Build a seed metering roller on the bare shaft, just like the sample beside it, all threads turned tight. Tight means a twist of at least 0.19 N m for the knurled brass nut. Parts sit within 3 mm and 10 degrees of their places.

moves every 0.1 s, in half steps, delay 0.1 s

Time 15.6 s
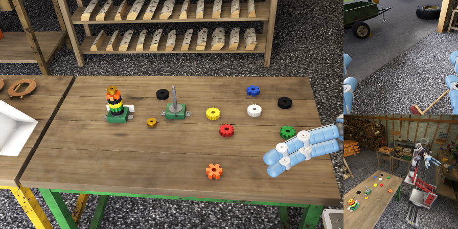C542 R535597314425530442440504580126t518426647i518574647m482574647r482426647e674586373

hold
B500504500
B500513500
B501527500
B501540500
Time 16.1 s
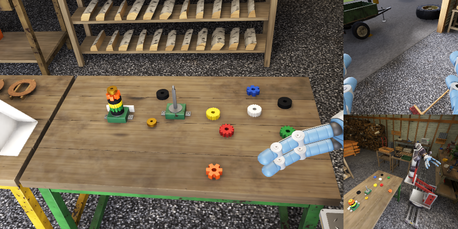C542 R530597315425530442440504580126t518426647i518574647m482574647r482426647e669586374

B501550500
B501558500
B501563500
B501565500
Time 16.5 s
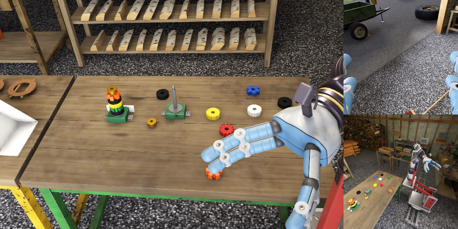C542 R507597318425530442440504580126t518426647i518574647m482574647r482426647e645586377

B502563500
B502558501
B501551501
B500541500
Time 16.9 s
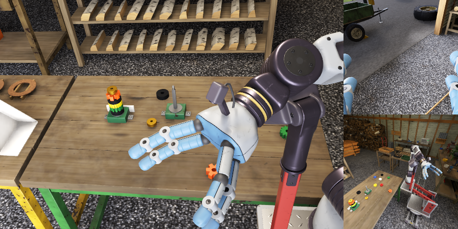C542 R482597321425531441439504579126t518426647i518574647m482574647r482426647e620586380

B500530500
B501517500
hold
hold
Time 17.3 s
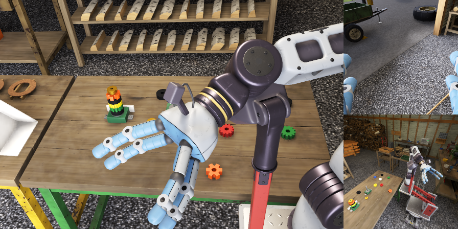C542 R473597323425530441439504579126t518426647i518574647m482574647r482426647e612586382

hold
hold
hold
R500498524499504497500t500501500i500499500m500499500r500501500
R499498552501508496500t500505500i500495500m500495500r500505500
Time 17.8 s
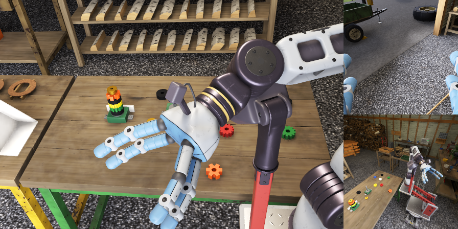C542 R474597323425531442440504580126t518426647i518574647m482574647r482426647e613586381

R500508579500512493500t500508500i500492500m500492500r500508500
R497522594500514490500t500510500i500491500m500491500r500509500
R497530604501516488500t500510500i500490500m500490500r500510500
R497534604502516489500t500508500i500490500m500490500r500510500
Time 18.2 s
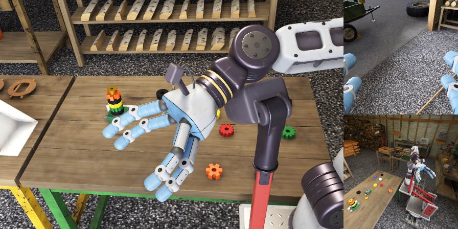C542 R473599340422535448447507585111t518437647i518564647m482564647r482436647e616587373

R497536604502516489500t500506500i500490500m500490500r500511500
R497538601501516488500t500505500i500489500m500489500r500511500
R497538601501516488500t500506500i500489500m500489500r500511500
R497540601502516489500t500507500i500489500m500489500r500511500
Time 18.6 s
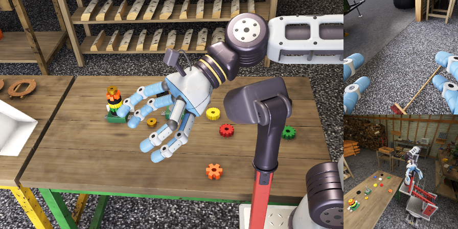C542 R472607363420541457458511590089t518445647i518551647m482551647r482450647e613586364

R497540601501518488500t500508500i500490500m500490500r500510500
R497540601501518488500t500508500i500496500m500496500r500504500
R497540601502516489500t500508500i500497500m500497500r500503500
R497540601502516489500t500499499i500495499m500495499r500505499
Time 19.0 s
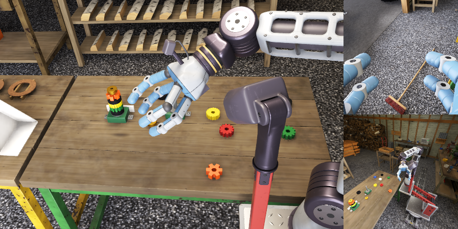C542 R472616385419548467469513594070t518455647i518541647m482541647r482459647e604584360

R497540601501516488500t500511498i500477495m500477495r500523495
R497542601501516488500t500502500i500499500m500499500r500500499
R497542601502516489500t500503500i500506501m500506501r500494501
R498542600502516489500r500489502
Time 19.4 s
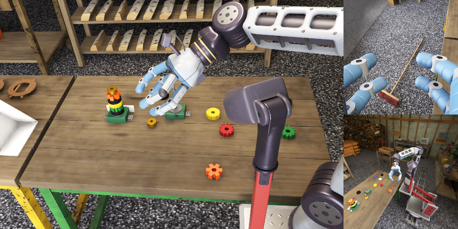C542 R471625407420554476481515597054t518461646i518531646m482531646r482469645e593582363

R496542599501518488500
R496542599501518488500
R498542600502516489500
R497542601502516489500
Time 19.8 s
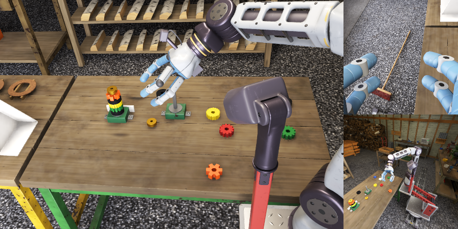C542 R470634428422561486494515599061t518461646i518538647m482538647r482462647e583581371

R495542600501516488500
R496542599501516488500
R498542600502516489500
R498542600501516491500
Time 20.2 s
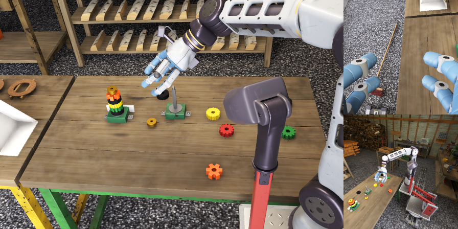C542 R470643450426567495506515599061t518461646i518539647m482539647r482461647e573581383

R495544600501516491500
R495544600502518489500
R496544599502518489500
R498542600502516489500
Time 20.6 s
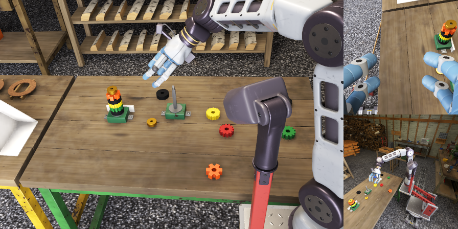C542 R469652472431572504519513597061t518461646i518539647m482539647r482461647e564584397

R498544600501516488500
R496544599501516488500
R495544600502516489500
R495544600502516489500
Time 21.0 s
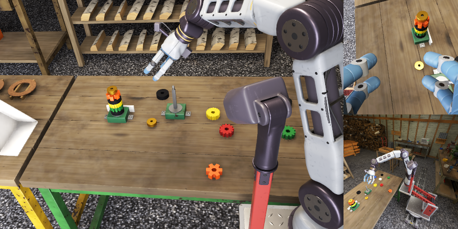C542 R468662493438578511531511595061t518461646i518539647m482539647r482461647e556590412

R496544599501516491500
R496544599501516491500
R498544600502516489500
R495544600502516489500
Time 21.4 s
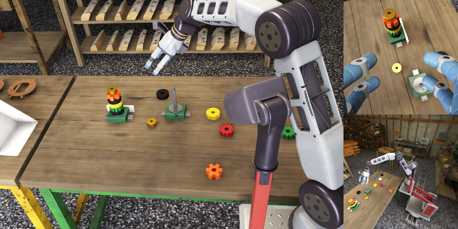C542 R468671515446582518542508590061t518461646i518539647m482539647r482461647e548600427

R495544600502516489500
R496544599502516489500
R497542594501516491500
R497540587501514491500
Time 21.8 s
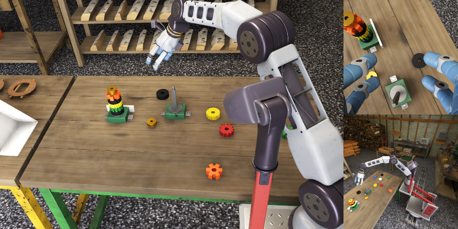C542 R467681536455586524552503585061t518461646i518539647m482539647r482461647e541615442

R497532568502512494500
R497520547502508494500
R499508523
hold
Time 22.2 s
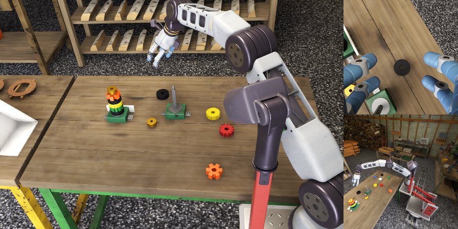C542 R467687549461588528559500581061t518461646i518539647m482539647r482461647e537627450

hold
hold
hold
R500506500e500504500
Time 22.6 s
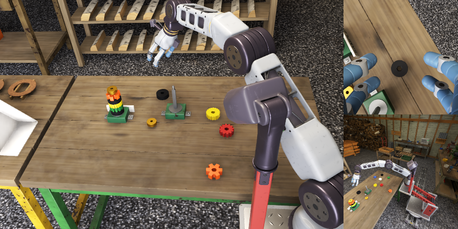C542 R466687550461588528559500581061t518461646i518539647m482539647r482461647e537626450

R499518502e502512501
R501534503e502522504
R501544503e502528504
R499548502e503530502
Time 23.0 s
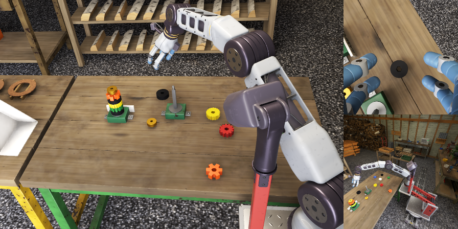C542 R467693550461588528559500581061t518461646i518539647m482539647r482461647e538631451

R498542499e503528502
R501540498e504528501
R500540500e504530501
R500540500e502532501
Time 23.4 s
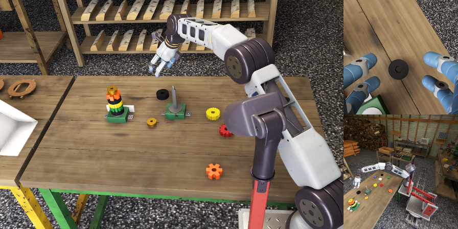C542 R466702550461588528559500581061t518461646i518539647m482539647r482461647e538637451

R500538500e502532501
R500538500e502532501
R500538500e503532499
R501538498e503532499
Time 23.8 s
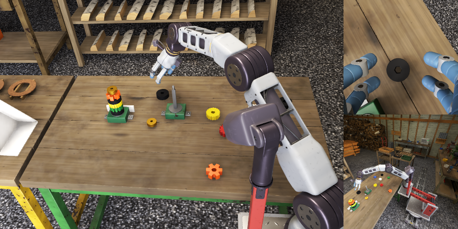C542 R466711550461588528559500581061t518461646i518539647m482539647r482461647e538644452

R501536498e503534499
R498540499e503536499
R500542500e500536500
R500538500e500534500
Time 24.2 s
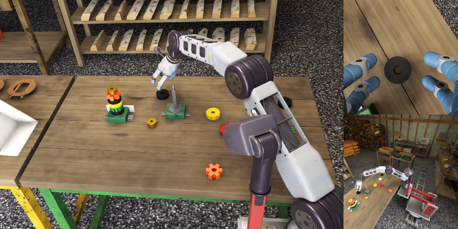C542 R466719550461588528559500581061t518461646i518539647m482539647r482461647e539651452

R500532500e501534498
R498524499e502534497
Re502522497
R500502500
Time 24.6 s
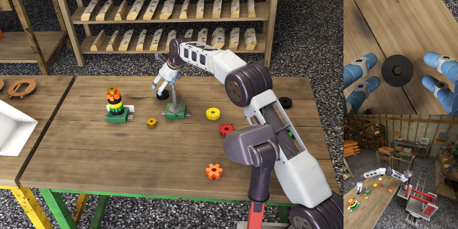C542 R466724550461588528559500581061t518461646i518539647m482539647r482461647e539658452

hold
hold
hold
R498504499500492500500
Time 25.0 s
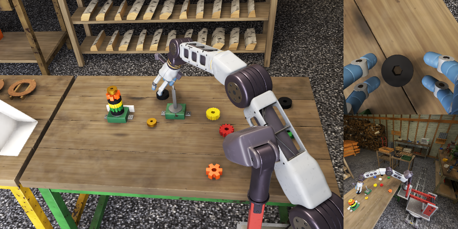C542 R466724550461588528559500581061t518461646i518539647m482539647r482461647e539658452

R498508496498482499500
R497512498499472497500
R497512498499464497500
R497514498498460496500
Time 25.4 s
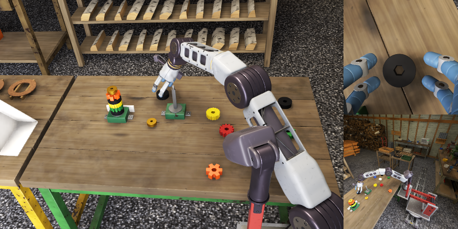C542 R466726549458589520542499591061t518461646i518539647m482539647r482461647e539661455

R498516499498460496500
R497518501498462496500
R499516502498464496500
R499516502498468496500
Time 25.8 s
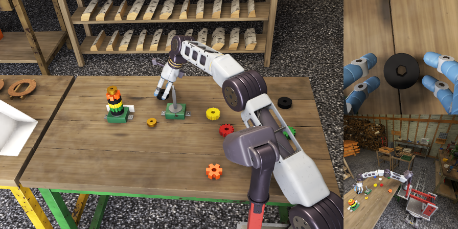C542 R465730548458590507515500599061t518461646i518539647m482539647r482461647e537671461

R500514500498476499500
R500518500500488500500
R500518500500496500500
R500512500
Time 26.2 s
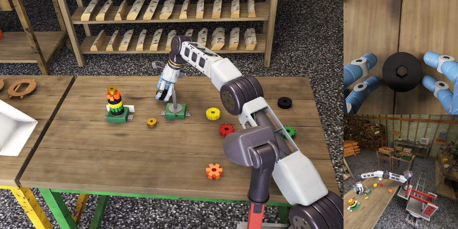C542 R465733548458591502504500600061t518461646i518539647m482539646r482461647e537676464

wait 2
R500504500t500503500i500496500m500497500r500503500
R500500500t500507500i500493500m500493500r500507500
Rt500510500i500490500m500490500r500510500
Rt500511500i500489500m500488500r500512500
Rt500510500i500489500m500489500r500511500
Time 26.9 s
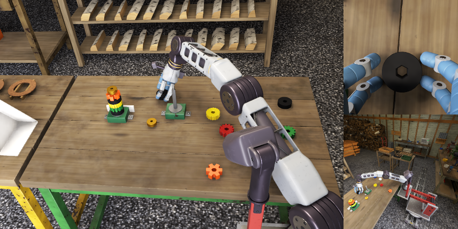C542 R465733548458591501504500600045t518470646i518531647m482532646r482469647e537676464

Rt500501500i500496499m500495499r500505499
Rt500503499i500491497m500489497r500511497
Rt500508497i500485494m500481494r500519494
Rt500507497i500488496m500484495r500517495
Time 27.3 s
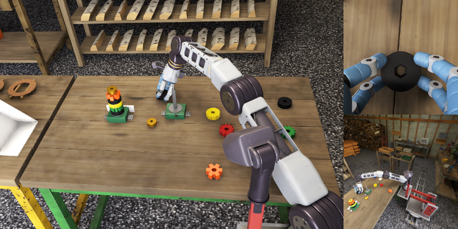C542 R465733548458591501504500600032t518476646i518523645m482529646r482470647e537676464

Ri500489496m500484495r500518494
R500496500t500504498i500488496
R500480500r500519495
R500458500500502500500t500505499m500484496r500520495
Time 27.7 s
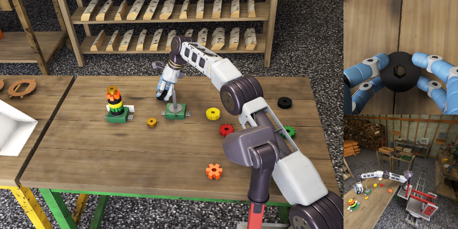C542 R465732548458591501504500600029t519478645i518523645m482528646r482470646e537676464

R499426497500510500500i500488496
R501402496500520500500t500506498i500487496m500483495
R505388489500526500500
R511392483500530500500r500521494
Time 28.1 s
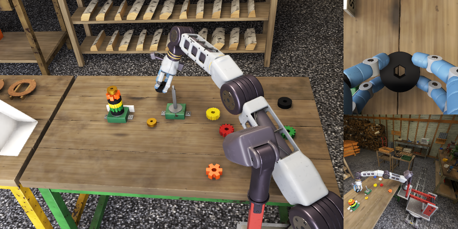C542 R465715548458591506514500599028t519478645i518523645m482528646r482470646e537672462

R520394467500532500500
R528406451500532500500
R539424432501532498500
R549448417501532498500
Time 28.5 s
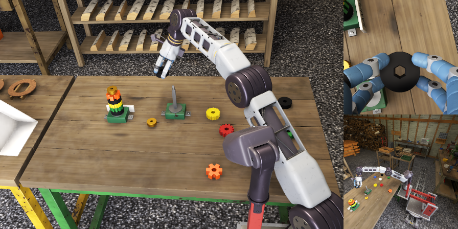C542 R470694540460590515536500593028t519478645i518523645m482528646r482470646e543650447

R555470407500532500500
R558486407500530500500
R553500410498524499500
R547510420498518499500
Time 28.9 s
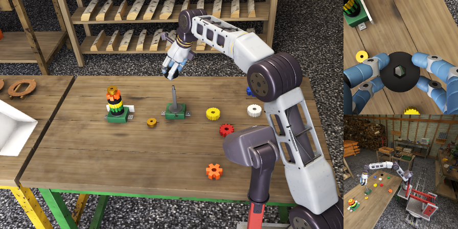C542 R482689521464590524556500583028t519478645i518523645m482528646r482470646e555630423

R535516441
R522516464
R510512485498500499500
hold
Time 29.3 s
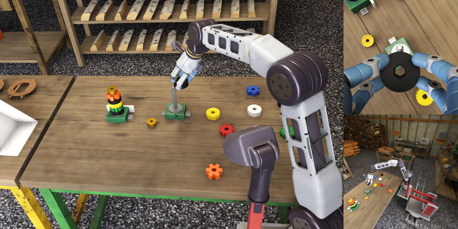C542 R489692510466590526561500579028t519478645i518523645m482528646r482470646e560626414

hold
hold
R487500513
R472502524500498500500
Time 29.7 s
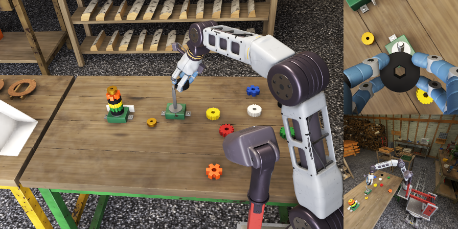C542 R488691511466591526561500579028t519478645i518522645m482528646r482470646e559626415

R462508532
R463510530500498500500
R473520523500498500500
R485526512
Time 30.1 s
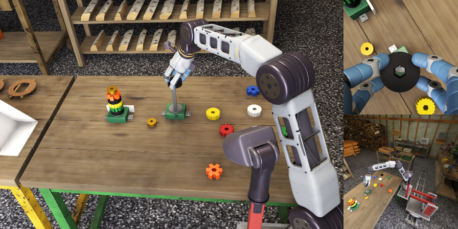C542 R481694517466591525560500580028t519478645i518522645m482528646r482470646e553631423

R495530504
R499530502
R500538500m501483495
R500550500m501483495
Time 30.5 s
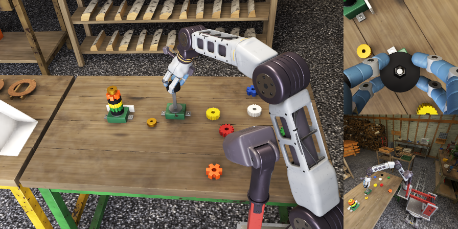C542 R480701518466591525560500580028t519478645i518522645m482528646r482470646e553631424

R501566498m501483495
R501578498m501483495r501520495
R500580500i501487495m501483495
R500572500i501487495m501483495
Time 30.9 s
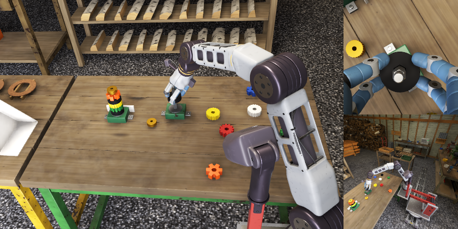C542 R480717518466591525560500580028t519478645i518522645m482528646r482470646e551633426

R501552498i501487495m501483495
R500534500i501487495m501483495
R500514500i501487495m501483495
Ri501487496r501520495
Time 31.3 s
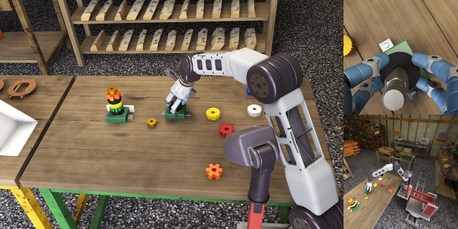C542 R480724518466591525560500580028t519478645i518522645m482528646r482469646e550634428

Ri501487496m501483495r501520495
Rt499505498i501487496m501483495r501520495
Rt499504499i501490497m501487497r501515497
Rt500501499i500497499m500496499r500505499
R500502500t500499500i500501500m500501500r500499500
hold
Rt500499500i500502500m500501500
Rt500498500r500499500
Rt500496501i500504501m500503500r500497500
Rt500489501i500511501m500507500r500493500
Rt500482502i500518502m500511501r500491500
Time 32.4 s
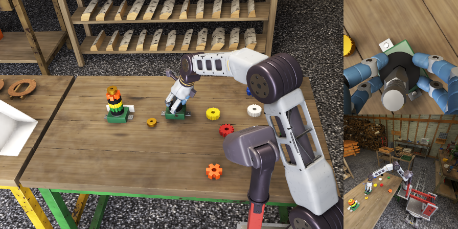C542 R480724518466591525560500580033t519476645i518525645m482531646r482466646e550634428

Rt499482501i500513501m500508500r500494500
R508494496t499492501i500506501m500503500r500498500
R524484485t499500500r500501500
R548474475t500503500r500502500
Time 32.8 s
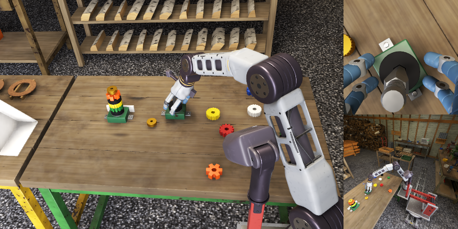C542 R481724517466591525560500580065t518458646i518539646m482539646r482459646e551633426

R574472466500502500500
R592474461500510500500
R598480458500520500500
R601486457500528500500
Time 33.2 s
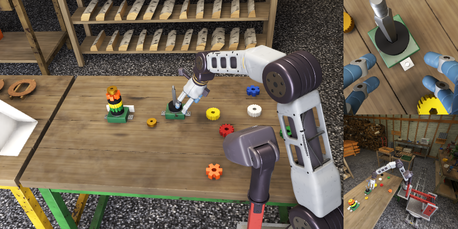C542 R497718510467590527564500577063t518460646i518539647m482539646r482461646e562625415

R600488459501532498500
R600490459501534498500
R600494459502534501500
R602496460502534501500
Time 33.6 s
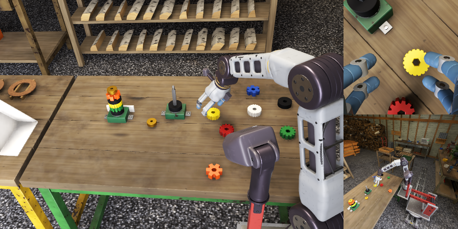C542 R519716501474590535580500560063t518460646i518539647m482539646r482461646e573620399

R602496460501534498500
R601498462501532498500
R601498462501532498500
R601500462500534500500
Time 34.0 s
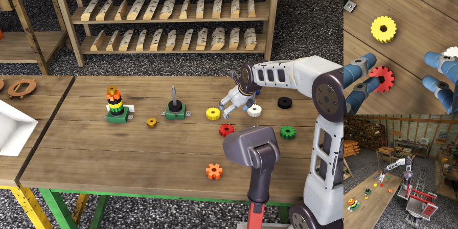C542 R541716493482589541592500539063t518460646i518539647m482539646r482461646e580618385

R601502462500534500500
R602506463501534498500
R601508462501534498500
R598510462501532498500
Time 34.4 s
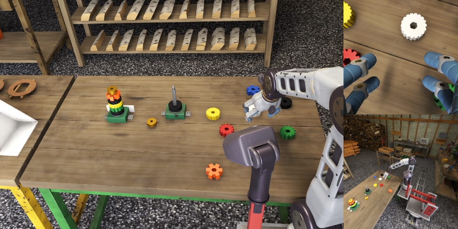C542 R563716485493589545599500515063t518460646i518539647m482539646r482461646e582618372

R595514467501528498500
R582518471500522500500
R558522479500512500500
R534518489
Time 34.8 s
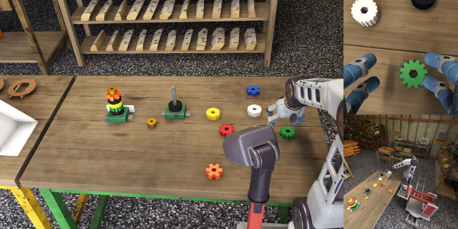C542 R582720478500589547600501497062t518460646i518539647m482539646r482461646e581619366

R514510497499502497500
R504504498
hold
hold
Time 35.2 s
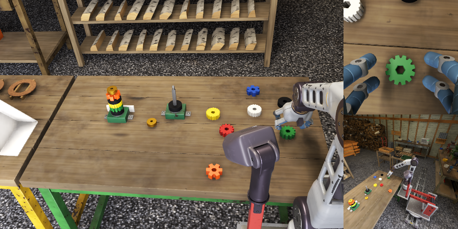C542 R585722477502589546600500496062t518460646i518539647m482539646r482461646e580619366

R499504502500492500500
R499510502497484501500
R499516502496476499500
R499518502496470499500
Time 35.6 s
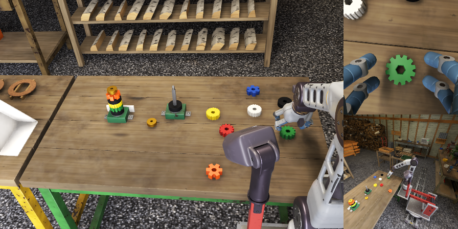C542 R584723477499589545600500503062t518460646i518539647m482539646r482461646e580619369

R500520500496468499500
R502522501496468499500
R502522501496468499500
R502520501496470499500
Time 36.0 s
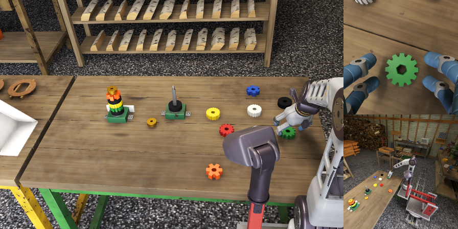C542 R584728478489591541596500526062t518460646i518539647m482539646r482461646e580618375

R500520500496476499500
R500520500497486501500
R500520500498494499500
R500518500
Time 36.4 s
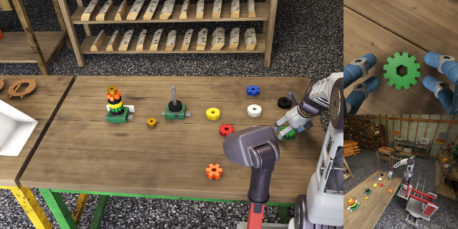C542 R584732477484592537592500540062t518460646i518539647m482539646r482461646e581618380

R500510500500498500500
hold
hold
Rm500500501
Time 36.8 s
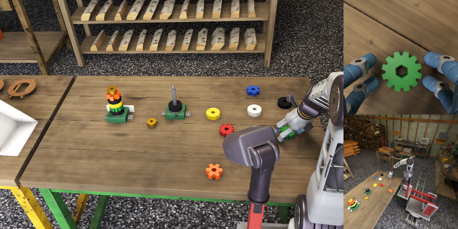C542 R584733477483592536591500541062t518460646i518539647m482539646r482461646e581618381

Rt500502500i500498500m500498501r500502500
R498502499t500505500i500495500m500495500r500505500
R498500499t500508500i500492500m500492500r500509500
Rt500510500i500490500m500488500r500511500
Rt500511500i500489500m500488500r500512500
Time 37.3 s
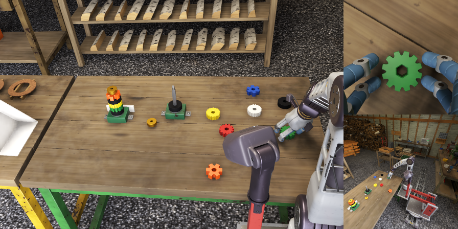C542 R584733477484592536591500541050t518467646i518533647m482534646r482466646e581618381

Rt500501500i500498500m500499500r500501500
Rt500503499i500493498m500493498r500506498
Rt500508497i500486496m500486496r500514496
Rt500513496i500481494m500480494r500520494
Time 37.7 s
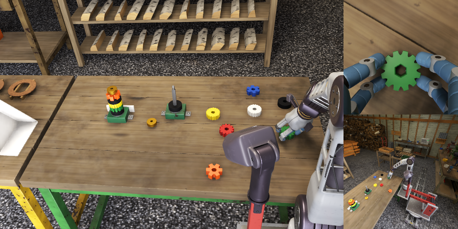C542 R584733477483592536591500541037t518473646i518526646m482528646r482471646e581618381

hold
hold
R487482505
R469462513
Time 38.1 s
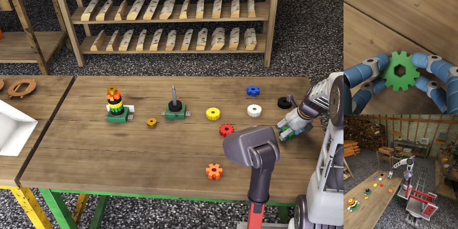C542 R584733477483592536591500541028t518478644i518522645m482527646r482472646e581618380

R447446522500498500500t500502499i500493498m500489497r500513497
R427444530500494500500
R414446534500490500500
R410450536500486500500t500503500i500492498m500488497r500515497
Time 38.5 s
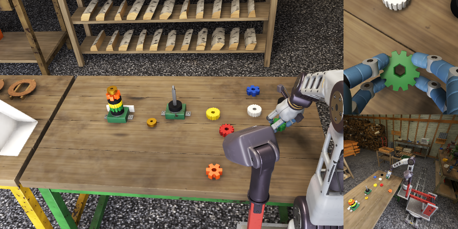C542 R571722482483592536590500544028t518478644i518522645m482527646r482471646e581618378

R410452536500484500500t500505499i500490497m500486496r500517495
R409454535501484503500t500507498i500488496m500484495r500519494
R408456537501484503500i500487496m500483495r500520494
R408458537500484500500
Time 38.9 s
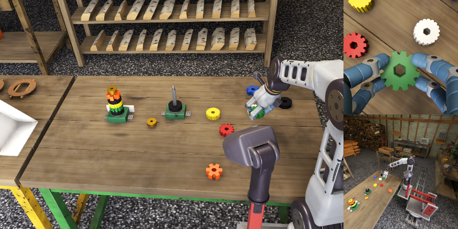C542 R552712490479592534585500553028t518478645i518522645m482527646r482472646e580618384

R408460537500484500500
R407462538501484503500
R405464537501484503500
R405466537502484501500
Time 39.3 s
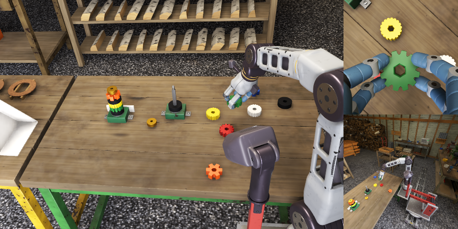C542 R532703498475592531578500563028t518478645i518522645m482527646r482472646e576619394

R405466537502486501500
R404468539499486502500
R404470539499484502500
R404474539502484501500
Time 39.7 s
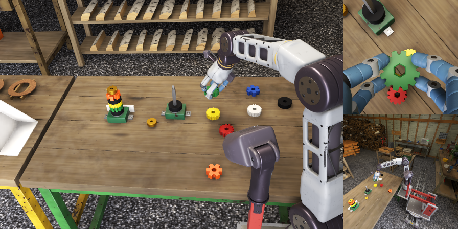C542 R511696505472592528571500571028t518478645i518522645m482527646r482472646e568622406

R404476539502484501500
R402482538500486500500
R408492537499490502500
R421500531501496503500
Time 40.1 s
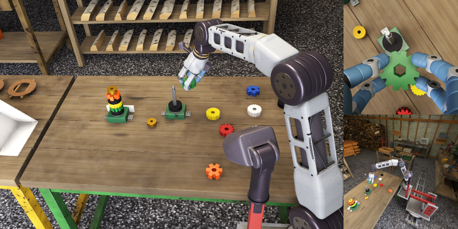C542 R490692513470592525563500578028t518478645i518522645m482527646r482472646e557628419

R447512522
R471518511
R488514504
R497504501t500503499i500493498m500489498r500513497
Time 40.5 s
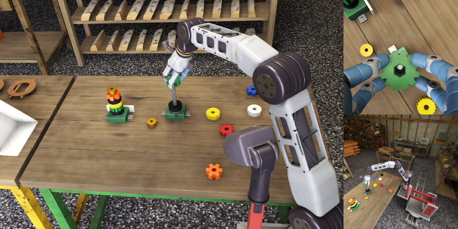C542 R480694517468592524562500579028t518478645i518522645m482527646r482472646e552631424

hold
hold
hold
hold
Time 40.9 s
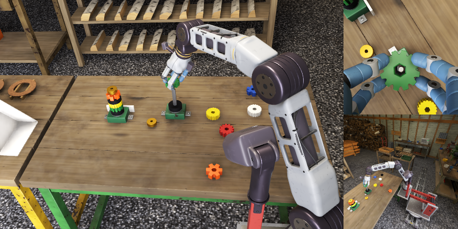C542 R480694517468592525562500579028t518478645i518522645m482527646r482472646e552631423

Rm500488497
R503500499
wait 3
R500504500500502500500
R500512500500504500500
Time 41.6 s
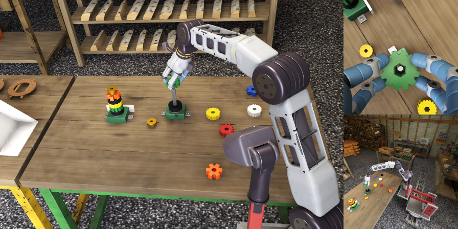C542 R480694517468592525562500579028t518478645i518522645m482527646r482472646e553631423

R500520500
R500526500
R500530500
R500534500
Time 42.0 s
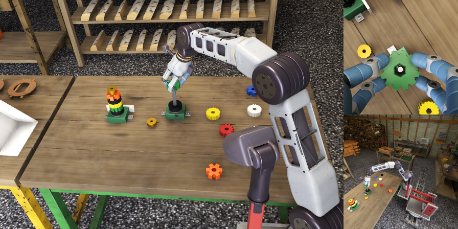C542 R480699517469592525563500578028t518478645i518522645m482527646r482472646e552631424

R500548500
R500566500
R500572500
R500566500
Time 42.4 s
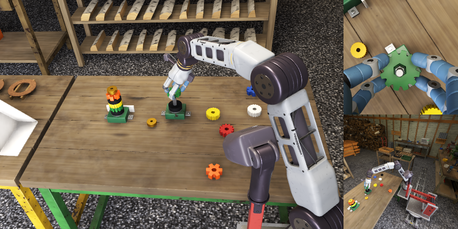C542 R480711517469592525563500577028t518478645i518522645m482527646r482472646e551633425

R500548500
R500532500
R500516500
hold
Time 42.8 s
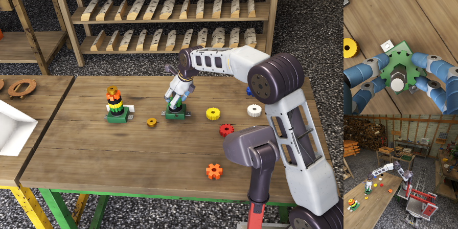C542 R480719517468591525563500577028t518478645i518522645m482527646r482472646e550633427

Rt500505499i500491497m500486496r500515496
Rt500506498i500489496m500484495r500517495
Rt500505498i500491497m500487496r500514496
R500502500t500502499i500497499m500496499r500505499
Rt500499500i500500501m500501500r500499500
R500500500i500501500
Rt500498500m500501500r500499500
Ri500502500m500501500
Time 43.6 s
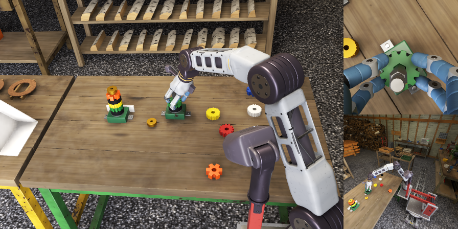C542 R480719517468591525563500577029t518477644i518522645m482529646r482470646e550634427

Rt500496501i500505501m500503500r500497500
Rt500490501i500512501m500506500r500493500
Rt500484502i500518501m500509500r500490500
Ri500515501
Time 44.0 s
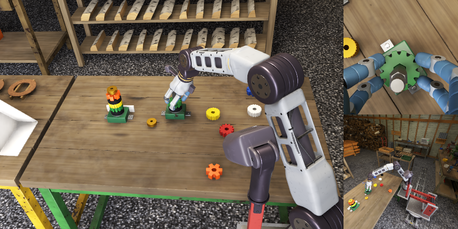C542 R480719517469592525563500577050t518467646i518533646m482534646r482464646e550634427

R505492496t500494501i500507501r500497500
R516478487t500499500i500501500
R532460474500504500500i500499500
R546444464502510501500
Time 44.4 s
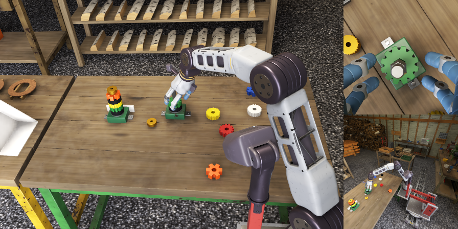C542 R484715515469591526564500577063t518461646i518540646m482538646r482460646e553631423

R557436459503518502500
R565436457503524502500
R572452464503524502500
R577476475503524502500
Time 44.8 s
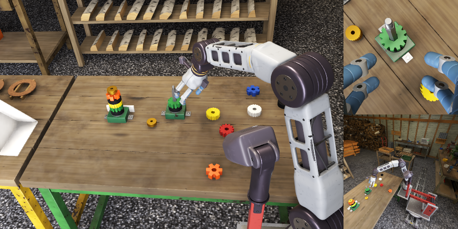C542 R497702506471590533575500566063t518461646i518539646m482538646r482460646e564623408

R578510492503524502500
R571542509503524502500
R563566521503524502500
R548574522503524502500
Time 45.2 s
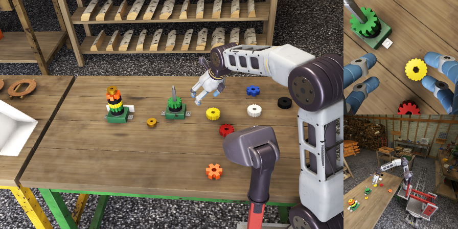C542 R513710508476589540585500552063t518461646i518539646m482538646r482460646e569621404

R531568518503520502500
R517554511
R507534504501504498500
R502516501
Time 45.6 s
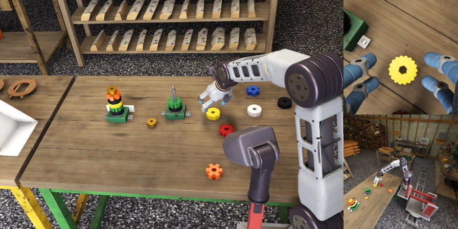C542 R517721510479588543590500544063t518461646i518539646m482538646r482460646e567622408

R500504500
hold
hold
R501508503497508501500
R501520503496516499500
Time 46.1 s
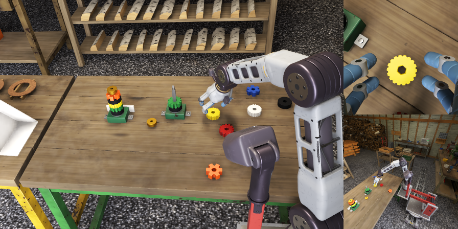C542 R518722511480588543591500542063t518461646i518539646m482538646r482460646e567623409

R501532503494524498500
R500534500492528497500
R500536500492524497500
R500532500495518497500
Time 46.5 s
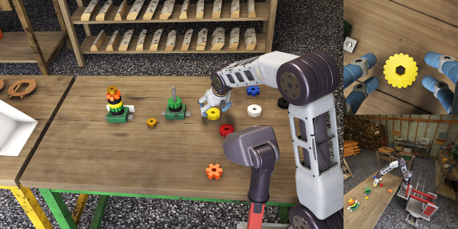C542 R518729511489590541597501525063t518461646i518539646m482538646r482460646e563625413

R500526500
R500518500
R500510500
Rm500501500
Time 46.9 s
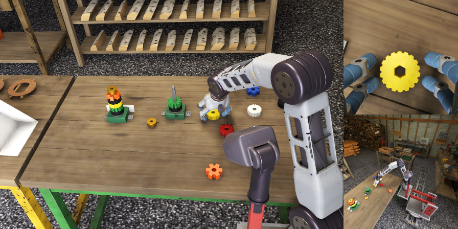C542 R518733511491591541598500521063t518461646i518539646m482539646r482461646e562626415

hold
Rm500501501r500501501
Rt500502500i500498500m500499500r500502500
R501502498t500505500i500495500m500495500r500505500
R500500500t500508500i500492500m500491500r500508500
Rt500510500i500490500m500488500r500511500
Rt500511500i500489500m500488500r500512500
Rt500501500i500499500m500499500r500501500
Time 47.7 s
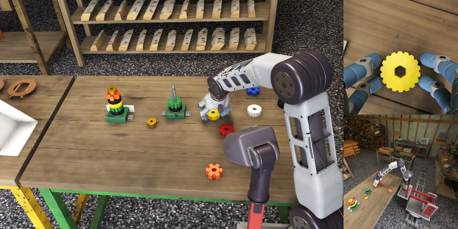C542 R518733511491591541598500521044t518471646i518530646m482530646r482469646e562626415

Rt500502499i500495499m500494499r500506499
Rt500507498i500489497m500486496r500514497
Rt500512497i500483495m500480494r500520495
hold
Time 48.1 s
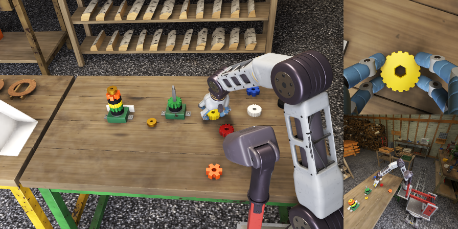C542 R518733511491591541598500521031t519476645i518524645m482528646r482470646e562626415

Rt500506498
R500498500
R500482500
R497460501
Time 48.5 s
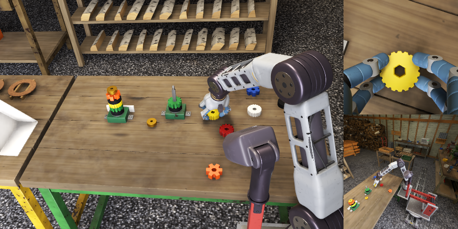C542 R518732511491591541598500521029t519478645i518523645m482527646r482470646e562625415

R492434502500488500500
R483416503500476500500
R474410506500470500500
R464412510500466500500
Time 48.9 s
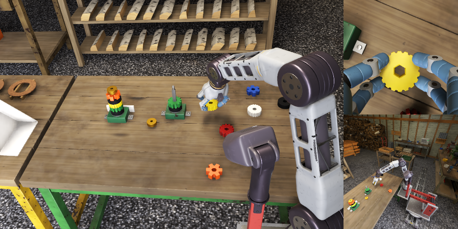C542 R514715511486591539594500535029t519478645i518523645m482527646r482470646e565623410

R454418510500464500500
R447420510499464502500
R439428512499464502500
R432436515500462500500
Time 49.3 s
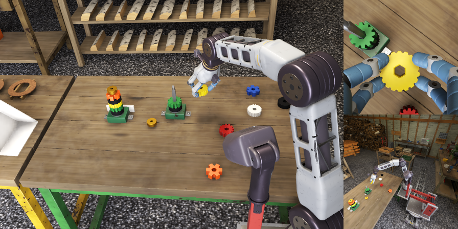C542 R503698513476591534581500558029t519478645i518523645m482527646r482470646e564624411

R424448516500462500500
R419458516500466500500
R422482515499472502500
R431504513501480503500
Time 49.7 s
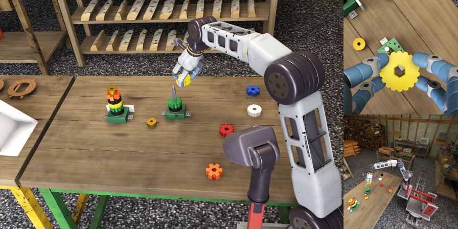C542 R486690516469591526564500576029t519478645i518523645m482527646r482470646e556629420

R457520510502490501500
R479524503
R494518501
hold
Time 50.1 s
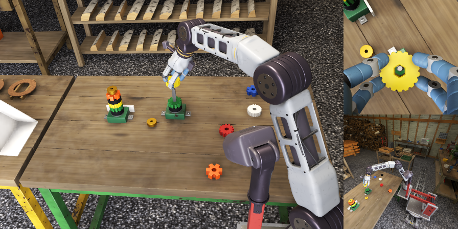C542 R480694517467591525561500579029t519478645i518523645m482527646r482470646e553631423

R500500500
R500500500
hold
R500506500500498500500
R499514502500496500500
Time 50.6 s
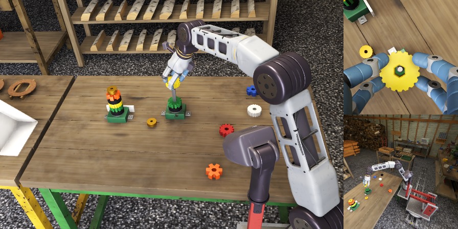C542 R480695517467591525561500580029t519478645i518523645m482527646r482470646e553631423

R501522503
R502528501500498500500
R501536498r500519494
R500542500
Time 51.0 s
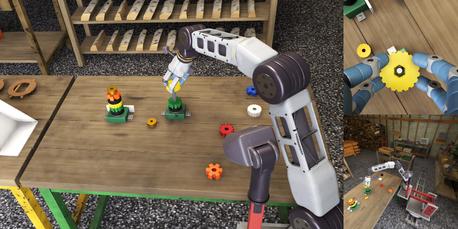C542 R480700518466591525559500581029t519478645i518523645m482527646r482470646e553631424

R500556500
R500566500
R500558500
R500536500
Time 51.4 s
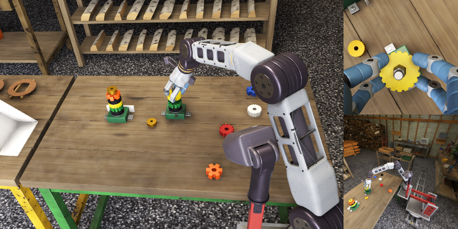C542 R480713518466591525559500581029t519478645i518523645m482527646r482470646e551633426

R500516500
hold
Ri501488496m501483495r501519495
Ri501488496m501483495r501519495
Rt499504499i500491498m500487497r500515497
R500502500t500501499i500497499m500496499r500505499
Rt500499500i500501500m500501500r500499500
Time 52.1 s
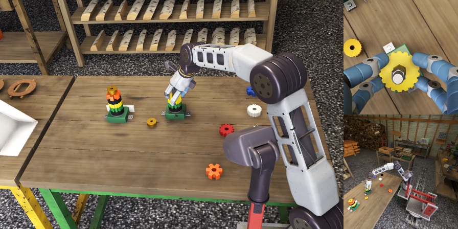C542 R480714518466591525559500581029t519477645i518523645m482528646r482469646e551633426

hold
Rt500499500i500502500
Rt500498500m500501500r500499500
Rt500496501i500504501m500503500r500498500
R500500500t500489501i500511501m500507500r500493500
Rt499482501i500517501m500510500r500490500
Rt499482501i500513501m500507500r500492500
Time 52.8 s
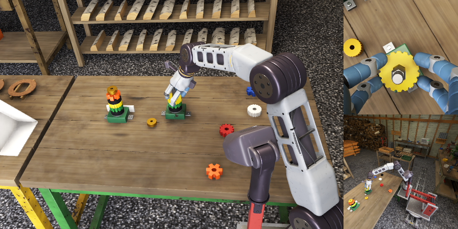C542 R480714518466591525559500581044t519470645i518530645m482533646r482464646e551633426

R507490493t500493501i500506501r500497500
R521474483t500501500r500501500
R540454474t500503500r500502500
R560442465r500502500
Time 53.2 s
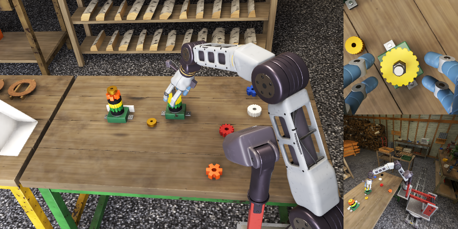C542 R483711515466591525559500581063t518460646i518539647m482538646r482459646e555630422

R577438465500508500500r500502500
R588446470500520500500
R595462477502528501500
R603476487502532501500
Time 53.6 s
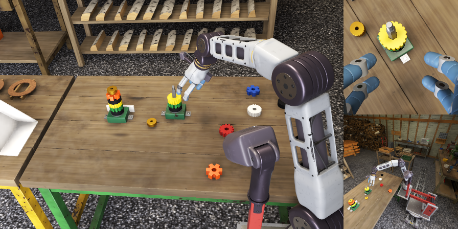C542 R500699509468590528566500575062t518461646i518539647m482539646r482461646e566623408

R607490495500532500500
R608500501501532498500
R608508505503532499500
R605514508503532499500
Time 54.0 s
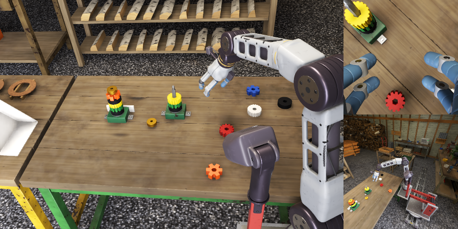C542 R523697508475590536582500557062t518461646i518539647m482539646r482461646e574620399

R603520512502532501500
R605522513500532500500
R604526515501530498500
R603528516503530499500
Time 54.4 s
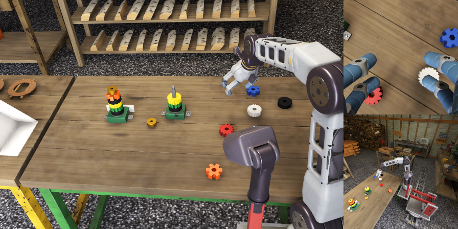C542 R546701511483589542593500537062t518461646i518539647m482539646r482461646e577619396

R600532517503532499500
R601534518503532499500
R599536518503532499500
R599538518503532499500
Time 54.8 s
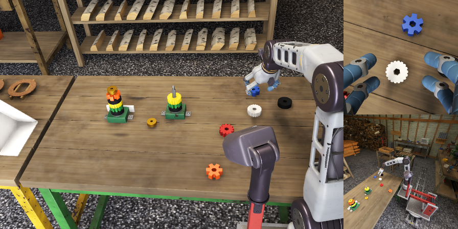C542 R567708515493588546599500515062t518461646i518539647m482539646r482461646e580619398

R593542519501530498500
R589544519500526500500
R572542515500518500500
R547536510501510498500
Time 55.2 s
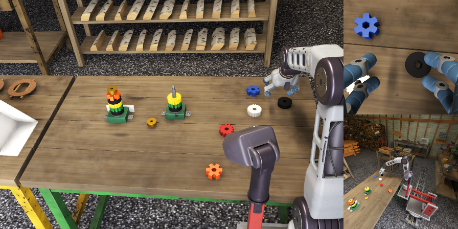C542 R587717519502588547600501494062t518461646i518539647m482539646r482461646e582621405

R524524504
R511512502
hold
hold
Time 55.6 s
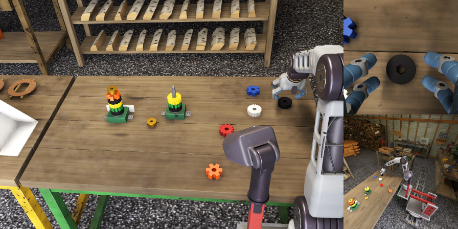C542 R592722520504588548600500492062t518461646i518539647m482539646r482461646e583621407

hold
hold
R499518502496506502500
R501538503492510502500
R501550503490512500500
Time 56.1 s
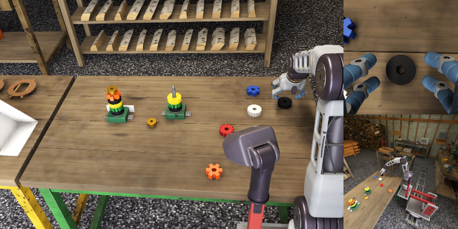C542 R592724520505589546599501489062t518461646i518539647m482539646r482461646e583622411

R499544502493510500500
R499536502494506501500
R500522500
R500512500
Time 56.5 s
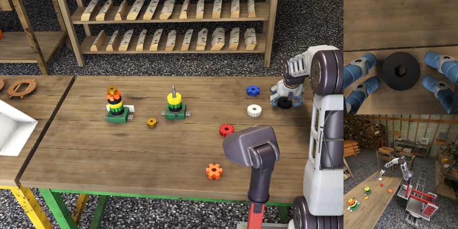C542 R592733520507591541599500483062t518461646i518539647m482539646r482461646e583624416

hold
Rm500500501
hold
Rt500502501i500498500m500498501r500502501
R500502500t500505500i500495500m500495500r500505500
R500500500t500508500i500492500m500492500r500509500
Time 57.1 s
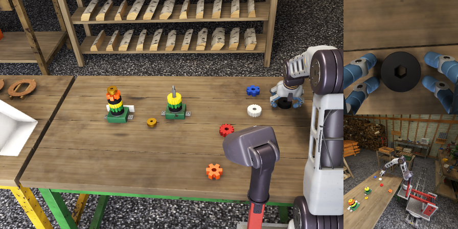C542 R592733520507591541599500483060t518462647i518538647m482539646r482461646e583624416

Rt500510500i500490500m500489500r500512500
Rt500511500i500489500m500488500r500512500
Rt500501500i500498500m500498500r500502500
Rt500503499i500494498m500492498r500507498
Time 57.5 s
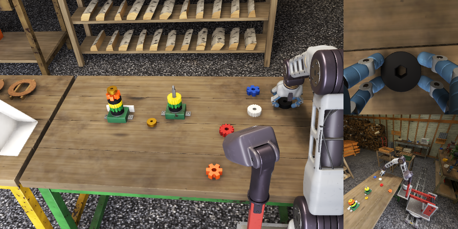C542 R592733520507591541599500483038t518473647i518528647m482530647r482470647e583624416

Rt500508497i500487496m500485496r500515496
Rt500512496i500482494m500480494r500520494
Rt500509497
Ri500487496
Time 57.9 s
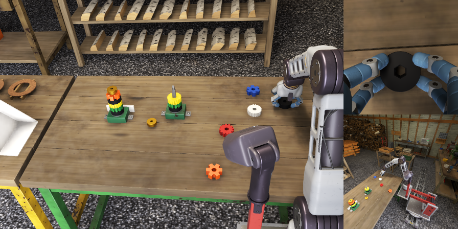C542 R592733520507591541599500483029t519478645i518523645m482528646r482470646e583624416

R498498499m500483495
R486482500
R468462500
R442446500500494500500
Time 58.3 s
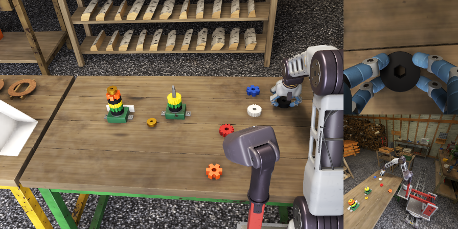C542 R589729520507591541599500483029t519478645i518523645m482528646r482470646e582623414

R422442498500486500500
R407444498500476500500
R405450498500468500500
R405452498500466500500
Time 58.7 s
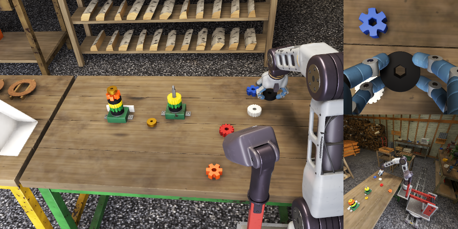C542 R570717520501591541600500499029t519478645i518523645m482528646r482470646e578622408

R403454500500466500500
R402458499501466503500
R400460498501466503500
R400460498500464500500
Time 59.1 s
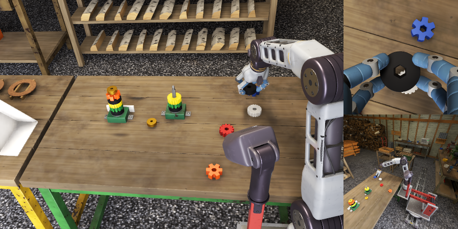C542 R549708519490591541597500524029t519478645i518523645m482528646r482470646e575621406

R400462498500464500500
R400464498499466502500
R399464499499466502500
R399466499499466502500
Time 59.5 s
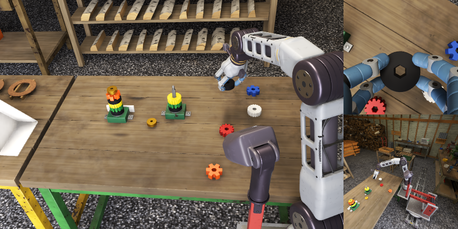C542 R527700518480591536588500548029t519478645i518523645m482528646r482470646e571622409

R399468499502466501500
R396472500501466503500
R396472500499464502500
R396476500500464500500
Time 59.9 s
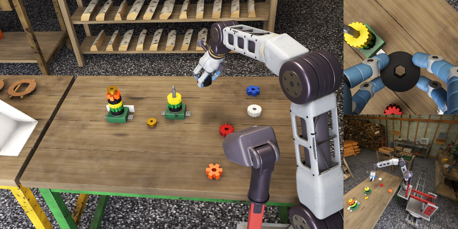C542 R505694518472591530573500569029t519478645i518523645m482528646r482470646e564625415

R396480497500468500500
R402490499499480502500
R413502499
R441512499502498501500
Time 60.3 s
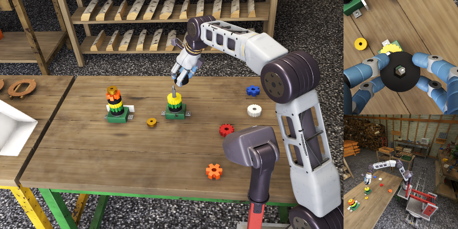C542 R484692518467591525561500579029t519478645i518523645m482528646r482470646e555630422

R468518498
R488514499
hold
hold
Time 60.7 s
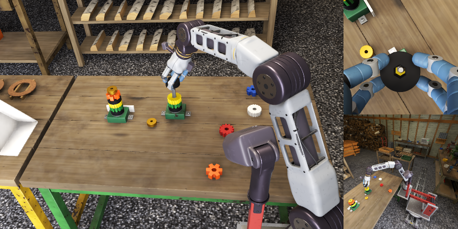C542 R480694517467591525561500579029t519478645i518523645m482528646r482470646e553631423

R502504501499498502500
R501512503
R501520503500498500500
R500524500
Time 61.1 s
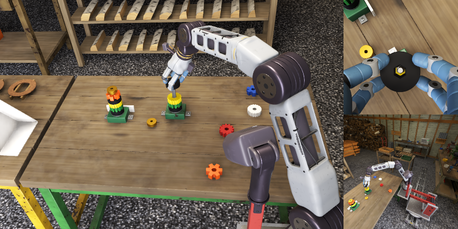C542 R480696518466591525560500580029t519478645i518523645m482528646r482470646e553631424

R500528500
R500530500
R500540500
R500548500
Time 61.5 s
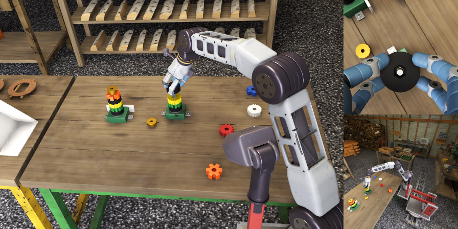C542 R480703518466591525560500580029t519478645i518523645m482528646r482470646e552632424

R500542500
R500528500
hold
R500504500
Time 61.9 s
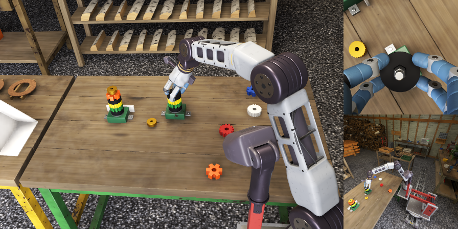C542 R480709518466591525560500580029t519478645i518523645m482528646r482470646e552632425

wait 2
Rt500503499i500493498m500491498r500510498
R500502500t499500500i500499500m500499500r500501500
Rt500499500i500501500m500501500r500499500
Rt500499500
Rt500498500i500502500m500501500
Ri500503500m500501500r500499500
Rt500493501i500507501m500505500r500496500
Rt500486501i500515501m500509500r500491500
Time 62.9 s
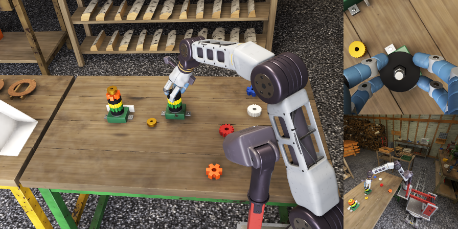C542 R480709518466591525560500580034t519476644i518526645m482531646r482467646e552632425

Rt500481501i500515501m500509500r500491500
R506490492t500486501i500509501m500505500r500495500
R521474476t500496501i500503501r500499500
R539464454500498500500t500502501r500502500
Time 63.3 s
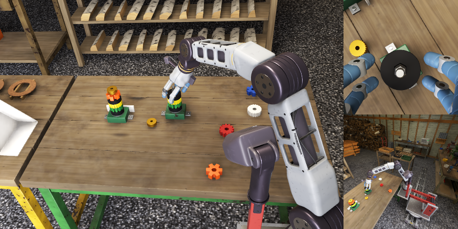C542 R482707515466591525560500580065t519458646i518539646m482539646r482459646e554631423

R550466430500494500500
R552474412500488500500
R550486401500482500500
R545498398499478502500
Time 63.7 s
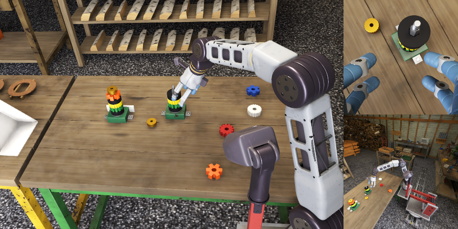C542 R492702498464591523553500585062t519461647i518539647m482539646r482461646e564623407

R543504397501476503500
R541512397501476503500
R537518395499478502500
R533524397499478502500
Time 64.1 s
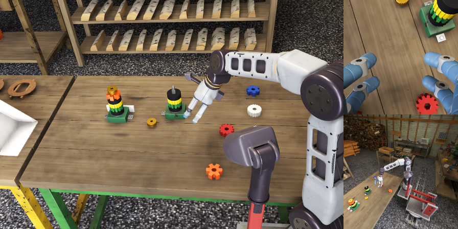C542 R501704476459590517538500592062t519461647i518539647m482539646r482461646e575618390

R533526397500478500500
R531532398500476500500
R528536398499476502500
R526542404499478502500
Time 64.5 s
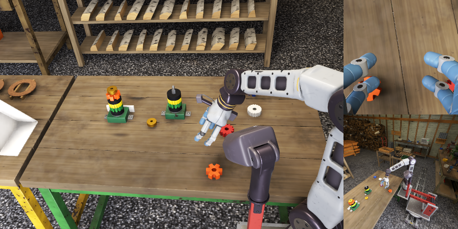C542 R507711454456589510522500598062t519461647i518539647m482539646r482461646e584618375

R526544409499480502500
R519544426499484502500
R512538453
R507528476498498499500
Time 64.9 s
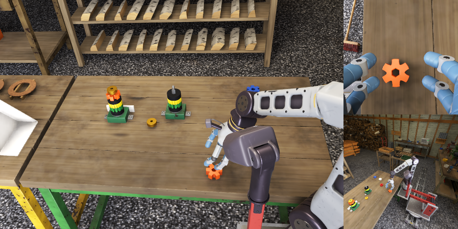C542 R512720438454588505511500599062t519461647i518539647m482539646r482461646e590619368

hold
R499504497
hold
hold
R499518502501500496500
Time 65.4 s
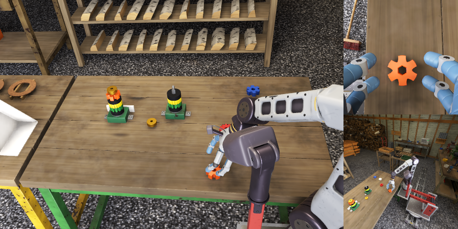C542 R512722437454589505511500599062t519461647i518539647m482539646r482461646e590619368

R501538503500500490500
R502548501500500490500
R500546500498500492500
R500534500
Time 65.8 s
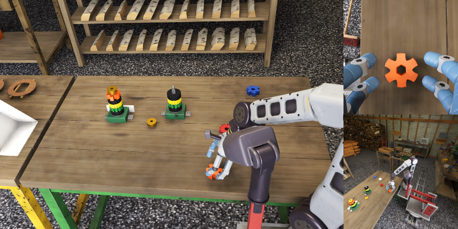C542 R512729437459591505511500599062t519461647i518539647m482539646r482461646e586618375

R500522500
R501510498
hold
Rm500500501
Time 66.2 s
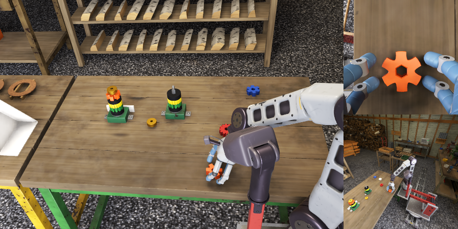C542 R512733437461592504511500599062t519461647i518539647m482539646r482461646e584618376

hold
Rt500502500i500498500m500498501r500502500
R500502500t500505500i500495500m500495500r500505500
R500500500t500508500i500492500m500492500r500509500
Rt500510500i500490500m500489500r500511500
Rt500511500i500489500m500488500r500512500
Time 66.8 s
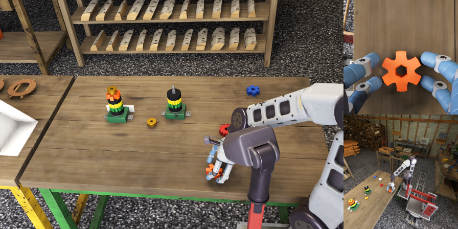C542 R512733437461592504511500599047t519469647i518532647m482532646r482468646e584618376

Rt500501500i500498500m500499500r500501500
Rt500503498i500494498m500493498r500507498
Rt500508497i500486496m500485496r500515496
Rt500513496i500481494m500480494r500521494
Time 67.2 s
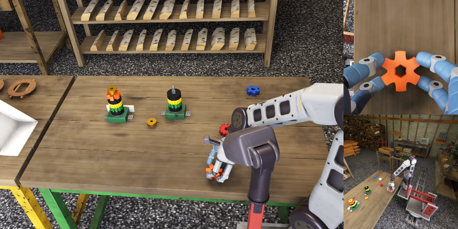C542 R512733437461592504511500599036t519474645i518526646m482529646r482471646e584618376

Rm500481495r500520494
hold
R499500502m500483495
R496486507
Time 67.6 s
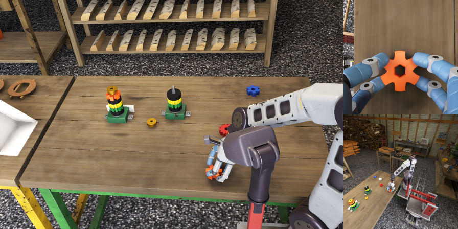C542 R512733437460592504511500599029t519478645i518523645m482527646r482471646e584618376

R492470516t499504499i500489497m500486497r500517496
R484450538500504500500t499502500i500492498m500489498r500514497
R477438562500508500500
R469436578500514500500m500489497
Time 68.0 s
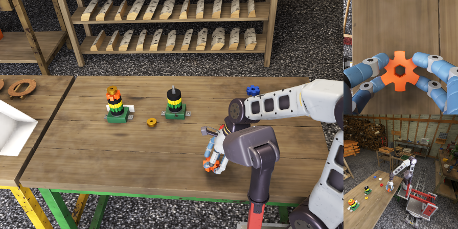C542 R509723445461592505514500599030t519478645i518523645m482528646r482470646e584618377

R467440584500518500500t500504498i500490497m500487496r500516496
R465442587500520500500t500506498i500488496m500485496r500518495
R464444589502520501500t500507497i500486495m500483495r500520494
R463448591502520501500
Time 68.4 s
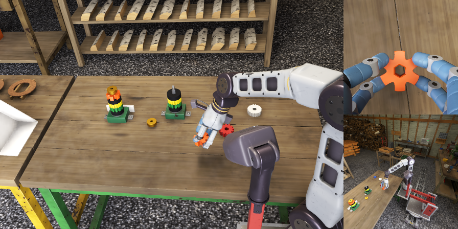C542 R501711463462592510528501596030t519478645i518523645m482527646r482471646e577618386

R463450591500520500500
R463454591500520500500
R463456594503520499500t499505499i500489497m500486497r500517496
R462458595503522499500t499503499i500491497m500488497r500515496
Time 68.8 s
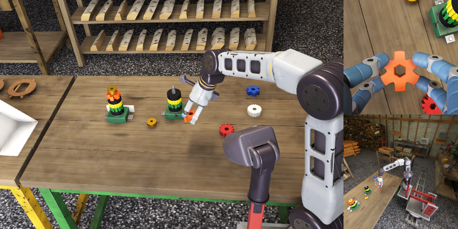C542 R494701483464592516541500591029t519478645i518523645m482527646r482471646e569620398

R461460594502522501500
R462464595502520501500i500492498m500489497r500514497
R461468597500518500500
R462480595500514500500t500504499i500490497m500487497r500516496
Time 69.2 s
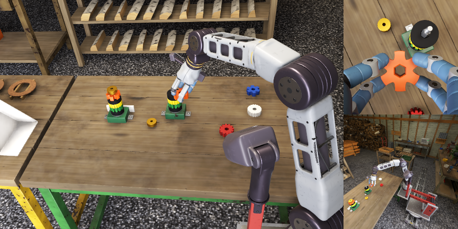C542 R486693503467592521554500584030t519478645i518523646m482528646r482471646e559625413

R466492586502510501500t500503499i500492497m500489497r500514496
R477508559t500504499i500490497m500487497r500516496
R486518532t500503499i500492497m500489497r500514497
R494514513
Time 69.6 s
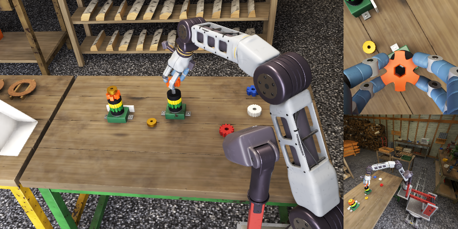C542 R480694517468592523558500581030t519478645i518523645m482528646r482471646e553631424

hold
R500500500
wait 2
R500506500
R502514501
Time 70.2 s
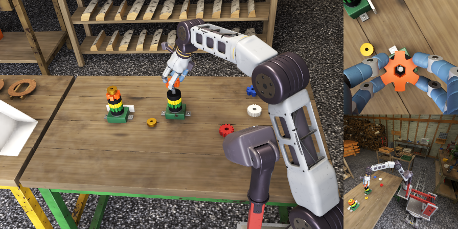C542 R480694517467592523558500581030t519478645i518523645m482528646r482470646e552632424

R502522501
R500526500500498500500
R500530500
R500532500
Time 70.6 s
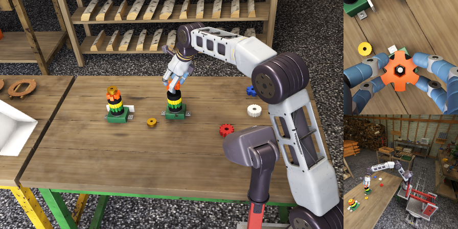C542 R480699517467592523557500582030t519478645i518523645m482528646r482470646e552632425

R500528500
R500522500
R500514500
Ri500492498
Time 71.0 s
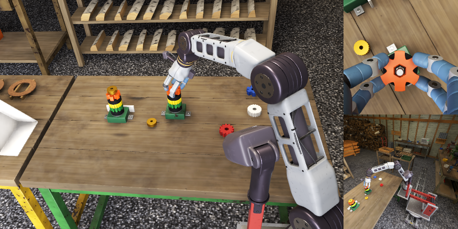C542 R480704517467592523557500582030t519478645i518524645m482527646r482470646e552632425

Rt499504499i500490497m500487497r500516496
Rt499506498i500488496m500485496r500518495
Rt499505498i500490497m500488497r500515496
R500502500t500502499i500497499m500496499r500505499
Rt500499500i500501500m500501500r500499500
hold
Rt500498500i500502500m500501500r500499500
Rm500501500r500499500
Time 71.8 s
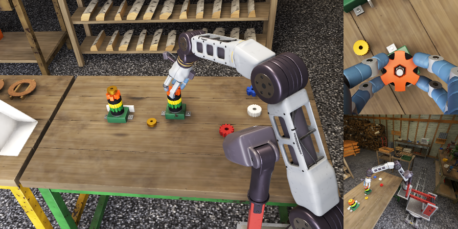C542 R480704517467592523557500582032t519477644i518524645m482530646r482468646e552632425

Rt500496501i500504501m500503500r500497500
Rt500489501i500510501m500507500r500493500
Rt500482502i500517501m500510500r500490500
Rt499482501i500512501m500507500r500493500
R498488499t499492501i500506501r500498500
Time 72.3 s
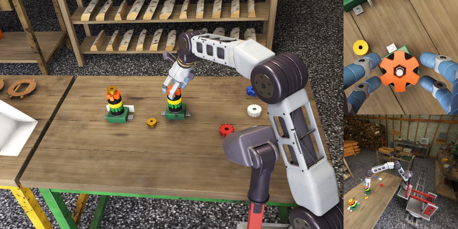C542 R480705517467592523557500582062t519460646i518538646m482538646r482460646e552632425

R497464498t500501500r500501500
R492444497499496497500i500499500
R486440493499484494500t500503500i500499500
R476448489500472490500
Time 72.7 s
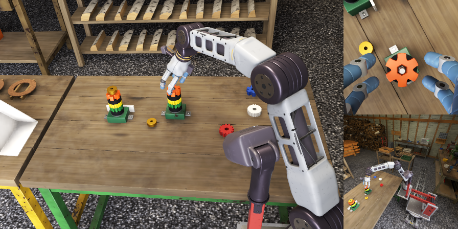C542 R478695516468592521553499585062t519461646i518539646m482539646r482460646e551632425

R467462485501466488500
R459482479499464487500
R455502477499462487500
R457516478501462488500
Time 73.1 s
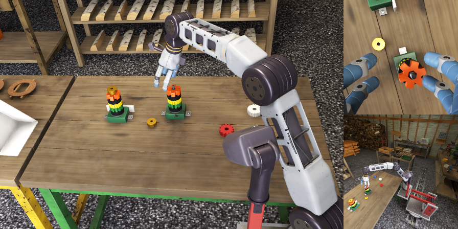C542 R471690512472595513529495596062t518461646i518539647m482539646r482460646e545637429

R460528480501464488500
R463534483500464486500
R468538483500464486500
R471540485499464487500
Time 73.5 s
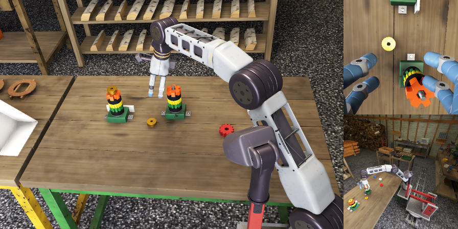C542 R463697508479598507502493600062t518461646i518539647m482539646r482460646e537642432

R473544487499464487500
R476548489499462487500
R479548488501462488500
R482550490501464488500
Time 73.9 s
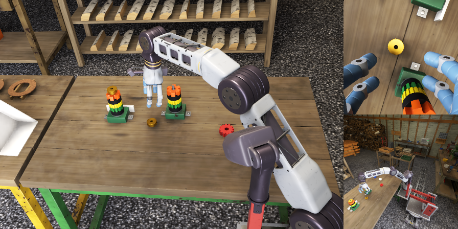C542 R458707505487599502474495596062t518461646i518539647m482539646r482460646e531648435

R486550493499464487500
R487550494499464487500
R489550495499466487500
R492546497501470488500
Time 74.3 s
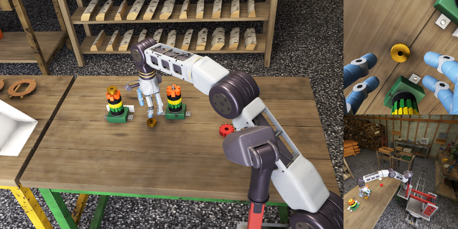C542 R455718503496600500449499586062t518461646i518539647m482539646r482460646e525654437

R496542499500482493500
R498530499501492498500
R500516500
R501504498500500500500
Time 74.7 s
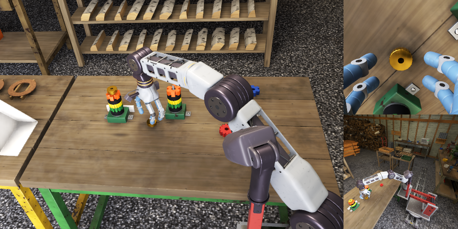C542 R455724503499600500442500581062t518461646i518539647m482539646r482460646e523656438

R500500500
hold
hold
R500516500t500503500i500497500m500497500r500503500
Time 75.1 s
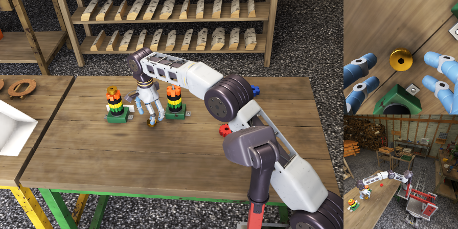C542 R455724503500600500442500581062t518461646i518539647m482539646r482460646e523656438

R501532498t500505500i500495500m500495500r500505500
R501540498i500495500r500505500
R500534500t500505500i500495500m500495500r500505500
R500526500t500501500i500499500m500500501r500501500
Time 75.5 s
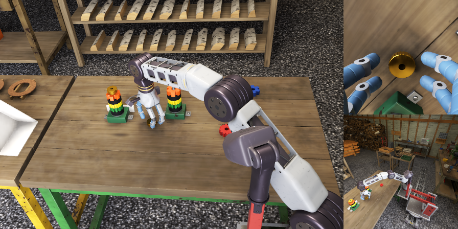C542 R455731503500600500442500581051t518467646i518534647m482534646r482466646e522657438

R500518500t500504500i500494499m500494500r500506499
R500508500t500501500i500499500m500499500r500501500
R500504500t500502500i500497500m500497500r500503500
Rt500500501i500500501m500500501r500500501
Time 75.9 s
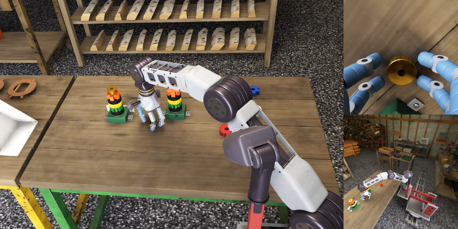C542 R455734503500600500442500582045t518469647i518531647m482531647r482469647e522657438

hold
Rt500501500i500499500m500499500r500501500
Rt500505500i500495500m500495500r500505500
Rt500508500i500491500m500491500r500508500
Rt500510500i500489500m500489500r500510500
Rt500511500i500489500m500489500r500511500
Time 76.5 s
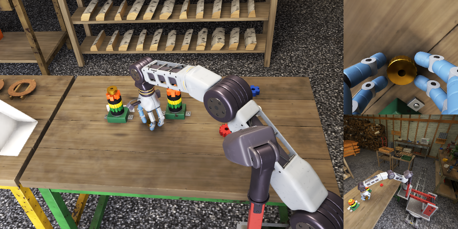C542 R455734503500600500442500582030t518477647i518523647m482523647r482476647e522657438

Rt500506500i500494500m500494500r500506500
Rt500505500i500500499m500494500r500506500
Rt500505498i500494498m500494498r500505498
Rt500511496i500483494m500485494r500514495
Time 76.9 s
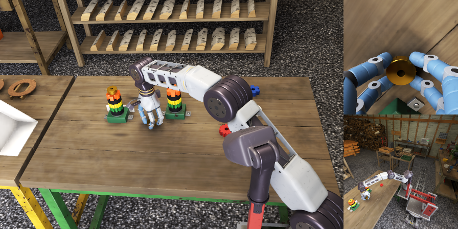C542 R455734503500600500442500582021t519483647i518520647m482518648r482482647e522657438

Rt500513494i500479492m500481491r500517493
hold
Ri500483493m500483493
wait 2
R500480500500498500500
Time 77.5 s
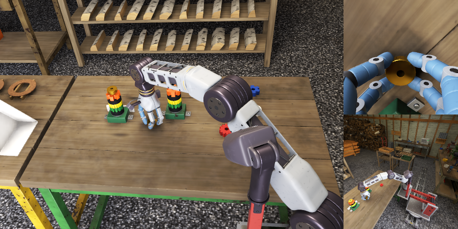C542 R455734503500600500442500582017t519484646i518517646m482516646r482484646e522657438

R500460500500494500500
R500442500500482500500
R502436501500468500500t499513495i500482493m500482493r500517493
R502430501500462500500t499515494i500479492m500480492r500519492
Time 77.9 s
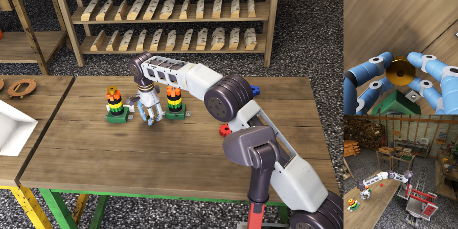C542 R455725503500600500435500576017t519484646i518517646m482516646r482484646e523656438

R502430504500462500500t499517493i500477490m500478490r500522490
R502432504500462500500t499517492i500476489m500477489
R507434504500462500500
R510434507500462500500
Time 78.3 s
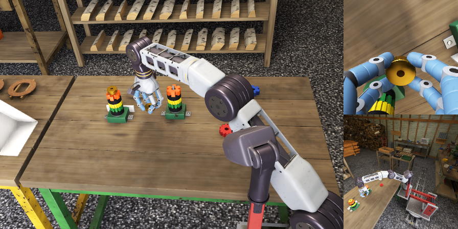C542 R456711504500600500416500554016t519484646i518516646m482516646r482484646e523656438

R515436513500462500500
R521440519500462500500
R528446523500464500500
R536458529498464499500
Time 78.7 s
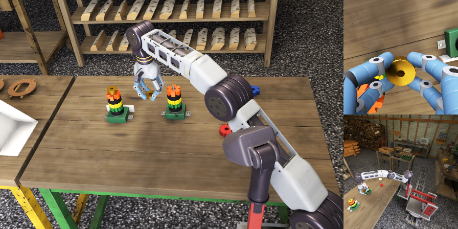C542 R460697507499600500404499529016t519484646i518516646m482516646r482484646e523659442

R544468535498462499500
R550482541500462500500
R551488539500462500500
R549498538500464500500
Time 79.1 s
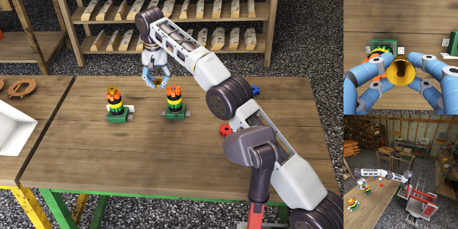C542 R469691515500600500400500501016t519484646i518516646m482516646r482484646e526663448

R544506535500468500500
R537506527500478500500
R526506522501488498500
R514504512
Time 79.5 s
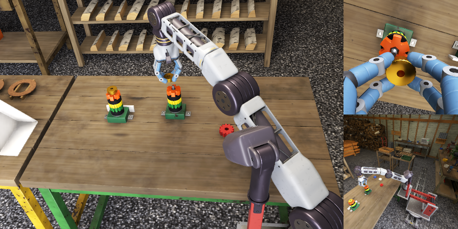C542 R478692521500600499402500481016t519484646i518516646m482516646r482484646e530662451

hold
hold
hold
R502498487
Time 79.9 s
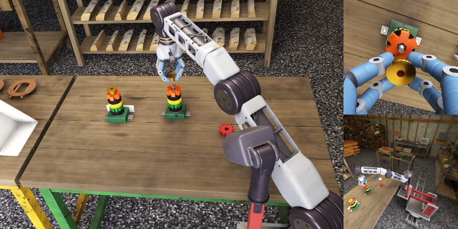C542 R479693522500600500402500480016t519484646i518516646m482516646r482484646e531662451

R505500475
R506506473
R504520483
R501518491i501476489m501477490r501522490
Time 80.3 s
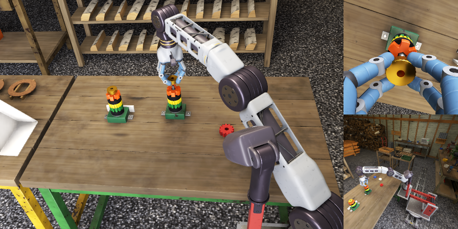C542 R480695518500600500402500480016t519484646i518516646m482516646r482484646e534653444

R501514496
R498512499
R500512500i501476489m501477490r501522490
R500510500i501476489m501477490r501522490
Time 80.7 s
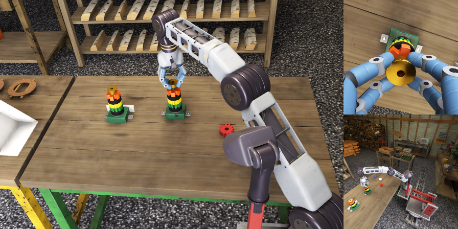C542 R480698517500600500402500480016t519484646i518516646m482516646r482484646e535652443

R500512500i501476489m501477489r501522490
Ri501476489m501477489r501522490
Ri501476489m501476489r501522490
Ri501476489m501477489r501522490
Ri501476489m501477489r501522490
R503504499500504500500i501476489m501477489r501522490
R503504499500524500500i502476489m502477489r502522490
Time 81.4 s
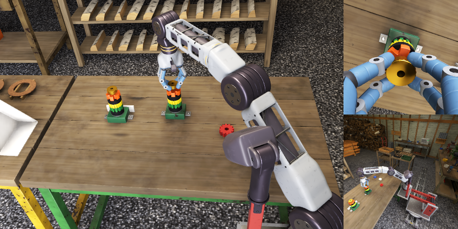C542 R480699518500600500402500481016t519485646i518516646m482516646r482484646e535651443

R501504498500550500500i502476489m502476489r502521490
R501504498498578499500i502476489m502476489r502521490
R501502498498598499500i502476489m502476489r502521490
R501502498500608500500i502476490m502476490r502521491
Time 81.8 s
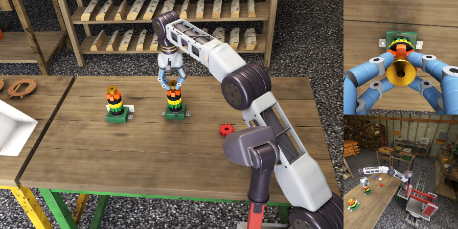C542 R480699518500600499403500523016t519485646i518516646m482516646r482485645e535651443

R501502498500610500500i502476490m502476490r502521491
R501502498500610500500i502476489m502476489r502521491
R501502498501610498500i502476489m502476489r502521491
R500502500501612498500i502476489m502476489r502521491
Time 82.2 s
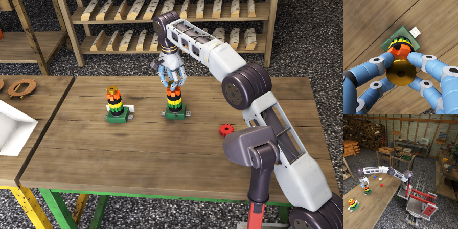C542 R480699517499600500448499585016t519485646i518517646m482516646r482485645e536650442

R500502500498612499500i502476489m502476489r502521491
R500502500500610500500i502476489m502476489r502521490
R503502499500608500500i502476489m502476489r502521490
R501502498500610500500i502476489m502476489r502521490
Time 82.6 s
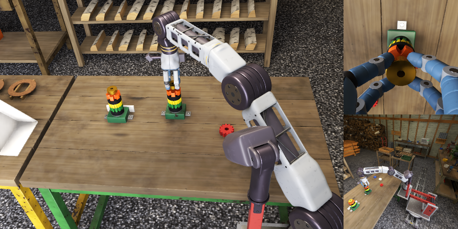C542 R480699517499600501525500597016t519485646i518516646m482516646r482485646e536650442

R500502500500610500500i502476489m502476489r502521491
R500502500500608500500i502476489m502476489r502521491
R501502498500608500500i502476489m502476489r502521490
R502502501498610499500i502476489m502476489r502521490
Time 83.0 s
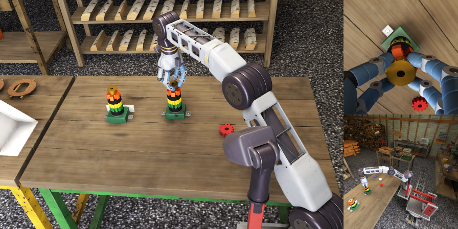C542 R479699517499600501587500550016t519484646i518516646m482516646r482485646e536650442

R500502500498610499500i502476489m502477489r502521490
R500502500500610500500i502476489m502477489r502522490
R500502500501606498500i502477489m502477489r502522490
R502502501500592500500t498517493i502477490m502477490r502522491
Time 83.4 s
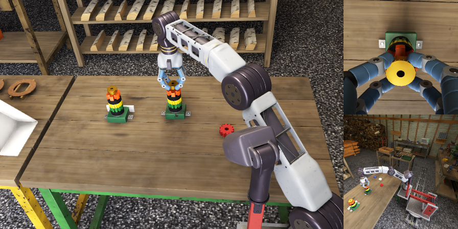C542 R479699517500600501596500472016t519484646i518516646m482516646r482484646e535651442

R502500501500574500500i502477490m502477490r502522491
R503500499500542500500i502477489m502477489r502522490
Ri502477490m502477490r502522490
R500502500498502499500i502477490m502477490r502522490
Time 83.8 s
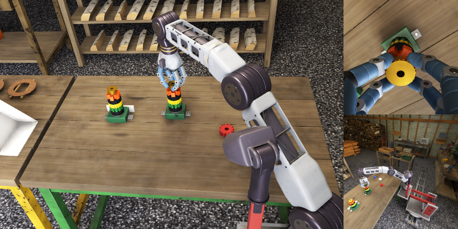C542 R479699517500600501575501434016t519484646i518516646m482516646r482484646e535651442

Ri502477490m502477489r502522490
R500502500500500500500i502477490m502477489r502522490
Ri502477490m502477489r502522490
Ri502477490m502477489r502522490
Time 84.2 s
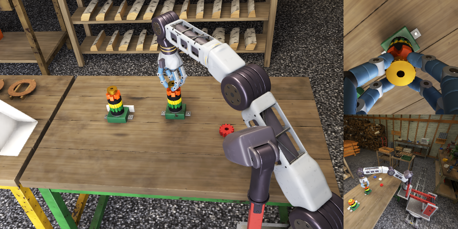C542 R479699517500600501575500434016t518484646i518516646m482516646r482484646e535651442

Rt499513495i502482493m502482493r502517493
Rt500505498i501494498m501494498r501506498
Rt500499500i500501500m500501500r500499500
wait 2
Rt500499500i500501500m500501500r500499500
Rt500497500i500503500m500503500r500498500
Rt500493500i500507500m500507500r500493500
Rt499493500i500508500m500508500r500492500
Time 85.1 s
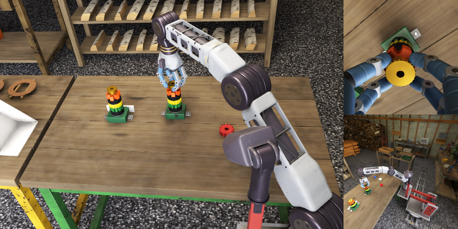C542 R480699517500600500575500434027t519478647i518521646m482521646r482479646e535651442

Rt500496500i500505500m500505500
R500500500500496500500i500501500m500501500r500498500
R500500500500476500500t500501500
R500500500500450500500
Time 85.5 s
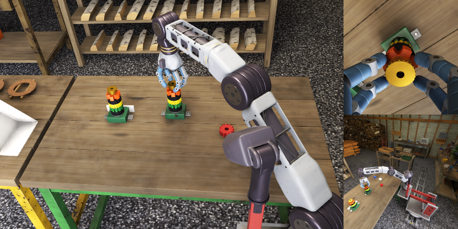C542 R480700517500600500579500439035t519474647i518525646m482525647r482474646e535651442

R500498500500424500500
R500498500500404500500
R500500500500396500500
R500500500500396500500
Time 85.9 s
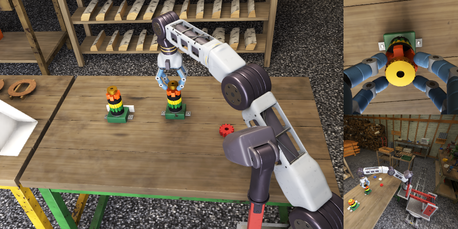C542 R480699517500600501600500499034t518475647i518525646m482525647r482474646e535651442

R501500498500396500500
R501500498500394500500
R500500500499394502500
R500502500497394501500
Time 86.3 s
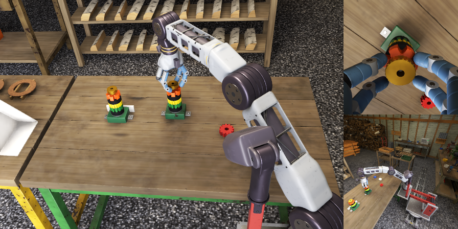C542 R480699517499600501572500569034t518475647i518525646m482525647r482474646e536650442

R502500501500396500500
R500500500500396500500
R500500500500394500500
R500502500500394500500
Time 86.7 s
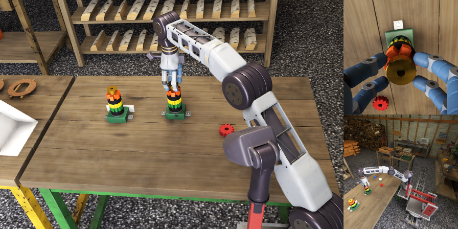C542 R480699517500600500504500600034t518475647i518525646m482525647r482474646e536651442

R500500500500396500500
R500500500500396500500
R500500500500394500500
R500498500500394500500
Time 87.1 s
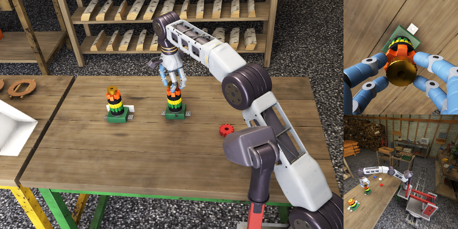C542 R480699517500600500433499574034t518475647i518525646m482525647r482474646e536650442

R500500500498394499500
R500502500498396499500
R500500500500396500500
R500498500499394502500
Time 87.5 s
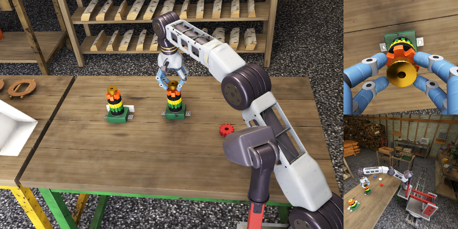C542 R480700517500600500400500507034t518475647i518525646m482525647r482474646e535651443

R500500500499394502500
R500502500500396500500
R500498500500396500500
R500500500500394500500
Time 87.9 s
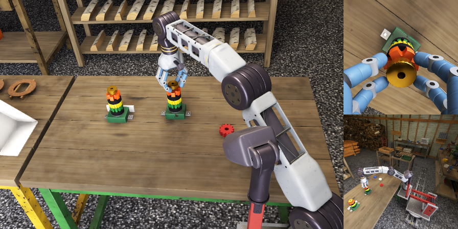C542 R480699517500600500424500435034t518475647i518525646m482525647r482474646e535651443

R500500500500394500500
R500498500500394500500
R500500500500396500500
R500500500500398500500
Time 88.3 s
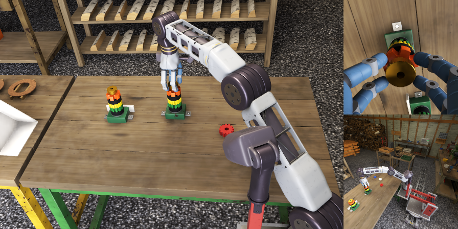C542 R480699517500600500490500400034t518475647i518525646m482525647r482474646e535651443

R500500500500410500500
R500502500500428500500
R500500500500458500500
hold
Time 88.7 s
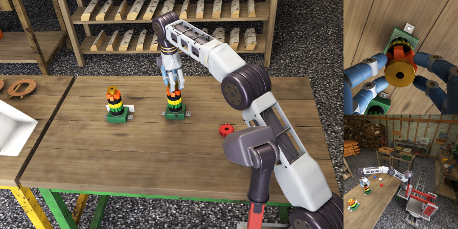C542 R480699517501600500541500409034t518475647i518525646m482525647r482474646e535651442

R500500500500498500500
hold
Rt500502500i500499500m500498500
Rt500505500i500495500m500495500r500504500
Rt500508500i500492500m500492500r500508500
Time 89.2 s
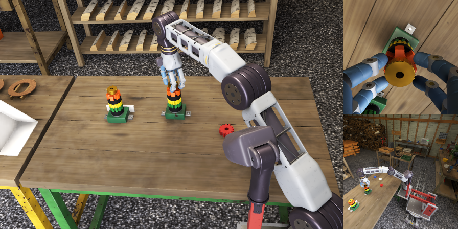C542 R480699517501600500542500409030t518477647i518524646m482523647r482475646e535651442

Rt500505500i500490500m500495500r500510500
Rt500505500i500495500m500495500r500504500
Rt500501500i500499500m500498500r500501500
Rt500508497i500492496m500489496r500510496
Rt500513494i500483492m500481492r500519492
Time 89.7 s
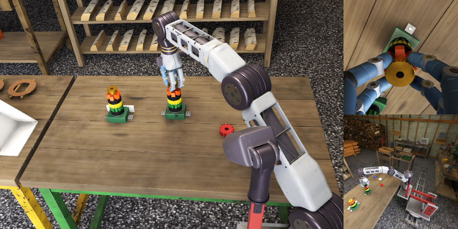C542 R480699517501600500542500409018t518482647i518516646m482518647r482480647e535651442

R500500500500504500500i500484494r500518493
R500500500500524500500i500486495m500484494
R500500500500550500500t500511496r500516494
R500500500500580500500
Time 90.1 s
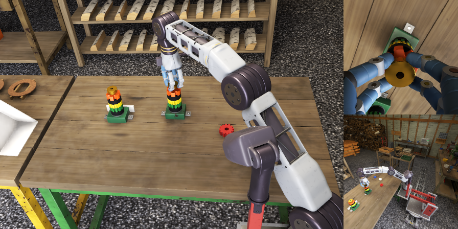C542 R480700517500600500525500403015t519484646i518515645m482517646r482482646e535651442

R500500500500600500500
R500500500500610500500
R500500500500612500500
R500500500501614498500i500484494m500482493r500517494
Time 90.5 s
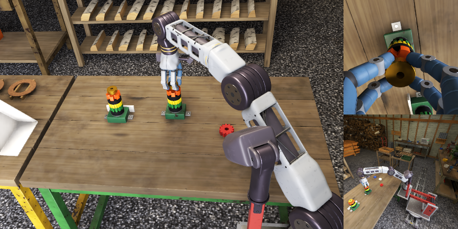C542 R480700517500600500451500413014t519485646i518515646m482517646r482482646e535651443

R502500501501614498500t499510496i500486494m500483493r500516494
R502500501500612500500i500484494m500482493r500517494
R502500501500612500500t499512495i500482492m500479491r500519492
R502500501500614500500t499514494i500480491m500477490r500521491
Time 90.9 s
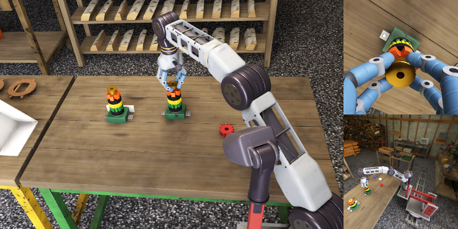C542 R479700517500600499403500477014t519485646i518515646m482517646r482482646e535651443

R502500501500614500500t499515493i500479490m500476489r500522490
R503498499500612500500
R503498499501612498500r500522491
R503498499501614498500
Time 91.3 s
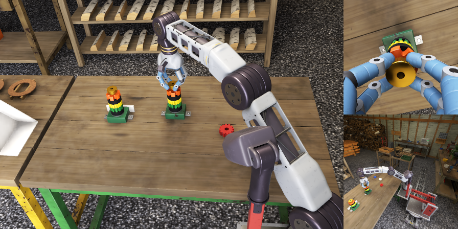C542 R479700517499600500417500556014t519485645i518515645m482517646r482483645e535651442

R503498499500614500500
R503500499500612500500
R503500499500612500500
R503498499498614499500
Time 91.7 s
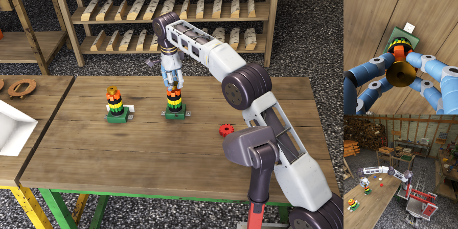C542 R479700517499600501485499599014t519485645i518515645m482517646r482483646e536650442

R504498498498614499500
R504500498500612500500
R504500498500612500500
R504498498498614499500
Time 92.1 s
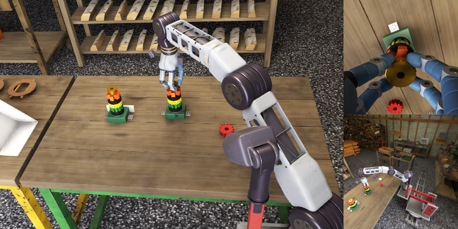C542 R479700518499600501562500578014t519485646i518515645m482517646r482483646e536650442

R504498498498614499500
R502500497501612498500
R502500497501612498500
R502498497500612500500
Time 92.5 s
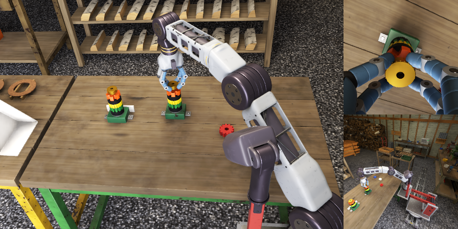C542 R480700518500600501600500507014t519485646i518515645m482516646r482483646e535651442

R502498497500610500500
R501500498500596500500
R501500498500574500500
R501498498498542499500
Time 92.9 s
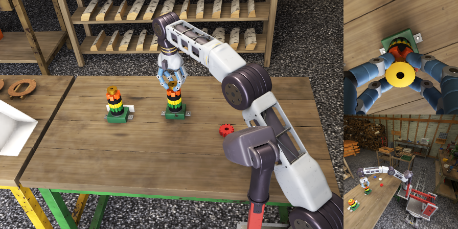C542 R480700518500600501581500442014t519485646i518515645m482516646r482482646e536650442

Rt499509497i501487495m501483493r501515494
R501498498500502500500t499511496i501484494m501481492r501518493
Rt499513494i501482492m501479490r501521491
Rt499515493i501480491m501477489r501523489
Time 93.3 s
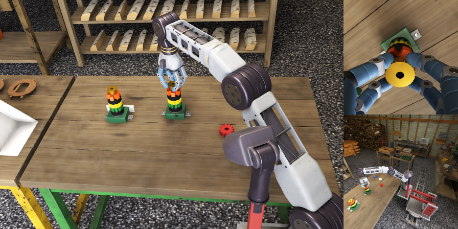C542 R480700518500600500577500436014t519484646i518514645m482516646r482482646e536651442

Rt499511496i501485494m501482493r501518493
Rt500504499i500495498m500494498r500506498
Rt500499500i500501500m500501500r500499500
hold
Rt500499500i500501500m500501500r500499500
hold
Rt500497500i500503500m500503500r500498500
Rt499493500i500508500m500507500r500494500
Rt499492500i500508501r500493500
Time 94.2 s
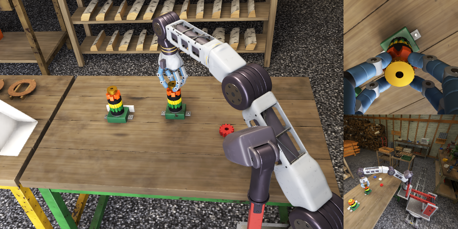C542 R480700517500600500578500437025t519479647i518520646m482521646r482477646e536651442

Rt499496500m500504500r500496500
R500502500500496500500r500500501
R500502500500476500500t500501500r500502500
R500500500500450500500
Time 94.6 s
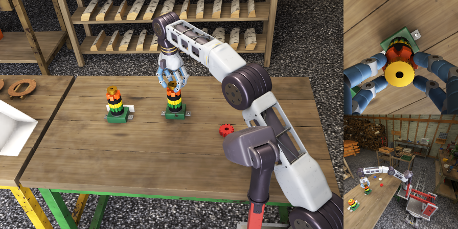C542 R480700517500600500582500442034t518475647i518525647m482525646r482474647e536650442

R500498500500422500500
R500500500500400500500
R500500500500390500500
R500500500500388500500
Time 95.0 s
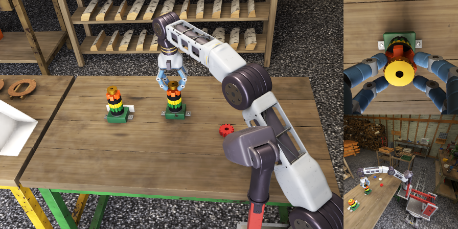C542 R480700517500600501600500506034t518475647i518525647m482525646r482475647e536650442

R500500500500388500500
R500500500500388500500
R500500500500386500500
R500500500499386502500
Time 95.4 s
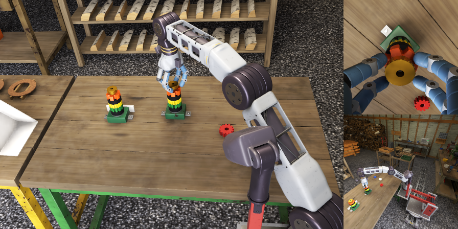C542 R480700517500600501563499577034t518475647i518525647m482525646r482475647e536650442

R500500500497388501500
R500500500500388500500
R500500500500388500500
R500500500500388500500
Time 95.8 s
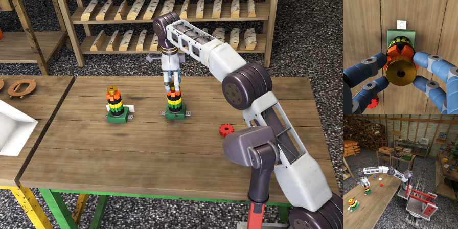C542 R480700517499600500486500599034t518475647i518525647m482525646r482475647e536650442

R499502502500388500500
R500500500500388500500
R500500500500388500500
R500500500500388500500
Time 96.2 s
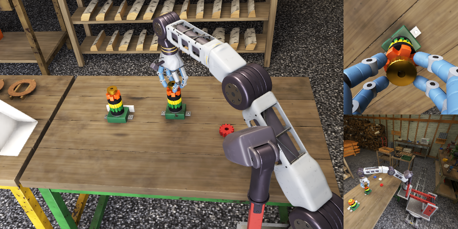C542 R480700517500600500418500557034t518475647i518525647m482525646r482475647e536651442

R500500500500386500500
R500500500498386499500
R500500500498388499500
R500500500500388500500
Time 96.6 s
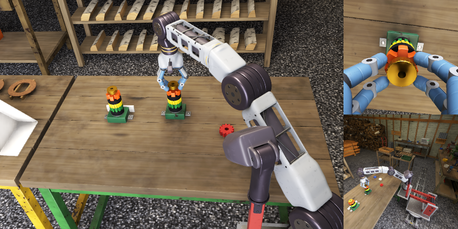C542 R480700517500600499402500479034t518475647i518525647m482525646r482475647e535651443

R500498500500388500500
R498500499500388500500
R498502499499388502500
R500498500499388502500
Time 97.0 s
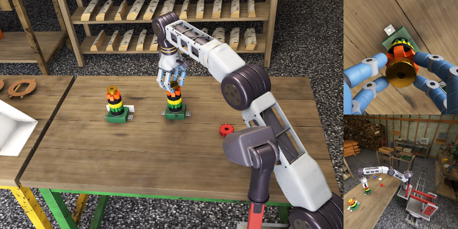C542 R480700517500600500449500414034t518475647i518525647m482525646r482475647e535651442

R502500501500388500500
R500500500500390500500
R500500500500404500500
R500500500500426500500
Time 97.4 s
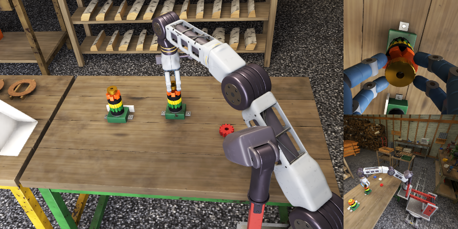C542 R480700517500600500524500403034t518475647i518525647m482525646r482475647e535651443

R500500500500458500500
R500500500
R500500500500498500500
hold
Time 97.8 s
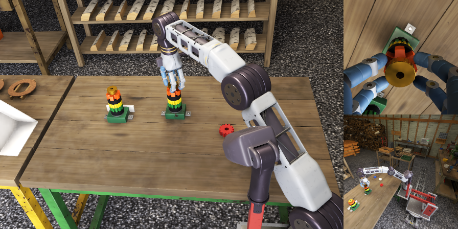C542 R480700517500600500542500409034t518475647i518525647m482525646r482475647e535651442

Rt500502500i500498500m500499500r500502500
Rt500505500i500495500m500495500r500505500
Rt500508500i500491500m500492500r500508500
Rt500505500i500495500m500490500r500505500
Rt500505500i500495500m500495500r500502500
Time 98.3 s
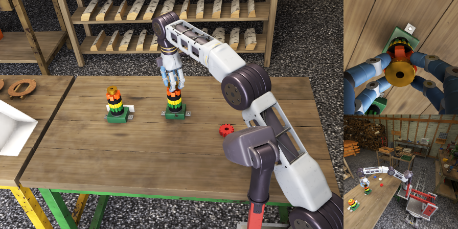C542 R480700517500600500542500409021t518481647i518518647m482519647r482480647e535651442

Rt500504498i500495498m500496498r500506498
Rt500510496i500486495m500487495r500515495
Rt500515494i500480491m500480491r500523491
R500500500500504500500t500511495i500485493m500484493r500518493
R500500500500524500500t500510496i500485494m500485494
R500500500500550500500
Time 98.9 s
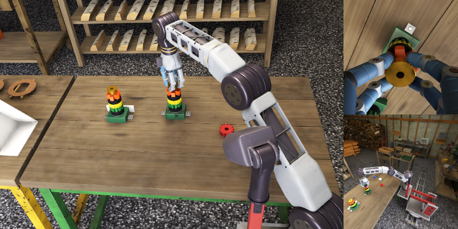C542 R480700517500600500539500408015t519484646i518515646m482517646r482482646e535651443

R500500500500580500500
R500500500500600500500
R500500500501610498500
R500500500501612498500
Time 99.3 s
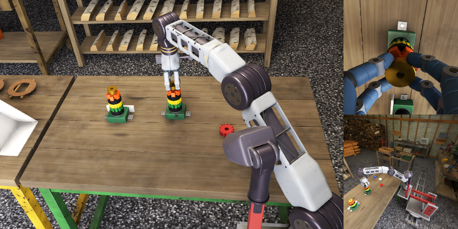C542 R480700517500600500479500402015t519484646i518515646m482517646r482482646e535651442

R500500500500612500500t499511496i500484494m500484494r500518493
R502498501500614500500t499510496i500485494m500485494r500516493
R502500501500614500500i500484493m500484493r500518493
R502500501500612500500t500512495i500481492m500481492r500520492
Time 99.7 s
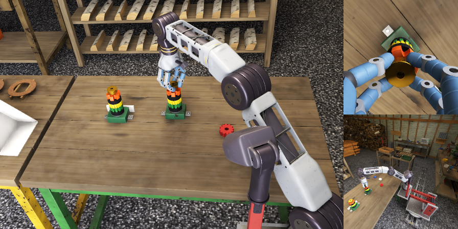C542 R480700517500600500414500449015t519484646i518516646m482517646r482483646e535651443

R502498501500612500500t500514495i500479491m500478491r500522491
R503498499500614500500t500514494i500478490m500477490r500523490
R503500499501614498500
R503500499501612498500
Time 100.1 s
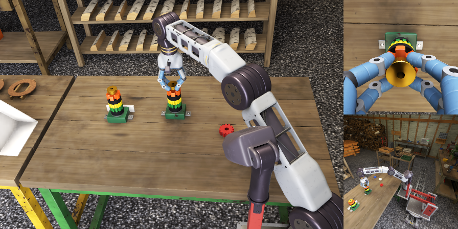C542 R479700517499600500404499529014t519485646i518516646m482517646r482483646e535651442

R503498499500612500500
R503498499500614500500
R503498499500614500500
R503500499500612500500
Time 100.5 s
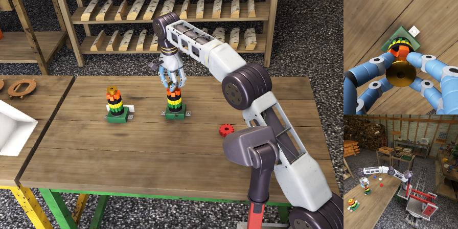C542 R479700517499600500456500590014t519485645i518516646m482517646r482483646e536650442

R503498499498612499500
R503498499498614499500
R504500498500614500500
R504500498501612498500
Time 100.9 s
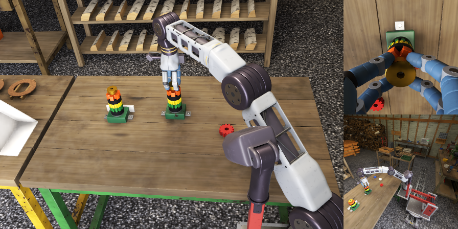C542 R479700518499600500536500593014t519485646i518516646m482517646r482483646e536650442

R504498498498612499500
R502498497500612500500
R502500497500614500500
R501500498498614499500
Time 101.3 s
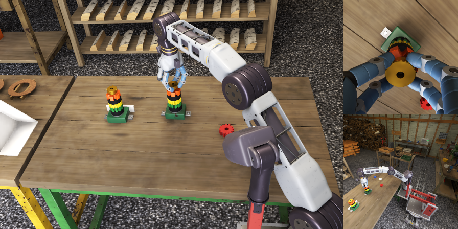C542 R480700518499600501593500537014t519485646i518515646m482516646r482483646e536650442

R501498498498612499500
R501498498501610498500
R501500498501594498500
R501500498500574500500
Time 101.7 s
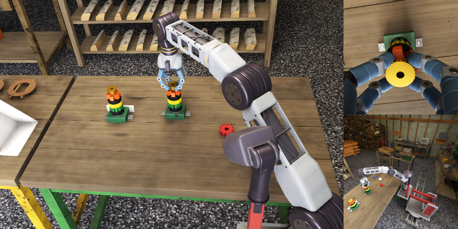C542 R480700518500600501591500458014t519485646i518515646m482516646r482483646e535651442

R501498498500542500500t498514494i501478490m501478490r501523490
R501498498500516500500i501478490m501478490r501523490
Ri501479490m501478490r501523490
Rt499514494i501479490m501478490r501523490
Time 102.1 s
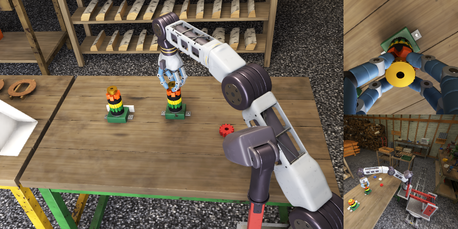C542 R480700518500600501577500436014t519485646i518515646m482516646r482483646e536650442

Rt499511496i501484493m501483493r501518493
Rt500504499i500494498m500494498r500506498
Rt500500499i500501500m500501500r500499500
Rt500500499
Rt500500499i500501500
Rt499500500m500501500r500500499
Rt499498500i500503500m500503500r500498500
R500500500t499494500i500508500m500507500r500494500
Rt500493500i500508500m500508500r500494500
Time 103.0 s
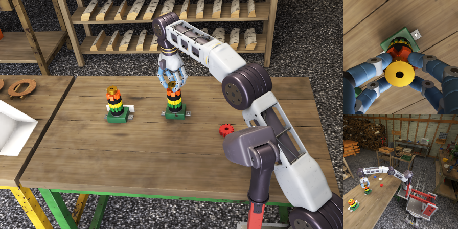C542 R480700517500600501577500436022t518480646i518519646m482520646r482479646e536650442

Rt500494500i500505500m500504500r500496500
R500500500500496500500t500498500r500499500
R500500500500476500500r500501500
R500500500500450500500
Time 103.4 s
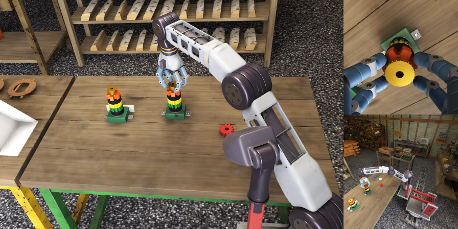C542 R480700517500600501579500439035t518474646i518525646m482525646r482474646e536650442

R500500500500420500500
R500500500500400500500
R500500500500390500500
R500500500500388500500
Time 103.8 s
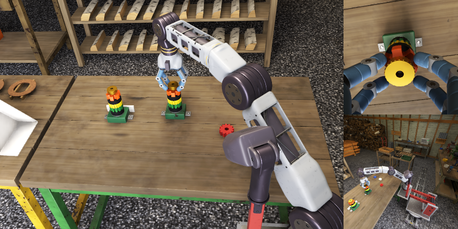C542 R480700517500600501600500495034t518474646i518525646m482525646r482475646e536650442

R500500500498388499500
R500500500498386499500
R500502500499386502500
R500500500499388502500
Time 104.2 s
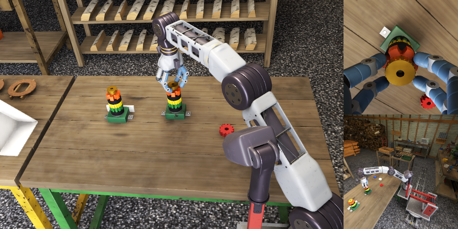C542 R480700517500600500571500571034t518474646i518525646m482525646r482475646e536650442

R500500500500388500500
R500500500500388500500
R500498500500388500500
R500500500500388500500
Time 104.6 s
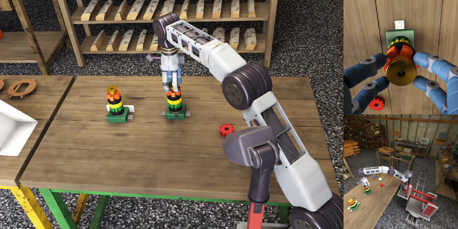C542 R480700517500600500497500600034t518474646i518525646m482525646r482475646e536650442

R500500500500386500500
R500500500497386501500
R500500500497388501500
R500502500500388500500
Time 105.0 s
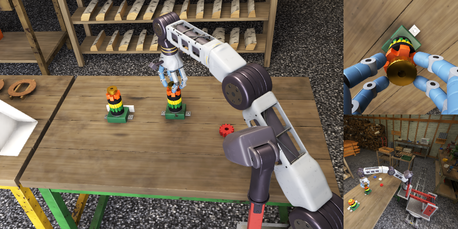C542 R480700517500600499424500565034t518474646i518525646m482525646r482475646e535651443

R500500500502388501500
R500500500500388500500
R500500500500388500500
R500500500500386500500
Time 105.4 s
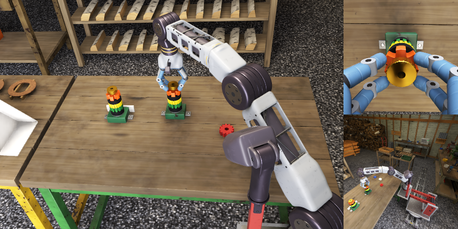C542 R480700517500600500401500489034t518474646i518525646m482525646r482475646e535651442

R500500500500386500500
R500500500500388500500
R500500500500388500500
R500500500500388500500
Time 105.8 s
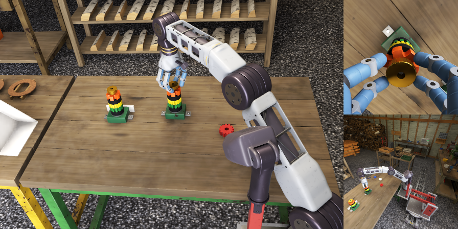C542 R480700517500600500441500419034t518474646i518525646m482525646r482475646e535651442

R500500500500388500500
R500500500500390500500
R500500500500404500500
R500500500500426500500
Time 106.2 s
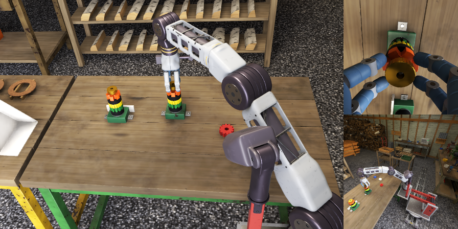C542 R480700517500600500517500401034t518474646i518525646m482525646r482475646e536651442

R500500500500458500500
hold
hold
hold
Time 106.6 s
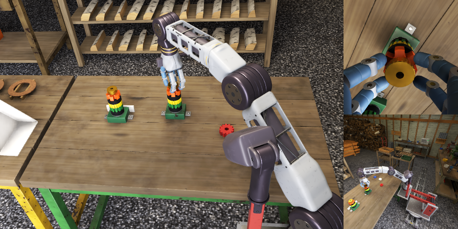C542 R480700517500600500542500409034t518474646i518525646m482525646r482475646e535651442

Rt500502500i500498500m500498500r500503500
Rt500506500i500494500m500494500r500506500
Rt500509500i500491500m500491500r500509500
Rt500509500i500494500m500491500r500504500
Rt500504500i500496500m500499500r500499500
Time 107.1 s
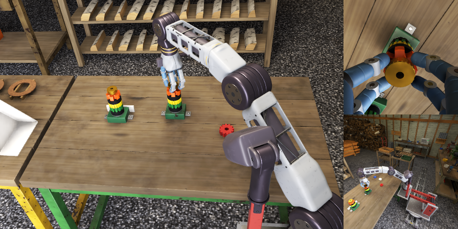C542 R480700517500600500542500409021t518481646i518519646m482520646r482480647e535651442

Rt500501500i500499500m500499500r500502499
Rt500506497i500491497m500489496r500513496
Rt500512495i500484493m500482493r500520493
R500500500500512500500i500484493m500482493r500519493
R500500500500536500500t500511496i500484494r500519493
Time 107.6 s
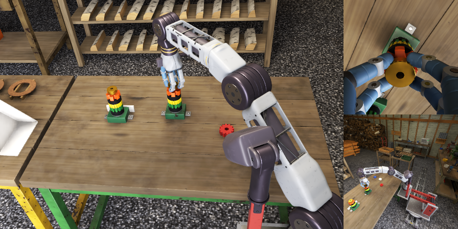C542 R480700517500600500539500408016t519484646i518516645m482517646r482482646e535651442

R500498500500564500500m500483493
R500498500500592500500i500484494m500482493
R500500500500606500500t499511495i500483493r500519492
R500500500500612500500m500481492
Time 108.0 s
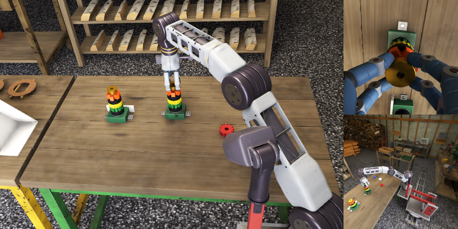C542 R480700517500600500479500402015t519485646i518516646m482517646r482482646e535651442

R500498500500612500500i500482492r500520492
R500498500498614499500t500512495i500481491m500479491r500521491
R500498500498614499500t500513495i500479491m500478491r500522491
R502498501501612498500t499514494i500478490m500476490r500524490
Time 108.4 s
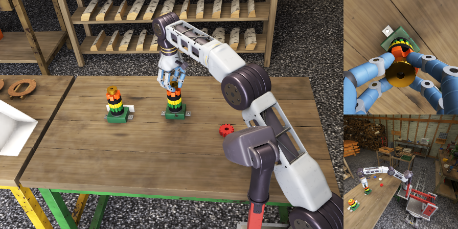C542 R479700517500600499414500449014t519485645i518515646m482517646r482483646e535651443

R502498501501612498500t499514494
R503498499500614500500m500476489
R503498499500614500500
R503498499500612500500
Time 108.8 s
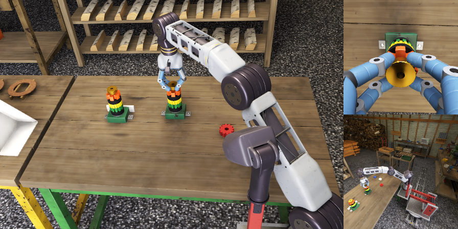C542 R479700517500600499404500529014t519486645i518516646m482517646r482483646e535651443

R503498499500612500500
R503498499500612500500
R503498499501614498500
R503498499501614498500
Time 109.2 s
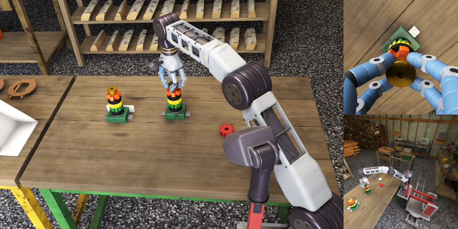C542 R479700517499600500456500590014t519485645i518516646m482517646r482483646e536650442

R503498499500612500500
R503498499500612500500
R503498499500614500500
R504498498500614500500
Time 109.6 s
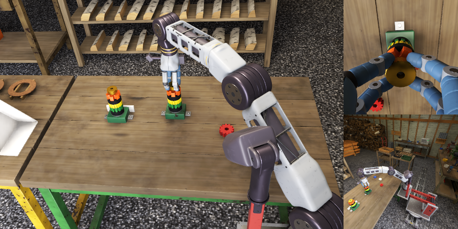C542 R479701518499600501536500593014t519485645i518516646m482517646r482483646e536650442

R504498498500612500500
R504498498500612500500
R502498497500614500500
R502498497498614499500
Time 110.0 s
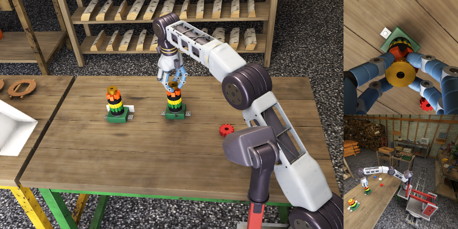C542 R479701518499600501593500537014t519485646i518515646m482516646r482483646e536650442

R502498497498612499500
R502498497500612500500
R501498498501604498500
R501498498501586498500i501478490m501478490r501524489
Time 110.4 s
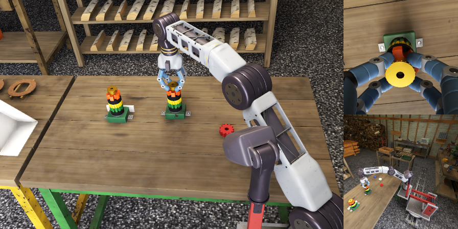C542 R480701518500600501591500459014t519485646i518515645m482516646r482483646e536650442

R501498498500558500500
R501498498500526500500
hold
hold
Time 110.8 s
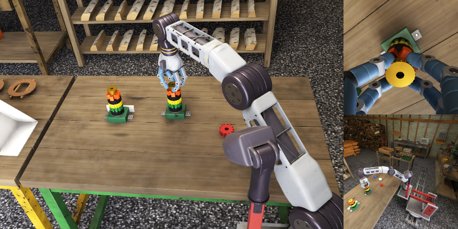C542 R480701518500600501577500437014t519485646i518515645m482516646r482483646e536650442

R501498498498500499500t499510496i501484493m501483493r501518493
Rt500504499i500494498m500494498r500506498
Rt500499500i500501500m500501500r500500501
Rr500500499
Ri500501500r500500499
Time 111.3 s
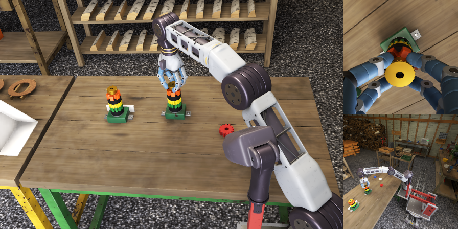C542 R480700517500600500577500437018t519482646i518517646m482518646r482480647e535651442

Rt500500499m500501499r500500499
Rt500498500i500503500m500503500r500498500
Rt499494500i500507500m500507500r500495500
Rt499493500i500508500m500507501r500495500
Rt499494500i500505500m500504500
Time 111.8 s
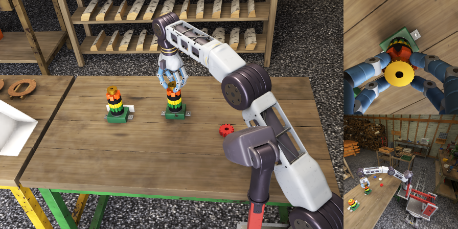C542 R480700517501600500577500437030t519477646i518523646m482524646r482476647e535651442

R500502500500496500500t500498500m500501500r500499500
R500502500500476500500
R500500500500450500500i500500501
R500498500500420500500
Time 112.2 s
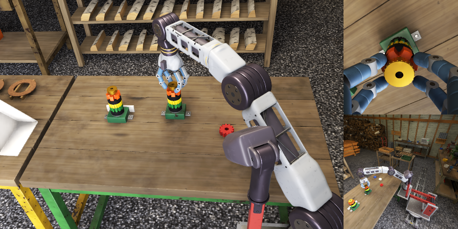C542 R480701517501600500588499452034t519475646i518525646m482525646r482474647e535651442

R500500500499400502500
R500500500499390502500
R500500500500388500500
R500500500500388500500
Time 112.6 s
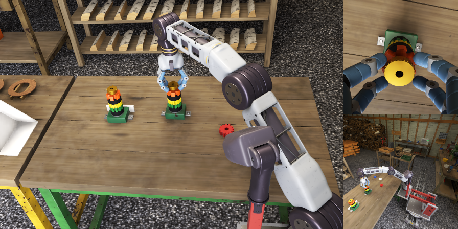C542 R480700517500600500596500526034t519475646i518525647m482525646r482474647e536650442

R500500500500388500500
R500500500499388502500
R500500500499386502500
R500502500500386500500
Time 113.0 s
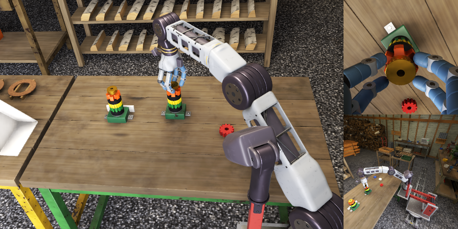C542 R480700517500600500546500589034t519475646i518525647m482525646r482474647e536650442

R500500500500388500500
R500500500500388500500
R500500500500388500500
R500500500500388500500
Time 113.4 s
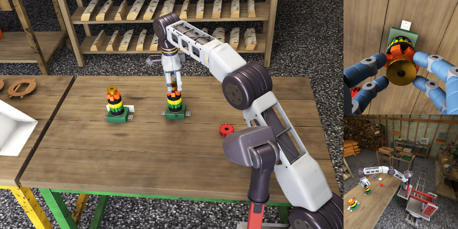C542 R480700517500600500466500594034t519475646i518525647m482525646r482474647e536650442

R500500500499388502500
R500500500497388501500
R500500500500388500500
R499500502500386500500
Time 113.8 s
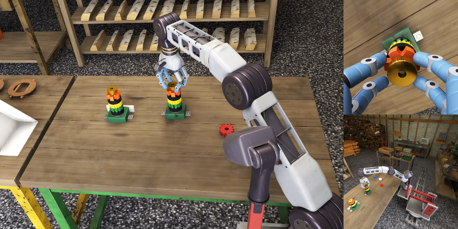C542 R480701517500600499408500539034t519475646i518525647m482525646r482474647e536651442

R500498500500386500500
R500502500500388500500
R500500500500392500500
R500500500500406500500
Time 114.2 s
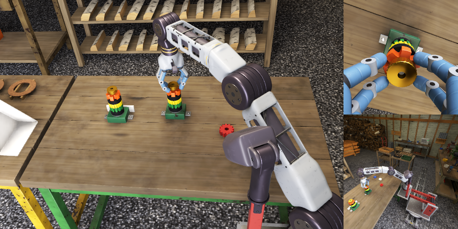C542 R480700517500600500408500460034t519475646i518525647m482525646r482474647e535651443

R500500500500426500500
R500498500500458500500
R500500500500484500500
hold
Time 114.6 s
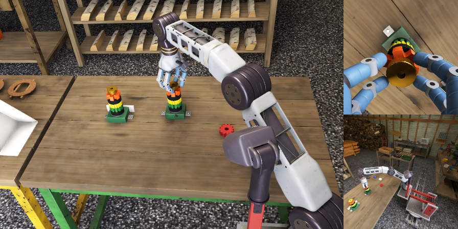C542 R480700517500600500428500430034t519475646i518525647m482525646r482474647e535651443

hold
Ri500497500r500502500
Rt500504501i500494500m500496501r500505500
Rt500508501m500492501r500508500
Rt500510500i500494500m500490500r500505500
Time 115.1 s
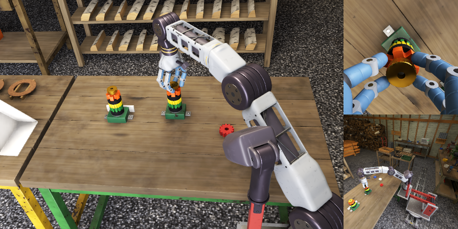C542 R480700517500600500428500431026t519479647i518520647m482522647r482479647e535651442

Rt500505500i500494500m500498500r500505500
Rt500501499i500498499m500496498r500502499
Rt500509496i500487495m500484494r500514495
Rt500515493i500479490m500475489r500523490
R500500500500504500500t500517492i500476488m500472487r500526488
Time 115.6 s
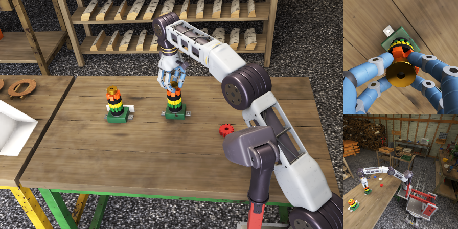C542 R480701517500600500428500431015t519485646i518516646m482518647r482482646e535651442

R500498500500524500500i500476488
R500498500500550500500r500525489
R500498500500578500500m500473487r500526488
R500498500500598500500
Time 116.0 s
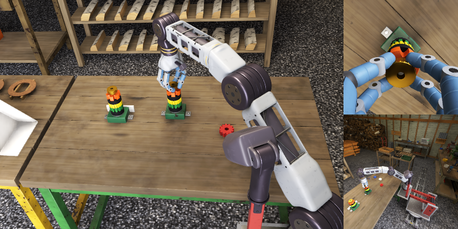C542 R480701517500600500413500451013t519486645i518515646m482517646r482483646e535651442

R502498501500606500500
R502498501500608500500
R502498501500608500500t499517492i500474487m500471486r500527487
R502498501500608500500t499519490i500471484m500468483r500531484
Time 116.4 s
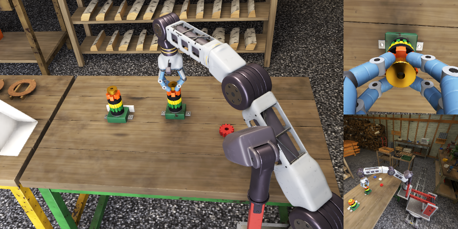C542 R479701517499600500403500525013t519486645i518515646m482517646r482483646e536650442

R502498501500608500500t499522489i500468481m500464480r500534481
R502498501501608498500i500466480m500463479r500535480
R503498499498608499500
R503498499500608500500
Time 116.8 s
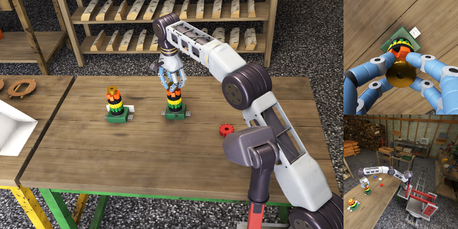C542 R479701517500600500450500586012t519487645i518515645m482517646r482484646e536651442

R503498499500608500500i500467481m500464480r500534481
R503498499500608500500
R503498499500608500500
R504498498500608500500
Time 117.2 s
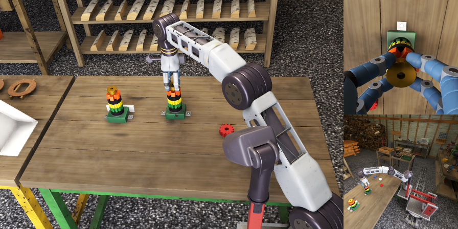C542 R479701517499600500526500597012t519487645i518515645m482517646r482484646e536650442

R504498498498608499500
R504498498498606499500t499521490i500468482m500465481r500533482
R504498498500598500500
R504498498501586498500
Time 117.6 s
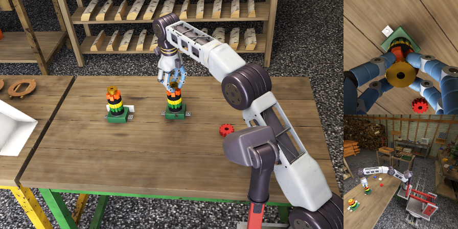C542 R479701518499600500586500551012t520486645i518514645m482516646r482484646e536650442

R502498497498572499500t498521489i501469483m501466481r501533482
R502498497500560500500i501471484m501467483r501532483
R502498497500548500500t498520490i501471484m501468483r501531483
R502498497500538500500
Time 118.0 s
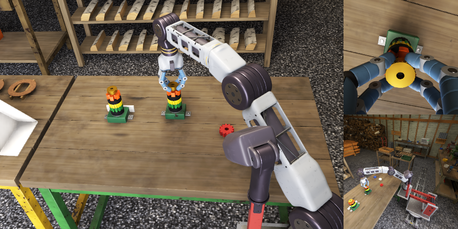C542 R480701518500600501600500505010t520486645i518512645m482516646r482484646e536650442

R501498498498524499500
Rt499520490i500474485r500530484
R501498498501512498500m500469484r500529485
Rt499519490
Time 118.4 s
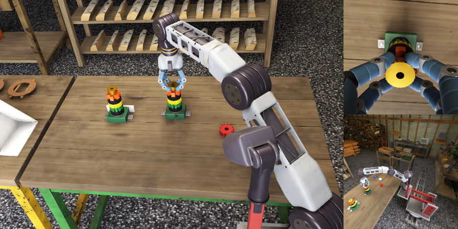C542 R480701518500600500600500496010t520486645i518512645m482516646r482484645e535651442

R499498497500512500500
Rt499514494i500480490m500476489r500523490
Rt499505498i500493497m500491497r500508497
R501500498t500499500i500501500m500500501r500500501
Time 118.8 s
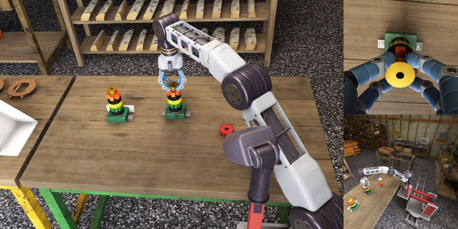C542 R480701518500600500600500496010t520486645i518512645m482517646r482484646e535651442

Rm500501500r500499500
Rt500500499
Ri500498499m500501499r500499499
Rt499499500i500499499m500503500r500496500
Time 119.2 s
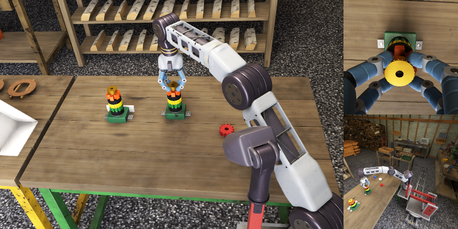C542 R480701517500600500600500493018t521483646i518517646m482518646r482483646e536650442

Rt498494500i500506499m500507500r500491500
R499496502t498488501i500512500m500510501r500485501
R501476498t498484500i500516500m500511500r500482500
R503450495502498501500t499487500i500514501m500512500r500487500
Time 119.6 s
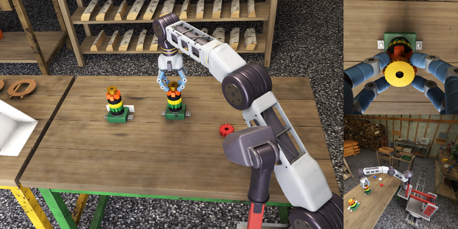C542 R480700517500600500600500491035t519474646i518525646m482526647r482472646e535651442

R507436490508490503500t500490500i500511501m500512500r500490500
R510436485514480505500m500508500r500496501
R515442478518472505500
R517450475521470505500
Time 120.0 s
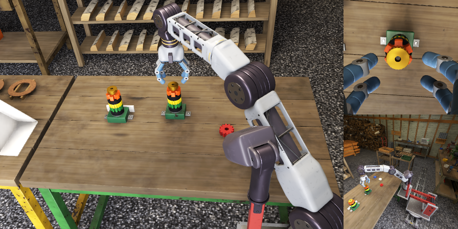C542 R481687515497600507600503501060t519461646i518538647m482538647r482460647e540643435

R519454472523468506500
R523458470523468506500
R528462466523468506500
R529466461522470507500
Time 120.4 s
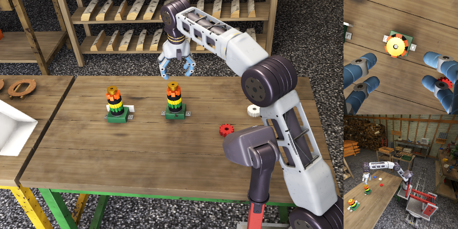C542 R486678509490597522597504525061t519461646i518538647m482539647r482460647e551630420

R530472460522470507500
R531476458523470506500
R531484458521470505500
R530488460518472505500
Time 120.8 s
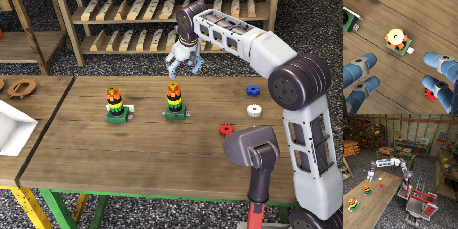C542 R492672501479592534589503546061t519461646i518538647m482539647r482460647e564622403

R526494469514478505500
R517496478509486504500
R508500488504492501500
hold
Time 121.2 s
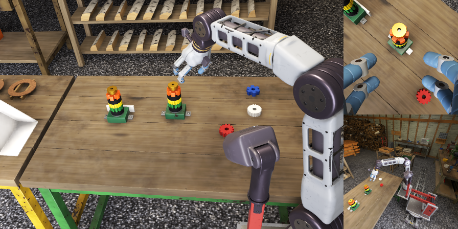C542 R496671495471587539581500559061t519461646i518538647m482539647r482460647e570619395

R500502500500500500500
hold
hold
hold
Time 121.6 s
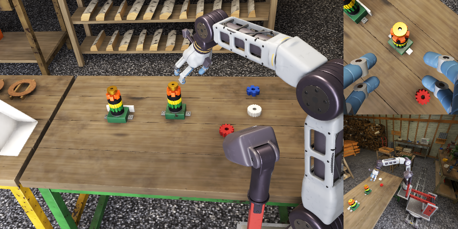C542 R496671495471587540581500559061t519461646i518538647m482539647r482460647e571619394

hold
hold
hold
hold
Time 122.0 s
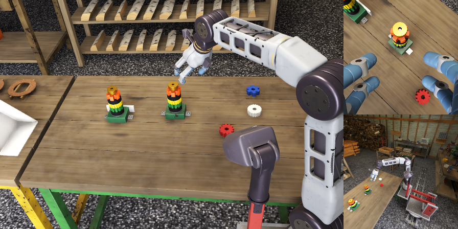C542 R496671495471587539581500559061t519461646i518538647m482539647r482460647e571619395

hold
hold
hold
hold
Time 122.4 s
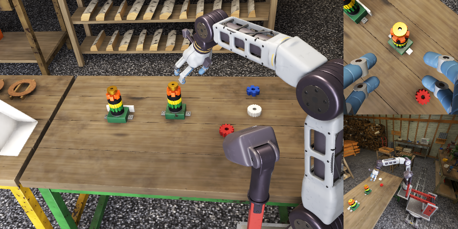C542 R496671495471587539581500559061t519461646i518538647m482539647r482460647e571619395

done
